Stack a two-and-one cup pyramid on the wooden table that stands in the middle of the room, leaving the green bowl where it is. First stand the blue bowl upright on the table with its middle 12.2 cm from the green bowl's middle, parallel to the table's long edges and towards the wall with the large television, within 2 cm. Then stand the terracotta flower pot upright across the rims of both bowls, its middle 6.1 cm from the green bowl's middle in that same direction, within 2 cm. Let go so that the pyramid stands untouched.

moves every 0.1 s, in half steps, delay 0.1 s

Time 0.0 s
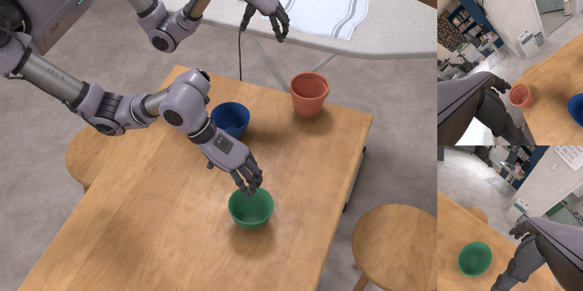C550 R495746433500600500592500460096t515488623i526605624m505606625r484606622l460602603e419742480 L518740552500600500408500540096t515512623i526395624m505394625r484394622l460398603e447753572

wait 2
Lr501511501l501502501
Lr504542494l505524507
Lr505563467l511553495
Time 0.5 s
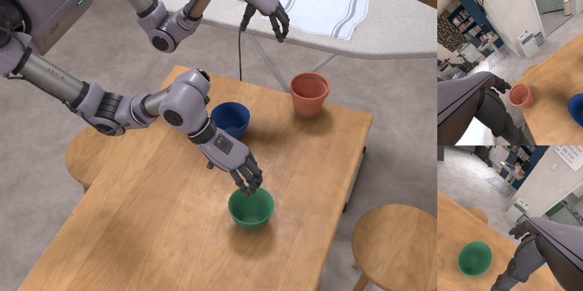C550 R495746433500600500592500460096t515488623i526605624m505606625r484606622l460602603e419742480 L518740552500600500408500540096t515512623i526395624m505394625r485401623l461400604e447753572

Lr503550447l512560467
Lr501521458l507537454
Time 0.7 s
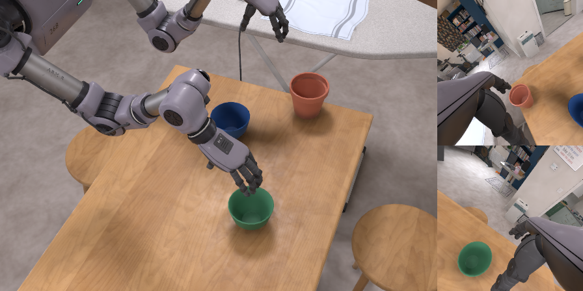C550 R495746433500600500592500460096t515488623i526605624m505606625r484606622l460602603e419742480 L518740552500600500408500540096t515512623i526395624m505394625r488439613l466426609e447753572

Lr500503480l501509466
Lr500501493l499498485
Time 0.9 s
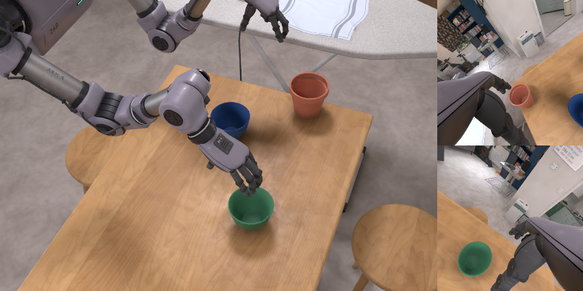C550 R495746433500600500592500460096t515488623i526605624m505606625r484606622l460602603e419742480 L518740552500600500408500540096t515512623i526395624m505394625r489460574l474464576e447753572

Lr500500495l500499494
B496497495
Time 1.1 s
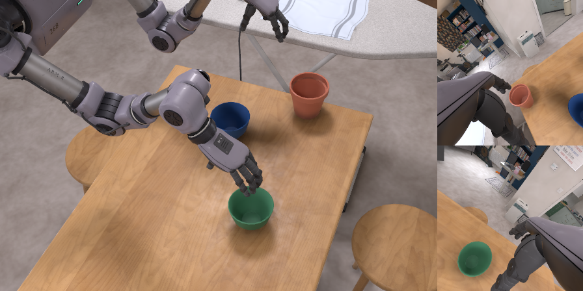C550 R495746433500600500592500460096t515488623i526605624m505606625r484606622l460602603e419742480 L518740552500600500408500540096t515512623i526395624m505394625r489461570l473462563e447753572

B485490482
B472481466
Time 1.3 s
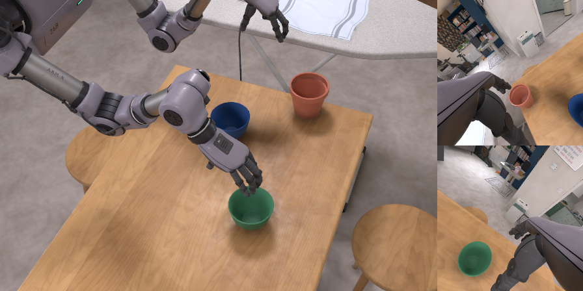C550 R494745432500600500591500459096t515488623i526605624m505606625r484606622l460602603e415742478 L518739551500600500409500541096t515512623i526395624m505394625r489460566l473462560e445753570

B462474455
B458471451
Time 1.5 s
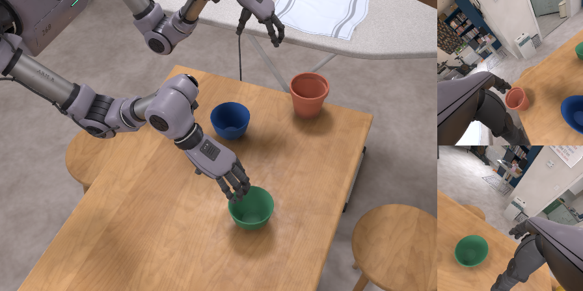C550 R484745426500600500590500455096t515488623i526605624m505606625r484606622l460602603e410742477 L513739544500600500410500544096t515512623i526395624m505394625r489460566l473462560e442753568

B462474456
B473482468
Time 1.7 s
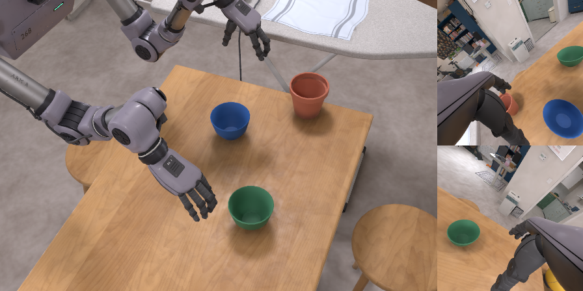C550 R460746414500600500585500448096t515488623i526605624m505606625r484606622l460602603e388742470 L499740529500600500415500552096t515512623i526395624m505394625r489460566l473462560e430753558

B488492485
hold
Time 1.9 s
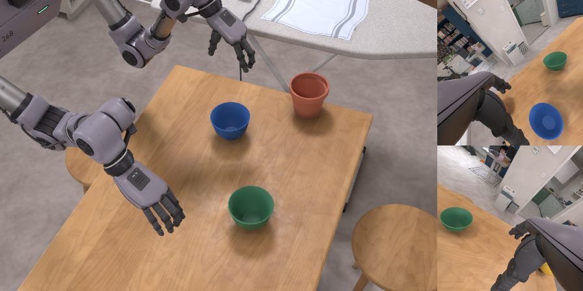C550 R448746410500600500583500444096t515488623i526605624m505606625r484606622l460602603e382742469 L492740523500600500417500556096t515512623i526395624m505394625r489460566l473462560e426753555

hold
hold
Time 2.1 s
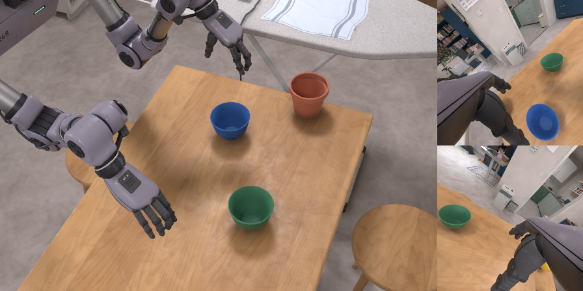C550 R450746410500600500583500444096t515488623i526605624m505606625r484606622l460602603e383742470 L493740523500600500417500556096t515512623i526395624m505394625r489460566l473462560e426753556

hold
hold
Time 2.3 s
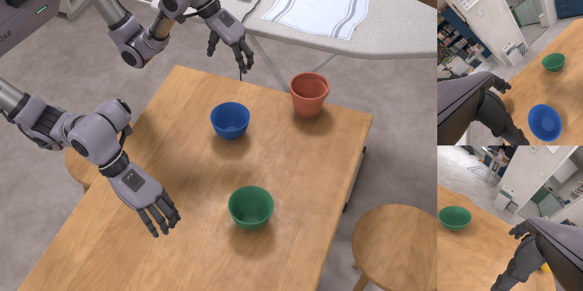C550 R450746410500600500583500444096t515488623i526605624m505606625r484606622l460602603e383742470 L493740523500600500417500556096t515512623i526395624m505394625r489460566l473462560e427753556

hold
L496516504498504496500t500497501i500503501m500503500
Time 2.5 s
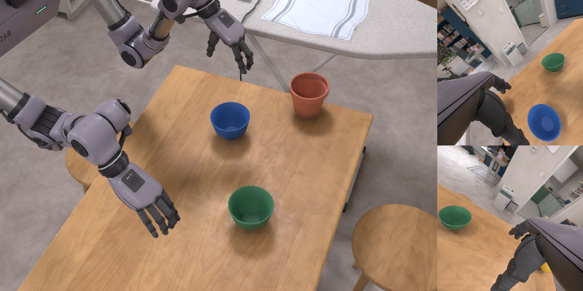C550 R450746410500600500583500444096t515488623i526605624m505606625r484606622l460602603e383742470 L493740523500600500417500556096t515512623i526395624m505394625r489460566l473462560e427753556

L490534506494508492500t500493501i499507501m500507500
L485552513491512488500t500491501i499509501m500510500
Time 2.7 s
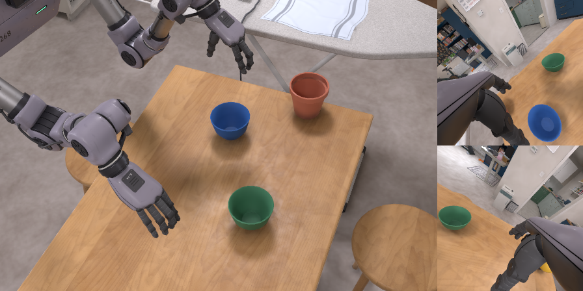C550 R450745410500600500583500444096t515488623i526605624m505606625r484606622l460602603e383742470 L493742524502600499418502557096t515511623i526396625m505395625r489460566l473462560e424756560

L483562515489514486500t500490500i499510500m500511500
L481570515487516485500t500490500i499509500m500511500
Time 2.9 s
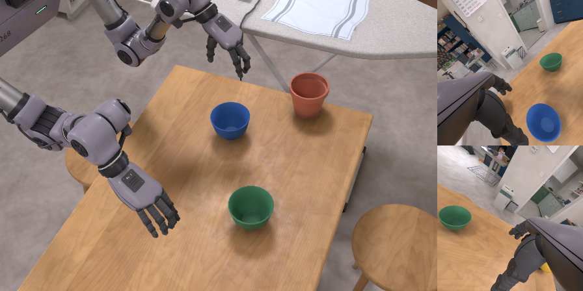C550 R450746410500600500583500444096t515488623i526605624m505606625r484606622l460602603e383742470 L492746524505600496420506560089t515505624i525402626m505401625r489460566l473462560e421757564

L481572515485518485500t500489500i499510500m500511500
L481572515485518485500t500489500i499510500m500511500
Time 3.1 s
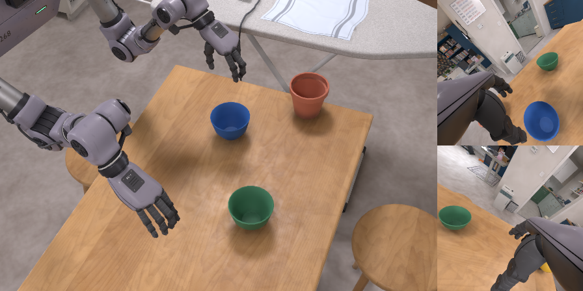C550 R450746410500600500583500444096t515488623i526605624m505606625r484606622l460602603e383742469 L490755526511599491425515565073t515498624i524410626m505409625r489460566l473462560e410762580

L483570515485516485500t500489500i499510500m500510500
L485570515483516485500t500489500i499510500m500510500
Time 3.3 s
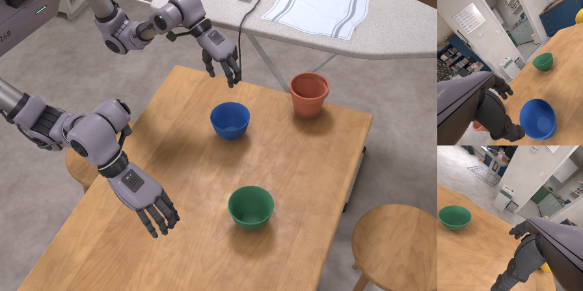C550 R450746410500600500583500444096t515488623i526605624m505606625r484606622l460602603e383742469 L488760527515598486429520568062t515492624i524415626m505415625r489460566l473462560e407762586

L487570515483516487500t500497500i500501500m500502500
L491564512485516489500t501487498i500506499m500507498r500500498l500500498
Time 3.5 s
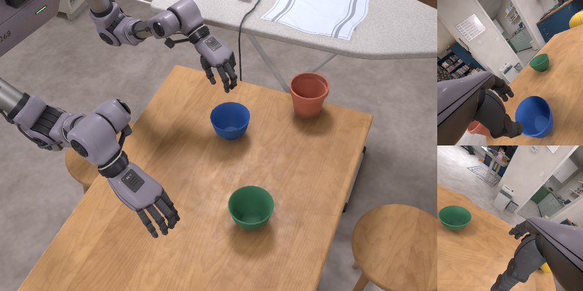C550 R450746410500600500583500444096t515488623i526605624m505606625r484606622l460602603e383742469 L487767528519596480435527570049t515486624i523421626m505421625r489460566l473462560e401761596

L492560508487514489500t500501500i500503500m500502500r500500499l500500499
L492548506490510490500t500498501m500503501r500500501
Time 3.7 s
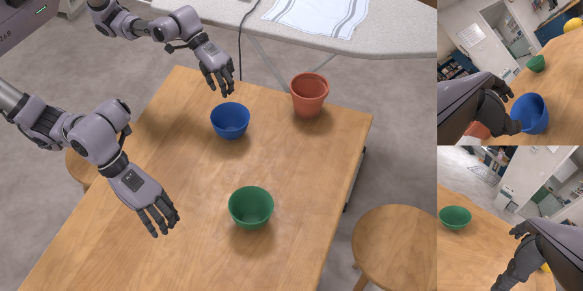C550 R450746410500600500583500444096t515488623i526605624m505606625r484606622l460602603e383742470 L486775530522594473441535573040t516479624i523424625m505425624r489460565l473462559e397759606

L494536506492508494500t500494500i500504500m500503500r500499500
L498520504t499500500i500501500m500501500r500500501l500500501
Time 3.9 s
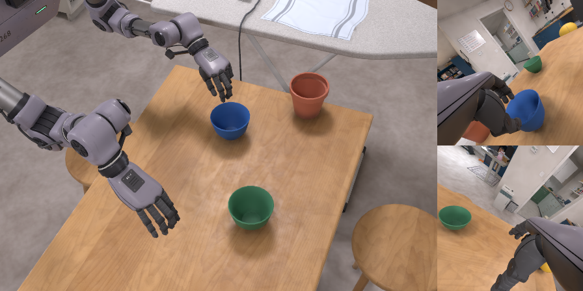C550 R450746410500600500583500444096t515488623i526605624m505606625r484606622l460602603e383742470 L485780530524592469445539574041t515481625i523425626m505425625r489460566l473462559e395758609

Lt499501500
L500500498498500500500
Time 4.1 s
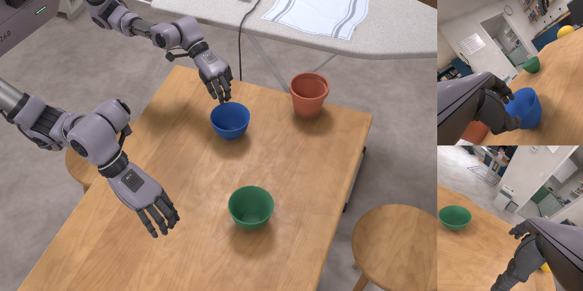C550 R450746410500600500583500444096t515488623i526605624m505606625r484606622l460602603e383742470 L485782530524592468446540574035t515477624i523427625m505427625r489460566l473462559e395757610

Li500499500m500499500
Lt500501500
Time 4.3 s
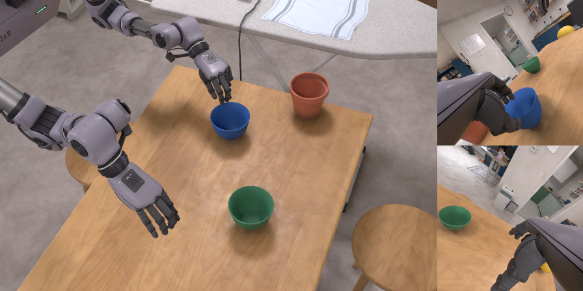C550 R450746410500600500583500444096t515488623i526605624m505606625r484606622l460602603e383742470 L485782530524591467446541574038t515480624i523426626m505426625r489460566l473462560e395757610

L500504500t500498500i500503500m500502500
L500524498t500494500i499506500m500505500
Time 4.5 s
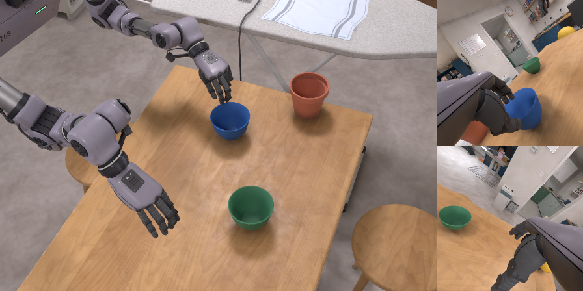C550 R450746410500600500583500444096t515488623i526605624m505606625r484606622l460602603e383742470 L485782530524591467446541574039t515480625i523426626m505426625r489460566l473462560e395757610

L502546496502500500500
L502556496t500495500i499506500m500505500
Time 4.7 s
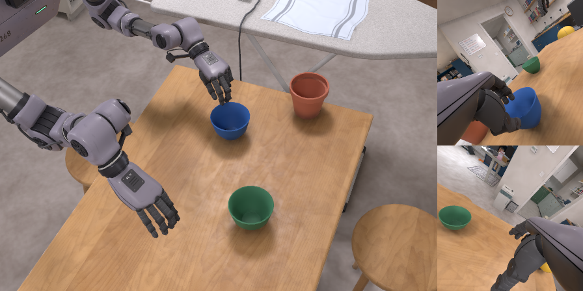C550 R450746410500600500583500444096t515488623i526605624m505606625r484606622l460602603e383742470 L485783530524591467446541574035t515478625i523429626m505428625r489460566l473462560e394758609

L502552496t500495500i499506500m500505500
L502538498t500495500i499506500m500505500
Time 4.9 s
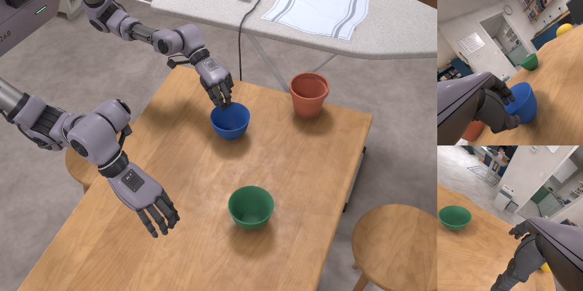C550 R450746410500600500583500444096t515488623i526605624m505606625r484606622l460602603e383742470 L485789530524592468446540574028t515475625i522432626m505431625r489460566l473462560e393759607

L500526498t500495500i499506500m500505500
L500512500t500495500i499506500m500505500
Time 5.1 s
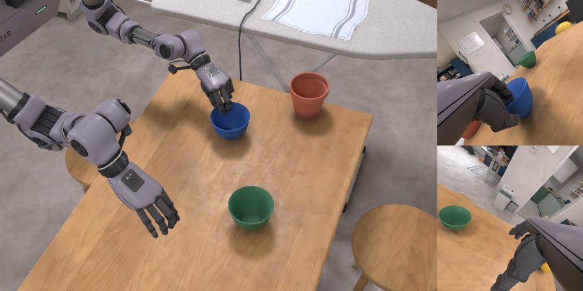C550 R450746410500600500583500444096t515488623i526605624m505606625r484606622l460602603e383742470 L485794529524592468446540574021t515472625i522436626m505435625r489460566l473462560e392759605

Lt500495500i499507500m500505500
Lt500495500i499507500m500505500
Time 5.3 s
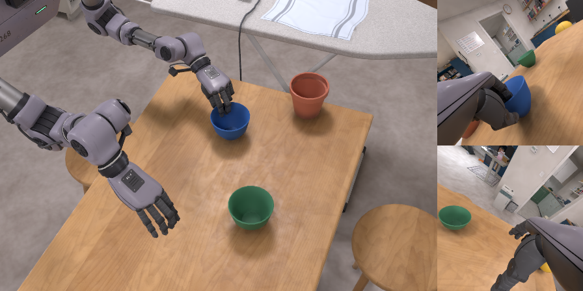C550 R450746410500600500583500444096t515488623i526605624m505606625r484606622l460602603e383742470 L485795529524592468446540574013t515468625i521441626m505438625r489460566l473462560e392760604

Lt500495500i499507499m500505500
Lt500495500m500505500
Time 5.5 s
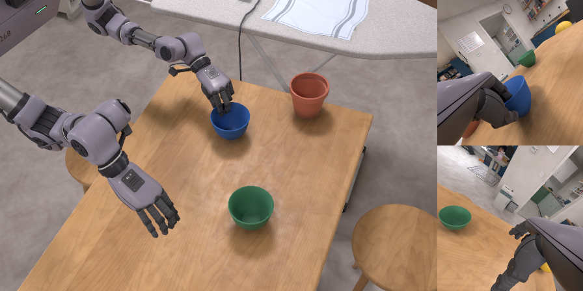C550 R450746410500600500583500444096t515488623i526605624m505606625r484606622l460602603e383742470 L485795529524592468446540574008t515466625i521444626m505441625r489460566l473462560e392760604

Lt500495500i500502499m500505500
Lt500499500m500505500
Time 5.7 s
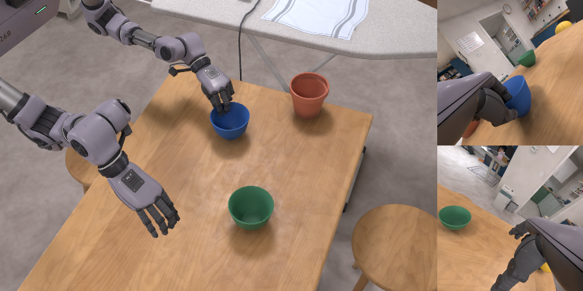C550 R450746410500600500583500444096t515488623i526605624m505606625r484606622l460602603e383742470 L485795529524592468446540574003t515463625i521447626m505444625r489460566l473462560e392760604

Lt501493498i500504499m500503499r500500499
L500502500t502481492i499511496m500507495r500500497l500500498
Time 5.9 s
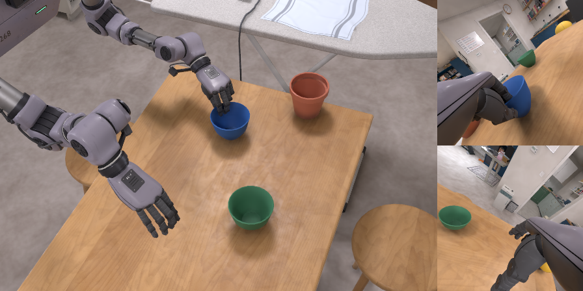C550 R450746410500600500583500444096t515488623i526605624m505606625r484606622l460602603e383742470 L485795529524592468446540574001t515463625i521447626m505446626r489460566l473462560e392760604

Lt504470485i499516493m500512492
Lt504468484i499517492m500514492r500500497l500500497
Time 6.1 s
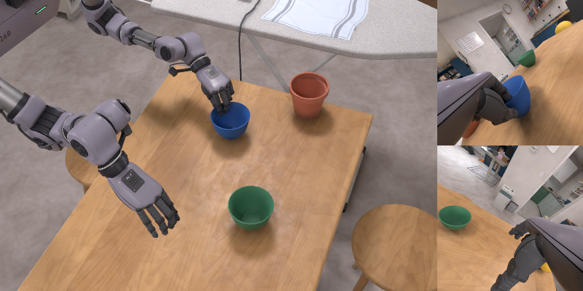C550 R450746410500600500583500444096t515488623i526605624m505606625r484606622l460602603e383742470 L485795529524592468446540574000t515461624i521448626m505446625r489460564l473462559e392760604

Li499518492m500514492r500500497
Lt505470485r500500497l500500498
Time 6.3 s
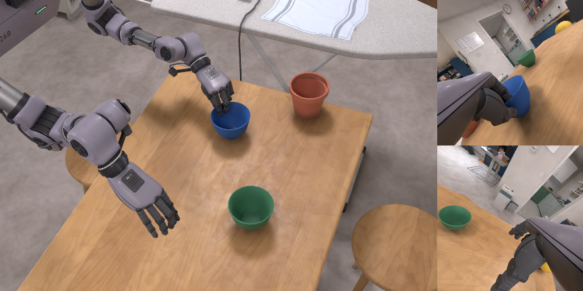C550 R450746410500600500583500444096t515488623i526605624m505606625r484606622l460602603e383742470 L485796529524592468446540574000t514460624i521448626m505446625r489460563l473462557e392760604

Lr500500497l500500498
Lr500500497l500500498
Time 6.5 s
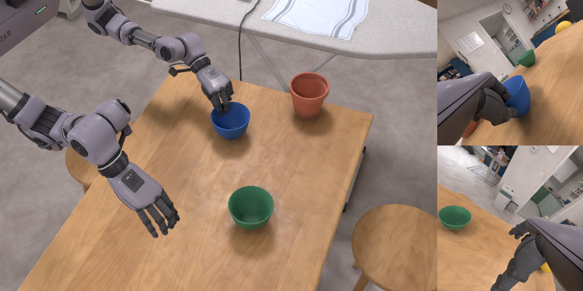C550 R450746410500600500583500444096t515488623i526605624m505606625r484606622l460602603e383742470 L485795529524592468446540574000t514460624i521448626m505446625r489460561l473462556e392760604

L502500500
Lr500499498l500499498
hold
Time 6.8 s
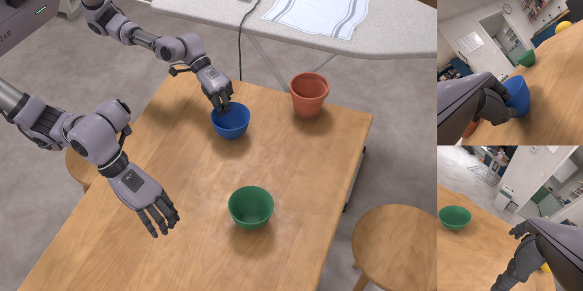C550 R450746410500600500583500444096t515488623i526605624m505606625r484606622l460602603e383742470 L485795529524592468446540574000t514460624i521448626m505446625r489460558l473462554e392760604

hold
L504486498498500498500r500499499l500499498
L508472490494500496500
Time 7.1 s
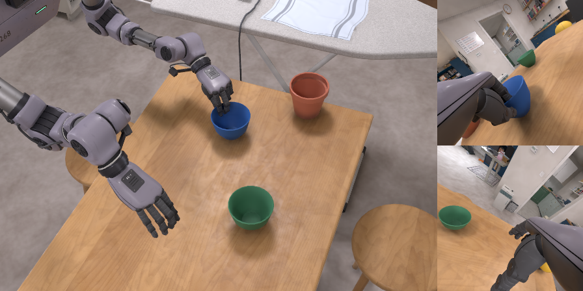C550 R450746410500600500583500444096t515488623i526605624m505606625r484606622l460602603e383742470 L485795529524592468446540574000t514460624i521448626m505446625r488459557l473461553e392760604

L517460473492502494500
L522458459492504492500t506470485i498519491r500499499l500499499
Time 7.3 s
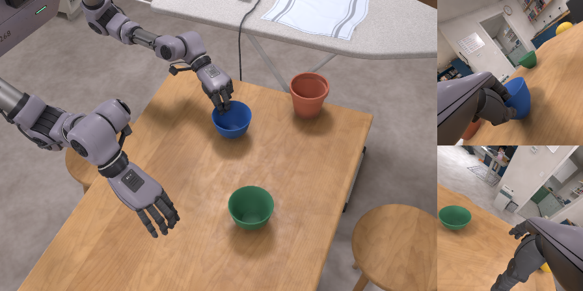C550 R450746410500600500583500444096t515488623i526605624m505606625r484606622l460602603e383742470 L486793529525591466446542573000t514460624i521448626m505446625r488458557l472461551e393760605

L528468451494504494500
L526482453496504498500
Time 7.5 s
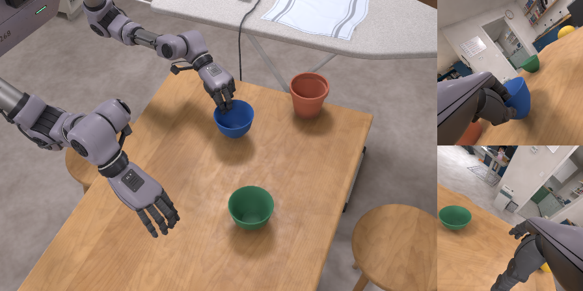C550 R450746410500600500583500444096t515488623i526605624m505606625r484606622l460602603e383742470 L488789524527589463449545573000t514460624i521448626m505446625r488458556l472460551e395760601

L517494469
L506498490500502500500
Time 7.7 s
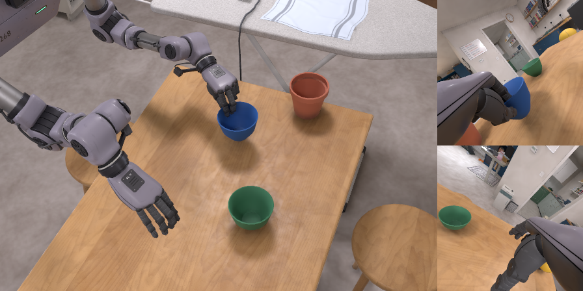C550 R450746410500600500583500444096t515488623i526605624m505606625r484606622l460602603e383742470 L491787519527588462450547573000t514460624i521448626m505446625r488457556l472460551e397762596

hold
hold
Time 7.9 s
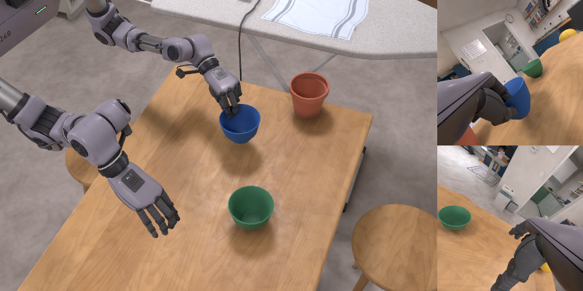C550 R450746410500600500583500444096t515488623i526605624m505606625r484606622l460602603e383742470 L492786518526588461450547573000t514460624i521448626m505446625r488457556l472460551e398762594

L509498486
L519498469500504500500
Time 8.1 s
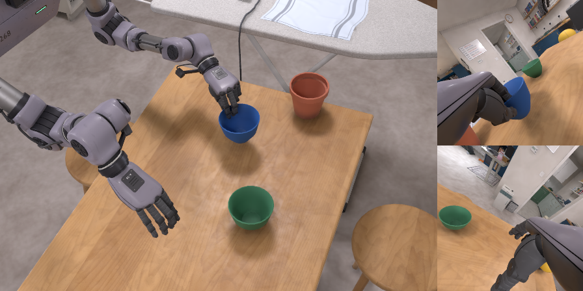C550 R450746410500600500583500444096t515488623i526605624m505606625r484606622l460602603e383742470 L492786518526588462451547573000t514460624i521448626m505446625r488457556l472460551e398762595

L528498451500506500500
L533496442500506502500
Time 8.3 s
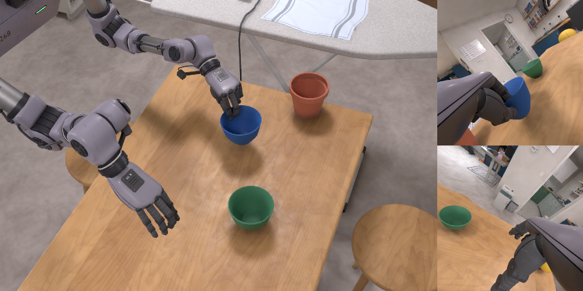C550 R450746410500600500583500444096t515488623i526605624m505606625r484606622l460602603e383742470 L494786515526588461451547574000t514460624i521448626m505446625r488457556l472460551e400762591

L537496432500506502500
L543496424500508500500
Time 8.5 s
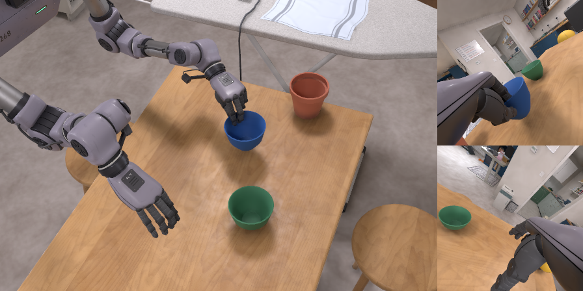C550 R450746410500600500583500444096t515488623i526605624m505606625r484606622l460602603e383742470 L497786509525589461453546575000t514460624i521448626m505446625r488457556l472460551e404763584

L544498420500508498500
L544498422500508498500
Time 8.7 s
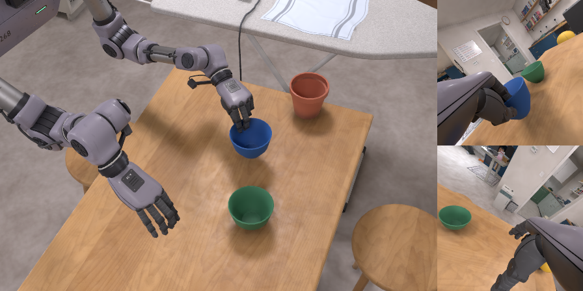C550 R450746410500600500583500444096t515488623i526605624m505606625r484606622l460602603e383742470 L501786501523589460455546576000t514460624i521448626m505446625r488457556l472460551e409762576

L539502430500508500500
L535504438500508500500
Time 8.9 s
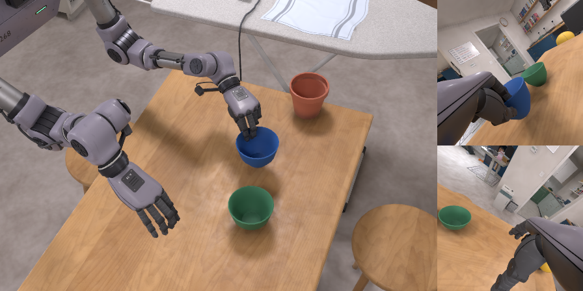C550 R450746410500600500583500444096t515488623i526605624m505606625r484606622l460602603e383742470 L506786493522589460457546578000t514460624i521448626m505446625r488457556l472460551e414760568

L526506455
L519506467500502500500
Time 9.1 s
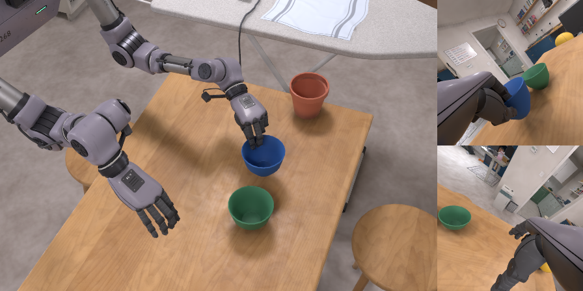C550 R450746410500600500583500444096t515488623i526605624m505606625r484606622l460602603e383742470 L509787486521589459459546579000t514460624i521448626m505446625r488457556l472460551e419758562

L509506484500502500500
L504502494
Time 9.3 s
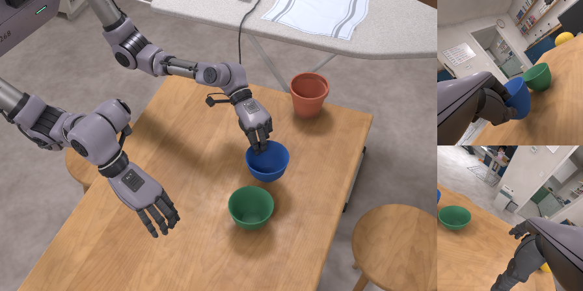C550 R450746410500600500583500444096t515488623i526605624m505606625r484606622l460602603e383742470 L511787483520589459460546579000t514460624i521448626m505446625r488457556l472460551e422756558

hold
hold
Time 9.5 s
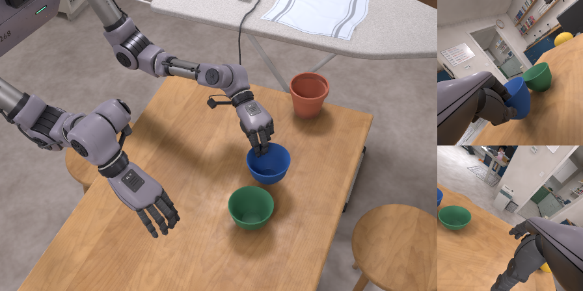C550 R450746410500600500583500444096t515488623i526605624m505606625r484606622l460602603e383742470 L512788482520589459461546580000t514460624i521448626m505446625r488457556l472460551e422756558

L496516494
L493532488
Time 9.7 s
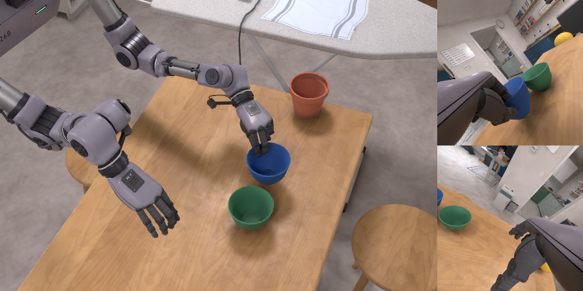C550 R450746410500600500583500444096t515488623i526605624m505606625r484606622l460602603e383742470 L512788482520589459461546580000t514460624i521448626m505446625r488457556l472460551e422756557

L493534488
L498526492
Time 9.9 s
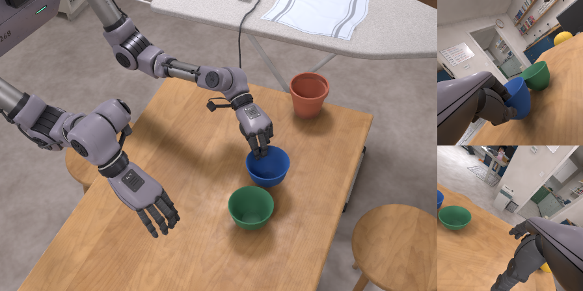C550 R450746410500600500583500444096t515488623i526605624m505606625r484606622l460602603e383742470 L511792480520589459461546580000t514460624i521448626m505446625r488457556l472460551e422755556

L500516498t506471486i498520490
L498510500
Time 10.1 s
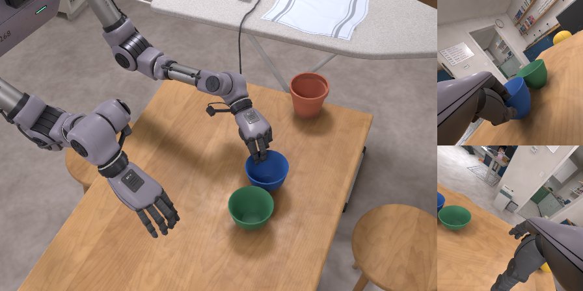C550 R450746410500600500583500444096t515488623i526605624m505606625r484606622l460602603e383742470 L511794480520589459461546580000t514460624i521448626m505446625r488457556l472460551e422755556

hold
L500502500
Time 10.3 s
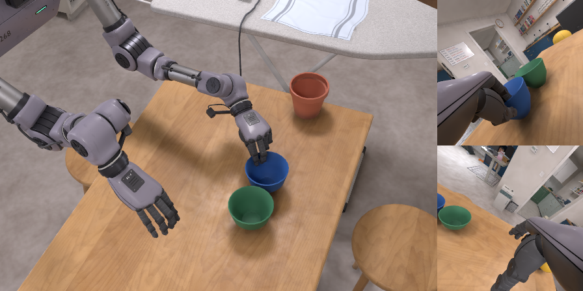C550 R450746410500600500583500444096t515488623i526605624m505606625r484606622l460602603e383742470 L511795480520589459461546580000t515460624i521448626m505447625r488457556l472460551e422755556

hold
hold
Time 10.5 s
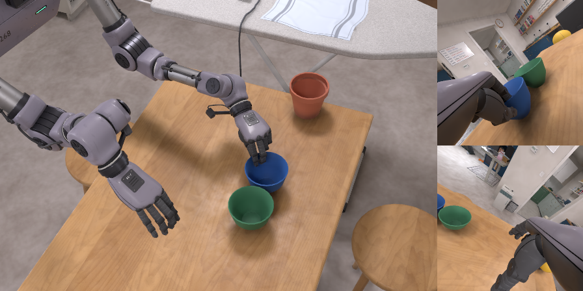C550 R450746410500600500583500444096t515488623i526605624m505606625r484606622l460602603e383742470 L511795480520589459461546580000t515460624i521448626m505447625r488457556l472460551e422755556

L500502500t504477490i499515493m500510495
L500504500t501492497i500505498m500503498
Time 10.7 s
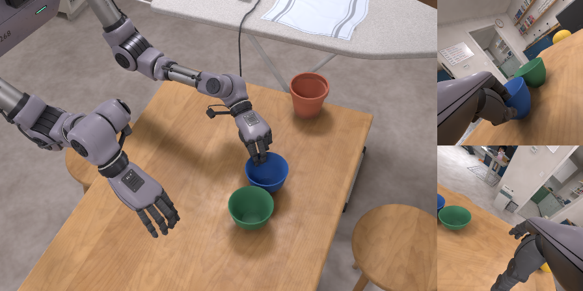C550 R450746410500600500583500444096t515488623i526605624m505606625r484606622l460602603e383742470 L511795480520589459461546580000t515460624i521448626m505447625r488457556l472460551e422755556

Lt500501500i500499500m500499500
hold
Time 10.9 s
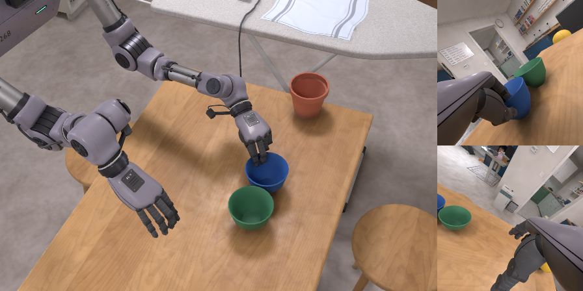C550 R450746410500600500583500444096t515488623i526605624m505606625r484606622l460602603e383742470 L511795480520589459461546580001t515462624i521446626m505445625r488457556l472460551e422755556

Lt500501500
Li500500499m500499500
Lt500503500i500497500m500497500
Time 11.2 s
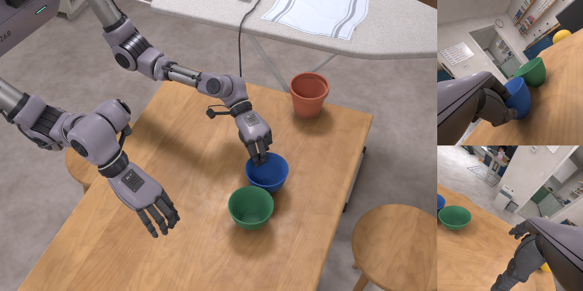C550 R450746410500600500583500444096t515488623i526605624m505606625r484606622l460602603e383742470 L511796480520589459461546580002t515462624i521446626m505445625r488457556l472460551e422755556

L500502500t500507500i501491500m500493500r500501503l500501502
Lt500510500i501487499m500491500r500502506l501502505
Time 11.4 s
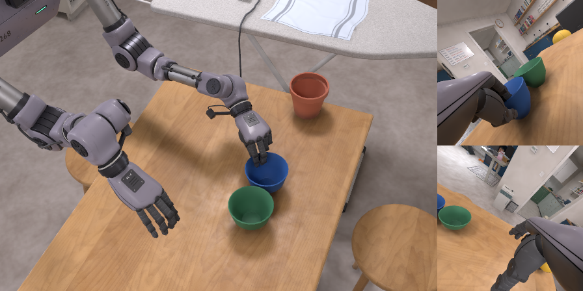C550 R450746410500600500583500444096t515488623i526605624m505606625r484606622l460602603e383742470 L511796480520589459461546580004t515463624i521445625m505444625r488457556l472460551e422755556

Lt500511500i501488499m500489500r500503506l501503506
L500496502t500511500i501490500m500489500r500501506l500502505
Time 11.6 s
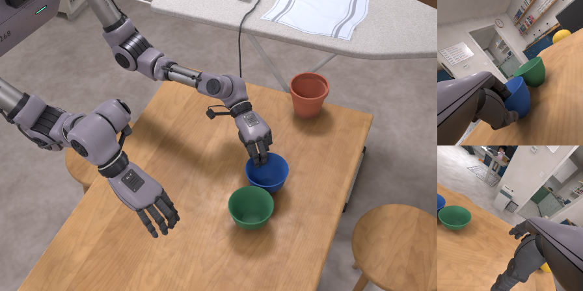C550 R450746410500600500583500444096t515488623i526605624m505606625r484606622l460602603e383742470 L511796480520589459461546580015t515469624i522438625m505438625r488459559l473461553e422755556

L498492504t500509500i501492500m500490500r500500504l500500504
L496484506m500495500r500500503
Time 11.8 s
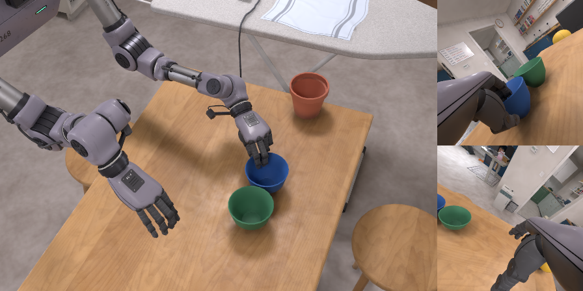C550 R450746410500600500583500444096t515488623i526605624m505606625r484606622l460602603e383742470 L511796480520589459461546580029t515475624i522431625m505431625r489460563l473463557e422755556

L496470508i500497500m500498500
L496454508r500500501l500500501
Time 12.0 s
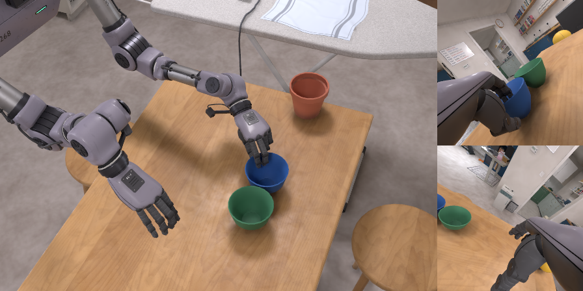C550 R450746410500600500583500444096t515488623i526605624m505606625r484606622l460602603e383742470 L510794480520589459461546580039t515480624i523426625m505426625r489460565l473462559e421756556

L494440510
L501436518502498500500
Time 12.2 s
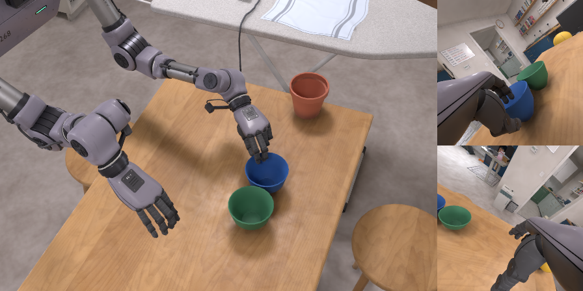C550 R450746410500600500583500444096t515488623i526605624m505606625r484606622l460602603e383742470 L510790481520589459461546580040t514481624i523425625m505426625r489460566l473462559e420756557

L514438535502494500500
L529446557502490500500
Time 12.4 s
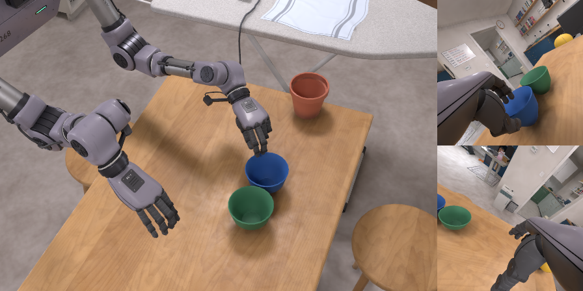C550 R450746410500600500583500444096t515488623i526605624m505606625r484606622l460602603e383742470 L510783483521589459460546580040t514481624i523425625m505426625r489460566l473462560e420757558

L538462578500484502500
L542476590502480502500
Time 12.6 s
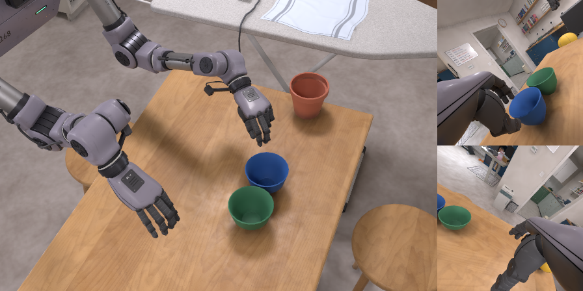C550 R450746410500600500583500444096t515488623i526605624m505606625r484606622l460602603e383742470 L512777488522589461458545578040t514481624i523425625m505426625r489460566l473462560e421757562

L547482598502478502500
L548484596502478502500
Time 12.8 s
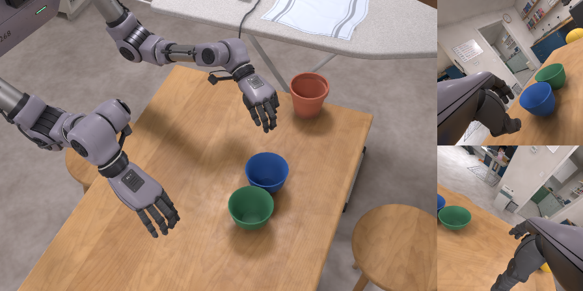C550 R450746410500600500583500444096t515488623i526605624m505606625r484606622l460602603e383742470 L517774498524590463452544575040t514481624i523425625m505426625r489460566l473462560e423757569

L549486598502476502500
L546488596502478500500
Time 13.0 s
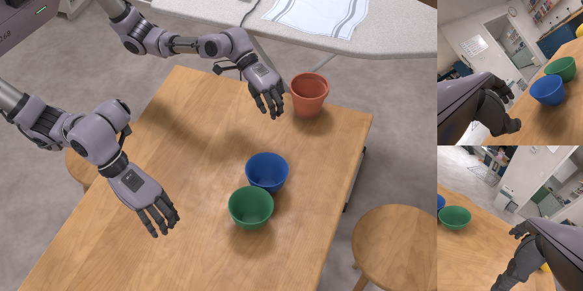C550 R450746410500600500583500444096t515488623i526605624m505606625r484606622l460602603e383742469 L522773508526590465446544572040t514481624i523425625m505426625r489460566l473462560e426756576

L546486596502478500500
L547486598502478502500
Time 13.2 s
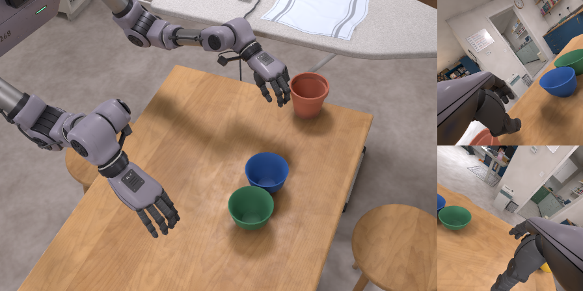C550 R450746410500600500583500444096t515488623i526605624m505606625r484606622l460602603e383742470 L527771518529590468440543567040t514481624i523425625m505426625r489460566l473462560e428755584

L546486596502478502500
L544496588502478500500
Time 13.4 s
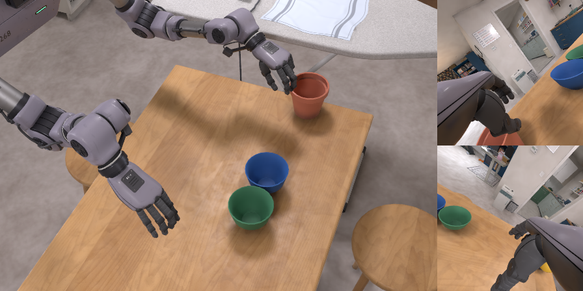C550 R450746410500600500583500444096t515488623i526605624m505606625r484606622l460602603e383742470 L532770529530591471434542563040t514481624i523425625m505426625r489460566l473462560e430752592

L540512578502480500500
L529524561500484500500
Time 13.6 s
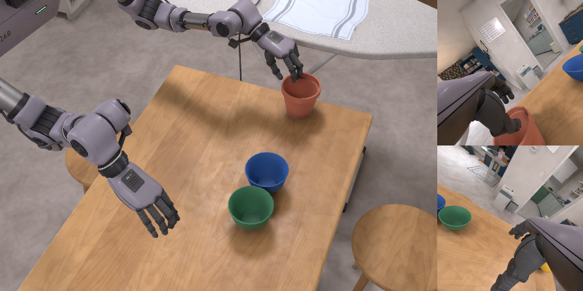C550 R450746410500600500583500444096t515488623i526605624m505606625r484606622l460602603e383742470 L537769538532591474429541557040t514481624i523425625m505426625r489460566l473462560e432750598

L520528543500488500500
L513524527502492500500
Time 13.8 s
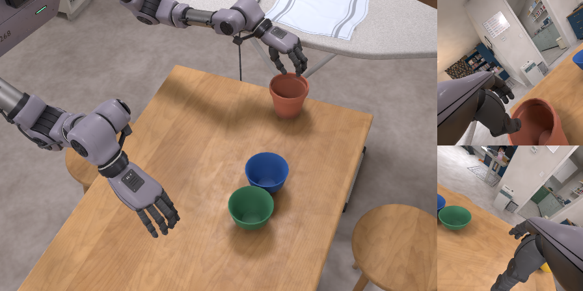C550 R450746410500600500583500444096t515488623i526605624m505606625r484606622l460602603e383742470 L540771545533591476426541553040t514481624i523425625m505426625r489460566l473462560e432748601

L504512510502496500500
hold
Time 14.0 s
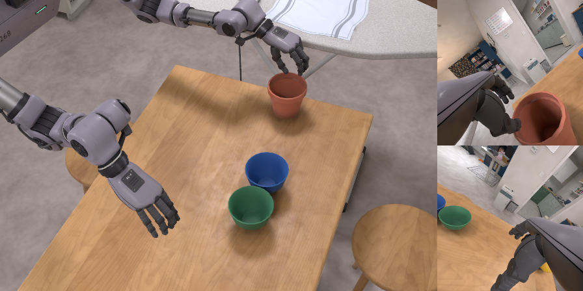C550 R450746410500600500583500444096t515488623i526605624m505606625r484606622l460602603e383742470 L542774548534591477424541551040t514481624i523425625m505426625r489460566l473462560e432748602

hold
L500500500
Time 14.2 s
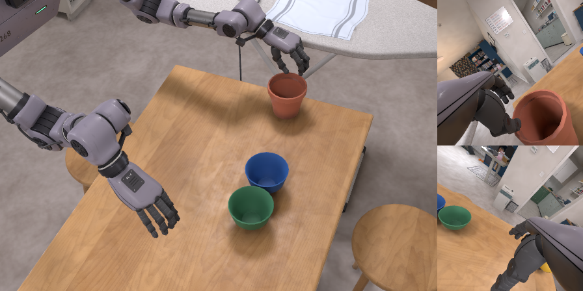C550 R450746410500600500583500444096t515488623i526605624m505606625r484606622l460602603e383742470 L542774548534591477424541551040t514481624i523425625m505426625r489460566l473462560e432748602

L490498500
L474494501
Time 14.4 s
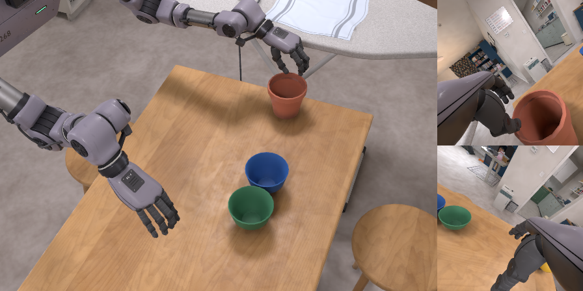C550 R450746410500600500583500444096t515488623i526605624m505606625r484606622l460602603e383742470 L542774548534591478424541551040t514481624i523425625m505426625r489460566l473462560e432748602

L452492502
L436492503
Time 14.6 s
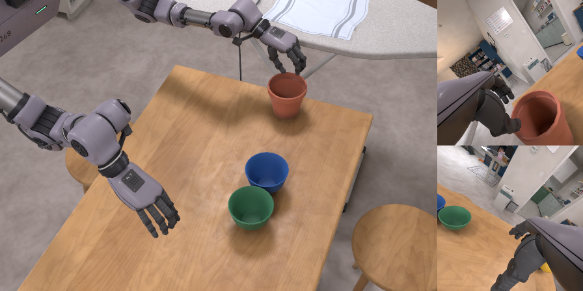C550 R450746410500600500583500444096t515488623i526605624m505606625r484606622l460602603e383742470 L538773548534591478424541551040t514481624i523425625m505426625r489460566l473462560e430749603

L436500503
L448510502
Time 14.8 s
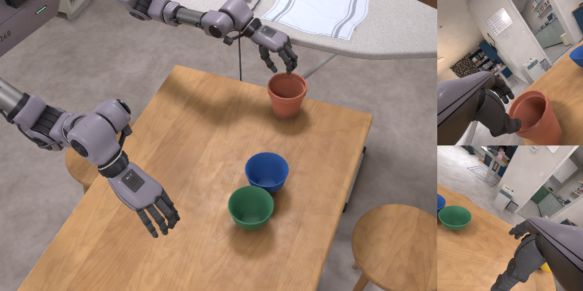C550 R450746410500600500583500444096t515488623i526605624m505606625r484606622l460602603e383742470 L529773549534591478424541551040t514481624i523425625m505426625r489460566l473462560e423750610

L470512499
L486508499
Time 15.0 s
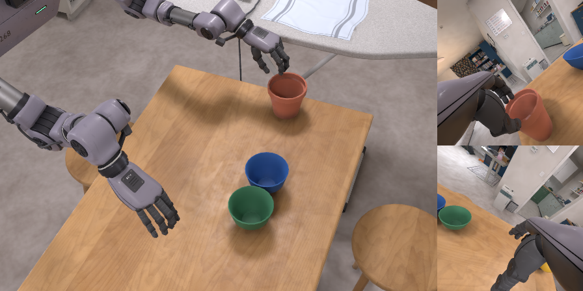C550 R450746410500600500583500444096t515488623i526605624m505606625r484606622l460602603e383742470 L526774549534591478424541551040t514481624i523425625m505426625r489460566l473462560e422750611

hold
L500500500500500502500
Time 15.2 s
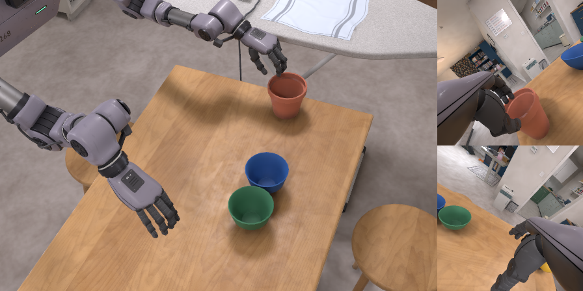C550 R450746410500600500583500444096t515488623i526605624m505606625r484606622l460602603e383742470 L525775549534591478424541551040t514481624i523425625m505426625r489460566l473462560e420750611

hold
hold
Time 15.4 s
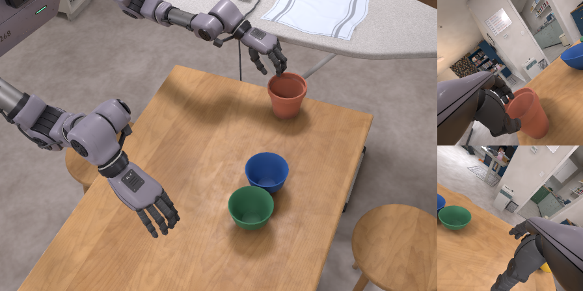C550 R450746410500600500583500444096t515488623i526605624m505606625r484606622l460602603e383742470 L525775549534592478424540551040t514481624i523425625m505426625r489460566l473462560e420750611

L504530498t501496500i500503500m500503500
L506558498t501495500i500504500m500505500
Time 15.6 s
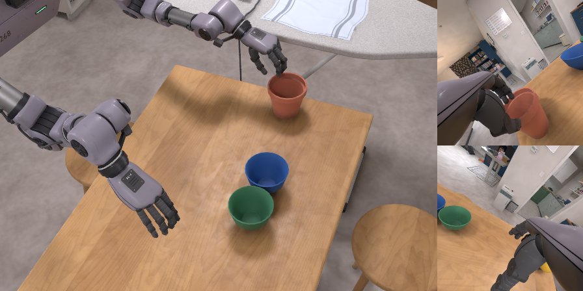C550 R450746410500600500583500444096t515488623i526605624m505606625r484606622l460602603e383742470 L525775549534591478424540551040t514481624i523425625m505426625r489460566l473462560e420750611

L504568496i500504500
L504556498t500496500i500504500m500505500
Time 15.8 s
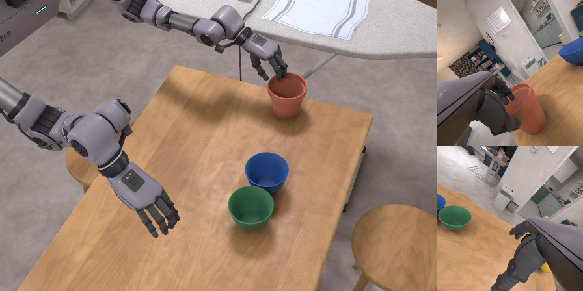C550 R450746410500600500583500444096t515488623i526605624m505606625r484606622l460602603e383742470 L526784548533592478424540551032t515477624i523429625m505430625r489460566l473462560e419753607

L502538498t500496500i500504500m500505500
L500526500i500504500m500505500
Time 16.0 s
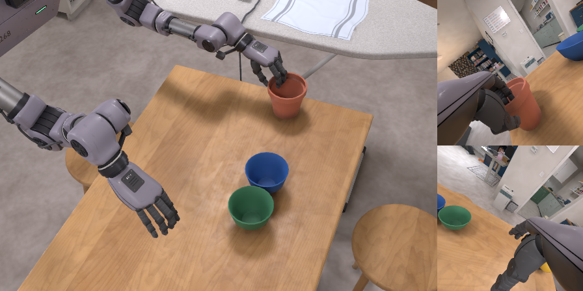C550 R450746410500600500583500444096t515488623i526605624m505606625r484606622l460602603e383742470 L527787548534592478424540551029t515475624i522431625m505432625r489460566l473462560e419753606

L500514500t500496500i500504500m500505500
Lt500496500i500504500m500505500
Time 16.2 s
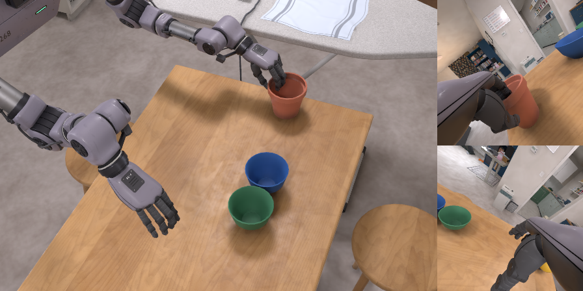C550 R450746410500600500583500444096t515488623i526605624m505606625r484606622l460602603e383742470 L526790548534592478424540551024t515473624i522433625m505435625r489460566l473462560e418754605

Lt500496500i500504500m500505500
Lt500496500i500504500m500505500
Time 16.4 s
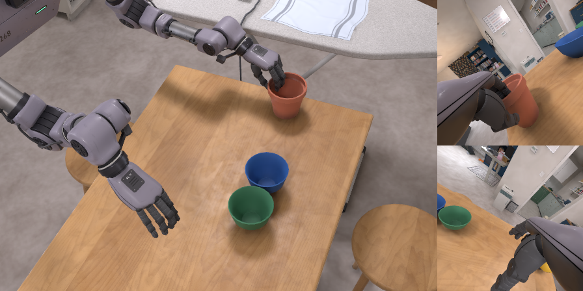C550 R450746410500600500583500444096t515488623i526605624m505606625r484606622l460602603e383742470 L527790548534591478424540551018t515471624i522436625m505439625r489460566l473462560e418754604

Lt500496500i500504500m500505500
Lt500496500i500504500m500505500
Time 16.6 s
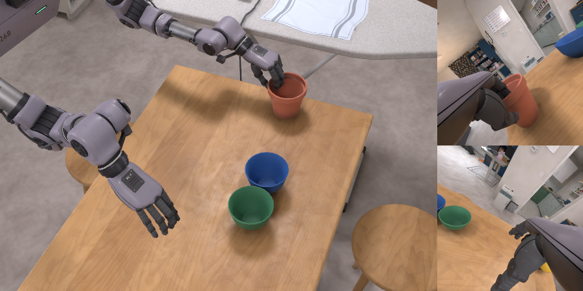C550 R450746410500600500583500444096t515488623i526605624m505606625r484606622l460602603e383742470 L527790548534592478424540551012t515468624i522439625m505442625r489460566l473462560e418754604

Lt500496500i500504500m500503500
Lt500496500i500504500m500499500
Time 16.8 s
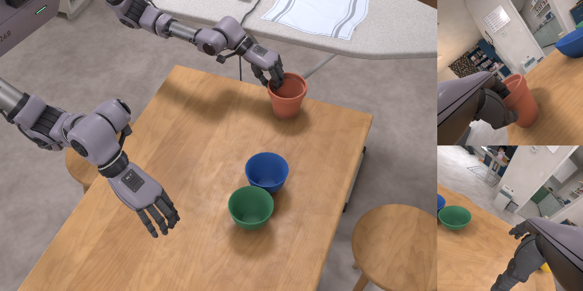C550 R450746410500600500583500444096t515488623i526605624m505606625r484606622l460602603e383742470 L527790548534591478424540551008t515465624i521441625m505444626r489460566l473462560e418754604

Lt500496500i500504500m500499499
Lt500496500i500505500
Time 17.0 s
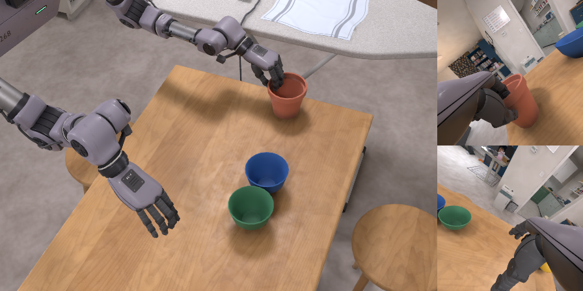C550 R450746410500600500583500444096t515488623i526605624m505606625r484606622l460602603e383742470 L527790548534591478424540551006t515464624i521443625m505443626r489460566l473462560e418754604

Lt500496500i500500499
Lt500494498i500504498m500503499
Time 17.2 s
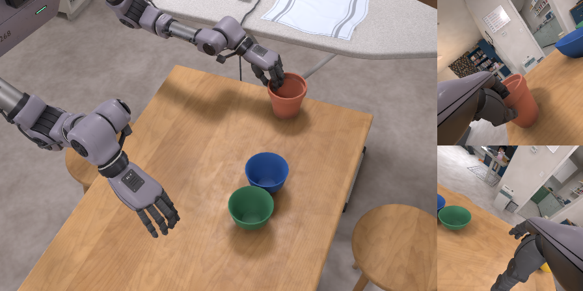C550 R450746410500600500583500444096t515488623i526605624m505606625r484606622l460602603e383742470 L527790548534591478424540551004t515462625i521443626m505442625r489460566l473462560e418754604

Lt502483493i499510496m500509496r500500497l500500498
Lt503473487i499516494m500514493
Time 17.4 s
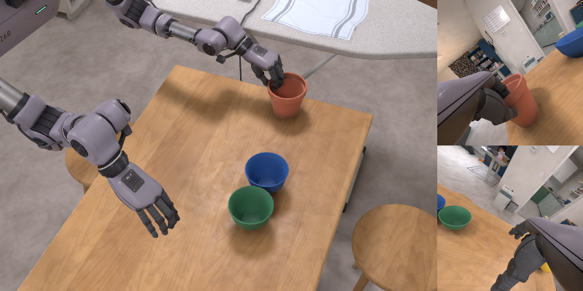C550 R450746410500600500583500444096t515488623i526605624m505606625r484606622l460602603e383742470 L526790548534592478424540551003t515461624i521443625m505443625r489460566l473462560e418754604

L500498500t503475488r500500497l500500497
L500488498496502496500t502481491i499512495m500510495r500500497
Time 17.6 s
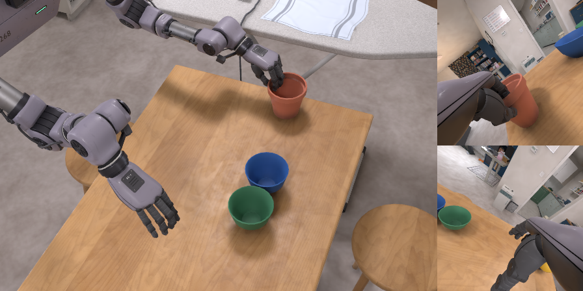C550 R450746410500600500583500444096t515488623i526605624m505606625r484606622l460602603e383742470 L526790548533592478424540551000t515460624i521444625m505444625r489460563l473462558e418754604

L498474494494502492500l500500498
L495462486491504488500r500500497l500500498
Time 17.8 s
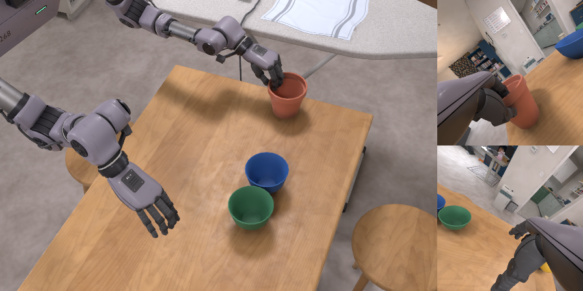C550 R450746410500600500583500444096t515488623i526605624m505606625r484606622l460602603e383742470 L526789548535591476425542550001t515460623i521444625m505444625r489460562l473462556e418754605

L493456480491506484500r500499497l500500498
L495458474491508486500t503478490i499514494m500511494l500500498
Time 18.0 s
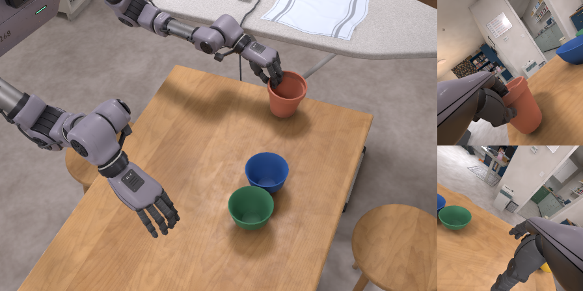C550 R450746410500600500583500444096t515488623i526605624m505606625r484606622l460602603e383742470 L526784546539588472428548550001t515460623i521444625m505444625r489460559l473462555e417754606

L495466474492510490500t504475488i499515493m500512493r500499497l500499498
L497480482t504472487i499517493m500514493r500499498l500499498
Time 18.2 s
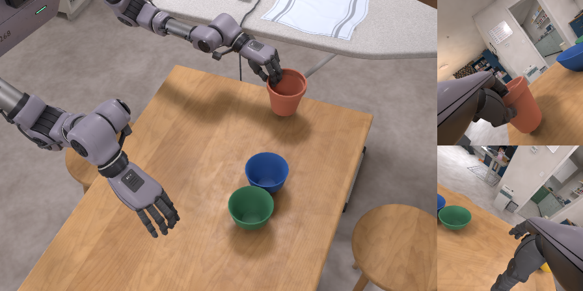C550 R450746410500600500583500444096t515488623i526605624m505606625r484606622l460602603e383742470 L525781543541586470431551551001t515460623i521444625m505444625r488459558l473462554e416754607

Lr500499498l500499498
Lr500499499
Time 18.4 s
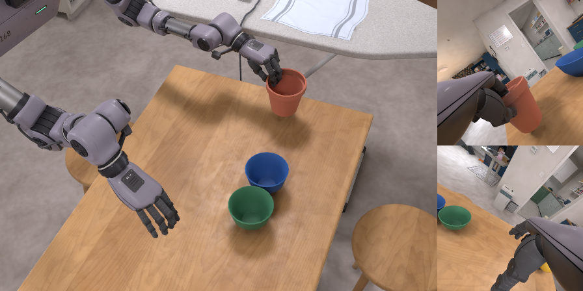C550 R450746410500600500583500444096t515488623i526605624m505606625r484606622l460602603e383742470 L525779542541585468432553552000t515460623i521444625m505444625r488458557l473461553e417754607

Lm500514492r500499499l500499499
L500496498500502498500
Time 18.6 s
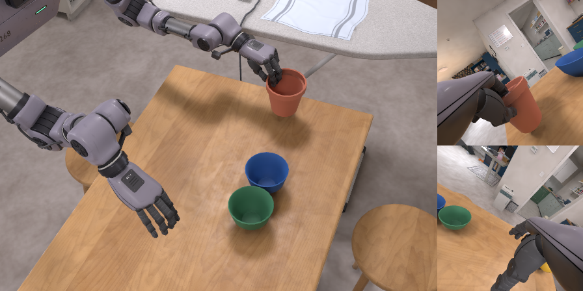C550 R450746410500600500583500444096t515488623i526605624m505606625r484606622l460602603e383742470 L525779542541585467432553552000t515460623i521444625m505444625r488458556l473461552e417754607

L497490484500506498500
L494484466498512496500
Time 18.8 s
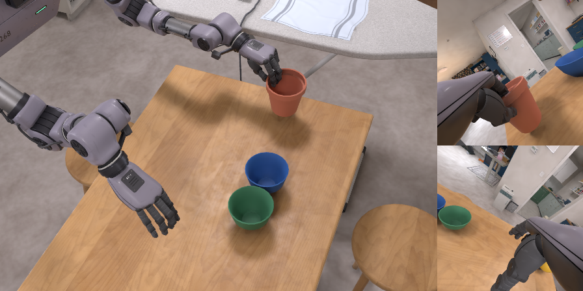C550 R450746410500600500583500444096t515488623i526605624m505606625r484606622l460602603e383742470 L525779541541585467433553553000t515460623i521444625m505444625r488457556l472460551e417754607

L490476446496518496500
L487468431498522496500
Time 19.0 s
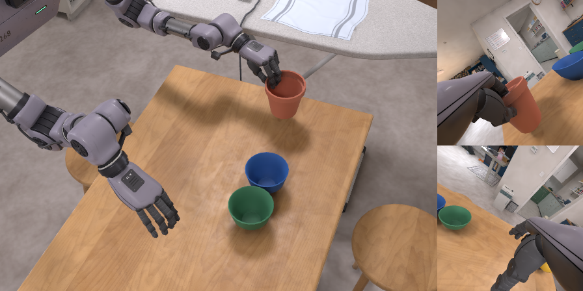C550 R450746410500600500583500444096t515488623i526605624m505606625r484606622l460602603e383742470 L524777537541584465436554555000t515460623i521444625m505445625r488457556l472460551e417754605

L484462419498526498500
L484458411498528498500
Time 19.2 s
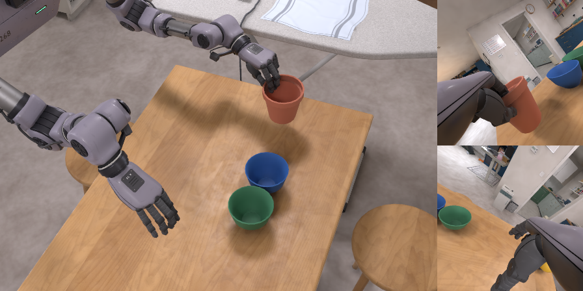C550 R450746410500600500583500444096t515488623i526605624m505606625r484606622l460602603e383742470 L522774529538584461442554560000t515460623i521444625m505445625r488457556l472460551e419755602

L484458409498530498500
L484458409500530500500
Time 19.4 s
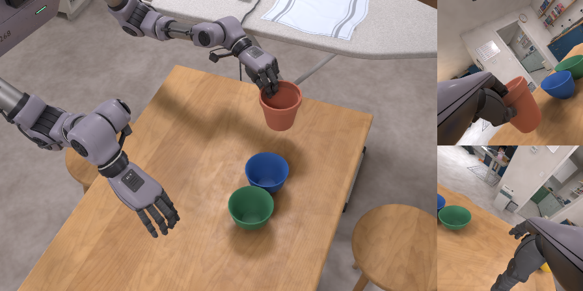C550 R450746410500600500583500444096t515488623i526605624m505606625r484606622l460602603e383742470 L520770519535583457449555566000t515460623i521444625m505445625r488457556l472460551e421756596

L484460409500530500500
L484462405498532500500
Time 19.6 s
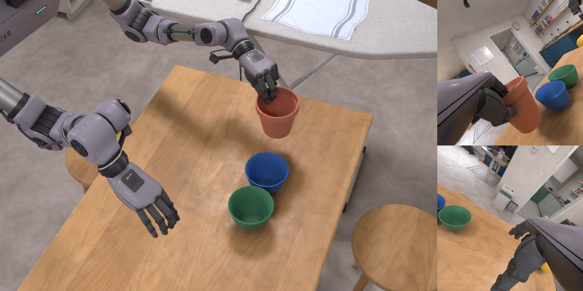C550 R450746410500600500583500444096t515488623i526605624m505606625r484606622l460602603e383742470 L518766510530584454456555571000t515460623i521444625m505445625r488457556l472460551e424756589

L482472405498532500500
L482478403500530500500
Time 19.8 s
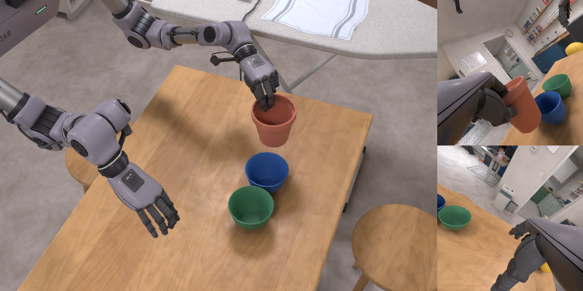C550 R450746410500600500583500444096t515488623i526605624m505606625r484606622l460602603e383742470 L516762500524584451464555576000t515460623i521444625m505444625r488457556l472460551e427755580

L481486399500530500500
L483494399498530500500
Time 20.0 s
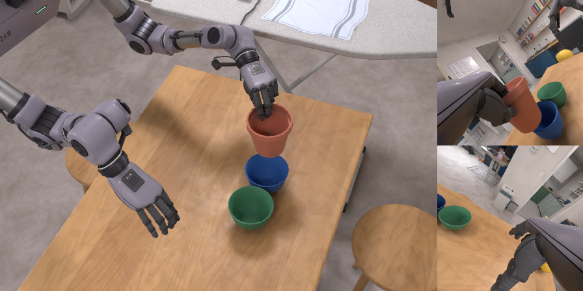C550 R450746410500600500583500444096t515488623i526605624m505606625r484606622l460602603e383742470 L514760487517584448475555580000t515460623i521444625m505444625r488457556l472460551e431753567

L484502411498528500500
L487506425500524500500
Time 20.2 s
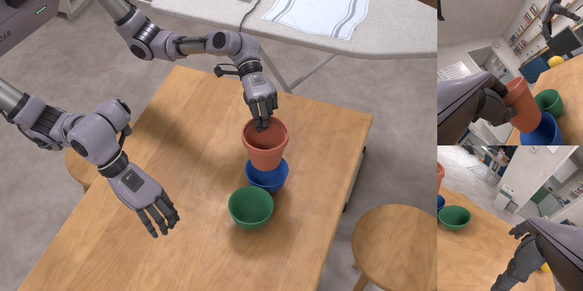C550 R450746410500600500583500444096t515488623i526605624m505606625r484606622l460602603e383742470 L512761479513584447481555581000t515460623i521444625m505445625r488457556l472460551e433751562

L489508442500518500500
L492508456498512500500
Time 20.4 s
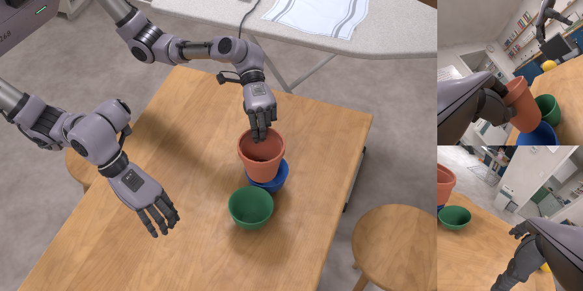C550 R450746410500600500583500444096t515488623i526605624m505606625r484606622l460602603e383742470 L511762471509584446488554583000t515460623i521444625m505444625r488457556l472460551e435748555

L495506476498506500500
L500500492500502500500
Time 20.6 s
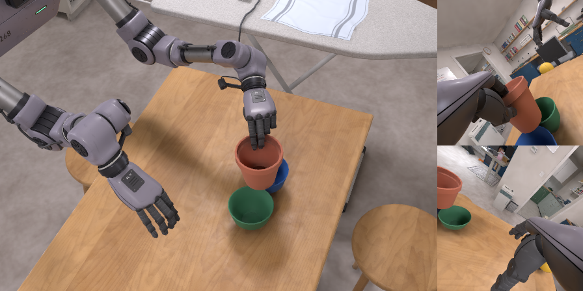C550 R450746410500600500583500444096t515488623i526605624m505606625r484606622l460602603e383742470 L510763467506584445491555583000t515460623i521444625m505444625r488457556l472460551e436746551

hold
hold
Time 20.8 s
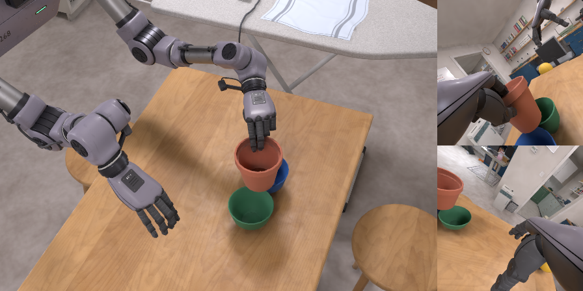C550 R450746410500600500583500444096t515488623i526605624m505606625r484606622l460602603e383742470 L510763467506584446492554584000t515460623i521444625m505444625r488457556l472460551e437745550

L500512500t505473487i499518492
L500526500500498502500
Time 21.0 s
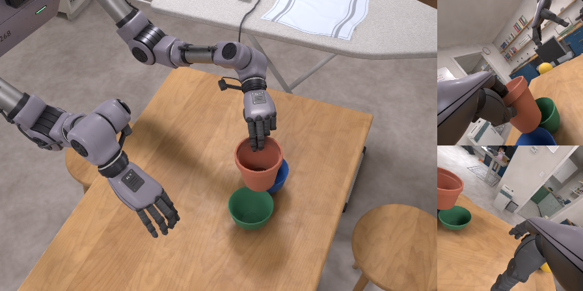C550 R450746410500600500583500444096t515488623i526605624m505606625r484606622l460602603e383742470 L510763467506584446492554583000t515460623i521444625m505444625r488457556l472460551e437745550

L500532500
L500524500
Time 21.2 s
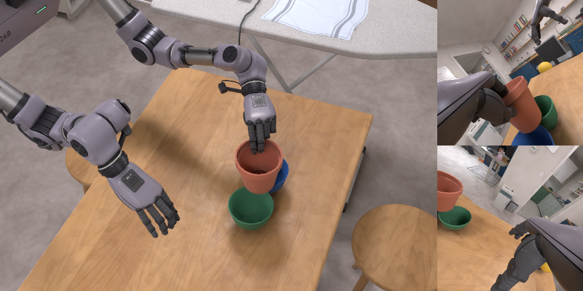C550 R450746410500600500583500444096t515488623i526605624m505606625r484606622l460602603e383742470 L510766467506584446491554584000t515460623i521444625m505445625r488457556l472460551e436746550

L500516500
L500510500
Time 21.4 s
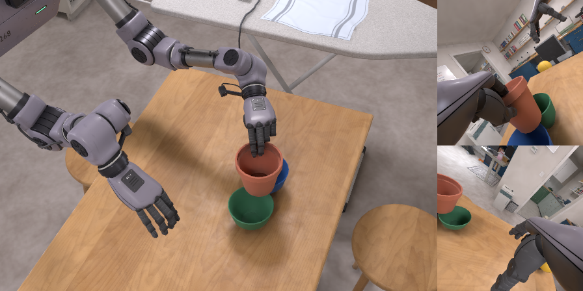C550 R450746410500600500583500444096t515488623i526605624m505606625r484606622l460602603e383742470 L510769467506584446490554584000t515460623i521444625m505445625r488457556l472460551e436746551

hold
hold
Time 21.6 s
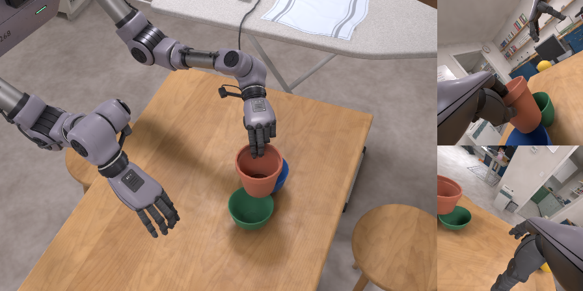C550 R450746410500600500583500444096t515488623i526605624m505606625r484606622l460602603e383742470 L510770467506584446490554584000t515460623i521444625m505445625r488457556l472460551e436746551

hold
L500502500t502486495i499509496m500507496
Lt499500500i500501500m500501500
L500502500t500501500i500499500m500499500
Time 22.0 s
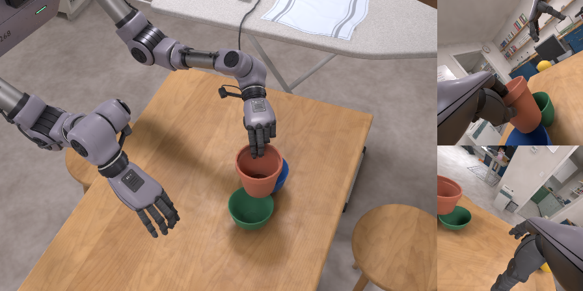C550 R450746410500600500583500444096t515488623i526605624m505606625r484606622l460602603e383742470 L510770467506584446490554584001t515460623i521444625m505444625r488457556l472460551e436746551

hold
Lt500500499i500499499m500499499
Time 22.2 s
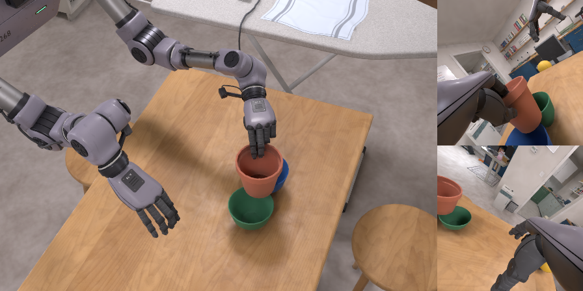C550 R450746410500600500583500444096t515488623i526605624m505606625r484606622l460602603e383742470 L510770467506584446490554584004t515462624i521443626m505443626r488457556l472460551e436746551

L500500500
L500496502t500505500i500495500m500495500r500500501
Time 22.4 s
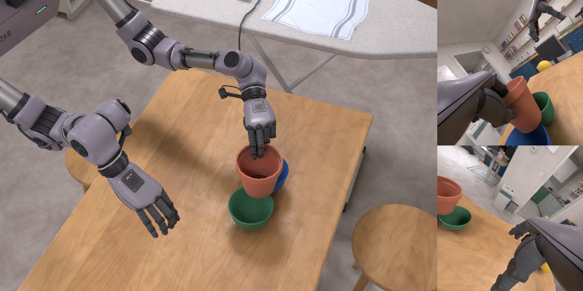C550 R450746410500600500583500444096t515488623i526605624m505606625r484606622l460602603e383742470 L510770467506584446490554583005t515462623i521442625m505442625r488457556l472460551e436746551

L500488506t500510501i501491500m500491500r500502505l500501504
L498476510t500513501i501489500m500489500r500503506
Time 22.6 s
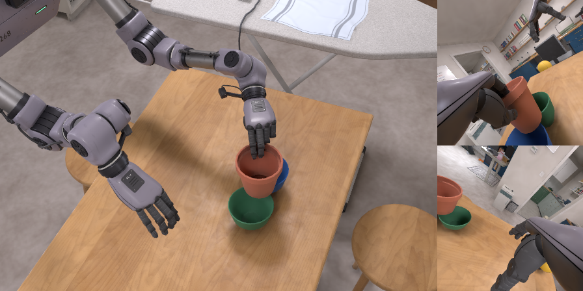C550 R450746410500600500583500444096t515488623i526605624m505606625r484606622l460602603e383742470 L510769467506584446490554583010t515465623i522439625m505440625r488457556l472460551e436746551

L498464510t500512501i501490500m500489500r500502507l500501505
L498448510t500511500i501491500m500490500r500501505l500501504
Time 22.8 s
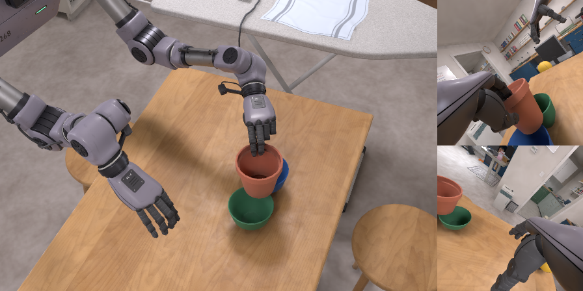C550 R450746410500600500583500444096t515488623i526605624m505606625r484606622l460602603e383742470 L509767468506584446490554584026t515473624i522432625m505432625r489460561l473461555e436746552

L501436512t500511500i501490500m500490500r500500504l500501504
L499432520t500512500i501490500m500489500
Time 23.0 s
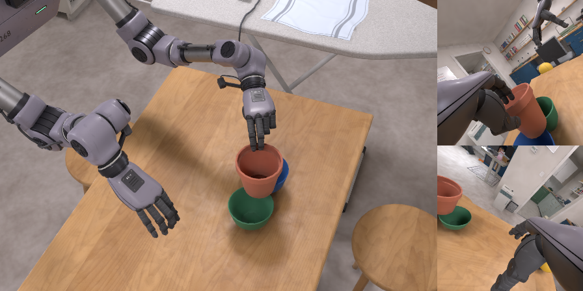C550 R450746410500600500583500444096t515488623i526605624m505606625r484606622l460602603e383742470 L509761469506584446490554583038t515479624i523426625m505426625r489460564l473462558e436746552

L497434532t500510500i501492500m500491500
L494444554t500506500
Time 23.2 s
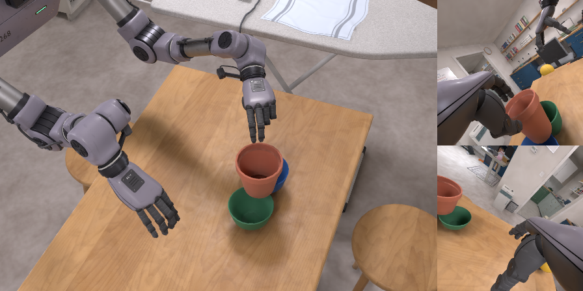C550 R450746410500600500583500444096t515488623i526605624m505606625r484606622l460602603e383742470 L509754472506584446490554583053t515487624i524419625m505419625r489460566l473462559e437746553

L493454568
L491464574i500499500
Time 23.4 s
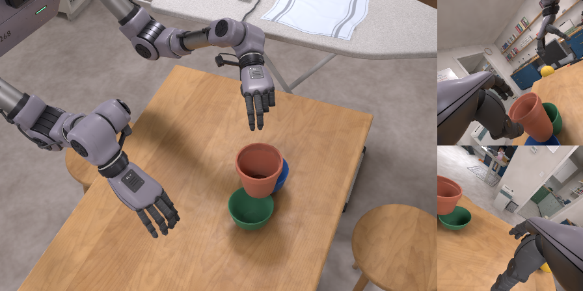C550 R450746410500600500583500444096t515488623i526605624m505606625r484606622l460602603e383742470 L509748478506584446490554584059t515490624i524417625m505416625r489460566l473462559e438747557

L491474566
L494482552
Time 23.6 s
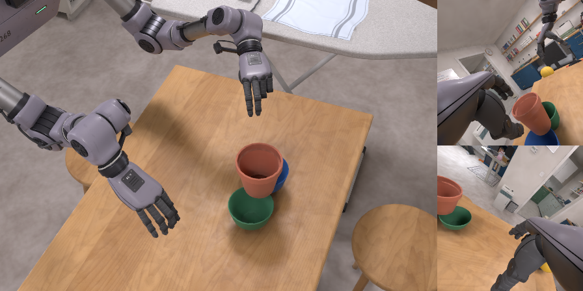C550 R450746410500600500583500444096t515488623i526605624m505606625r484606622l460602603e383742470 L508745485506584446490554584060t515491624i524416625m505415625r489460566l473462559e439748565

L496486538
L497494520
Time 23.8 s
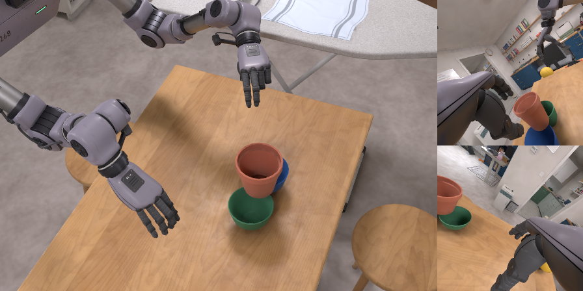C550 R450746410500600500583500444096t515488623i526605624m505606625r484606622l460602603e383742469 L507743491506584446490554584060t515491624i524416625m505415625r489460566l473462559e439748571

hold
hold
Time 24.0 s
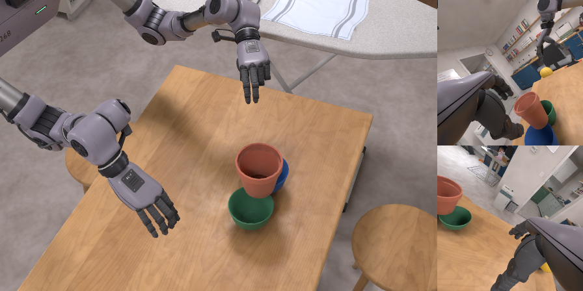C550 R450746410500600500583500444096t515488623i526605624m505606625r484606622l460602603e383742470 L507742492506584446490554583060t515491624i524416625m505415625r489460566l473462559e440748575

hold
hold
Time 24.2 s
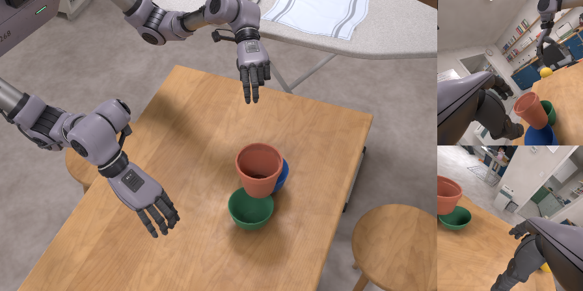C550 R450746410500600500583500444096t515488623i526605624m505606625r484606622l460602603e383742470 L507742492506584446490554583060t515491624i524416625m505415625r489460566l473462559e440748575

hold
hold
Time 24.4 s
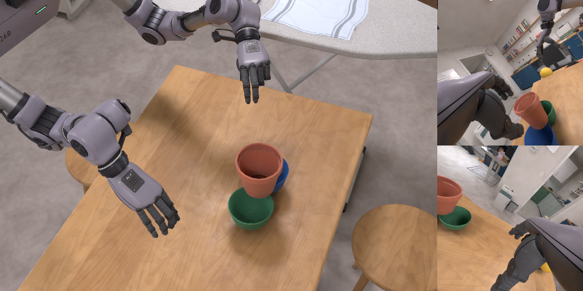C550 R450746410500600500583500444096t515488623i526605624m505606625r484606622l460602603e383742470 L507742492506584446490554583060t515491624i524416625m505415625r489460566l473462559e440748575

hold
hold
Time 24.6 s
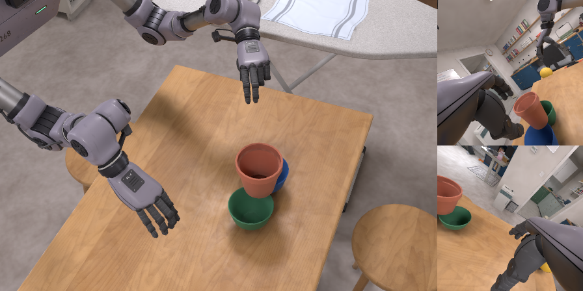C550 R450746410500600500583500444096t515488623i526605624m505606625r484606622l460602603e383742470 L507742492506584446490554583060t515491624i524416625m505415625r489460566l473462559e440748575

hold
hold
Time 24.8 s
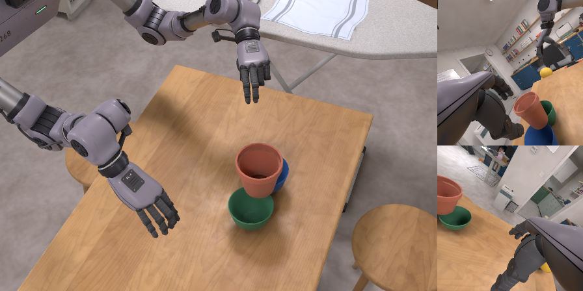C550 R450746410500600500583500444096t515488623i526605624m505606625r484606622l460602603e383742470 L507742492506584446490554583060t515491624i524416625m505415625r489460566l473462559e440748575

done
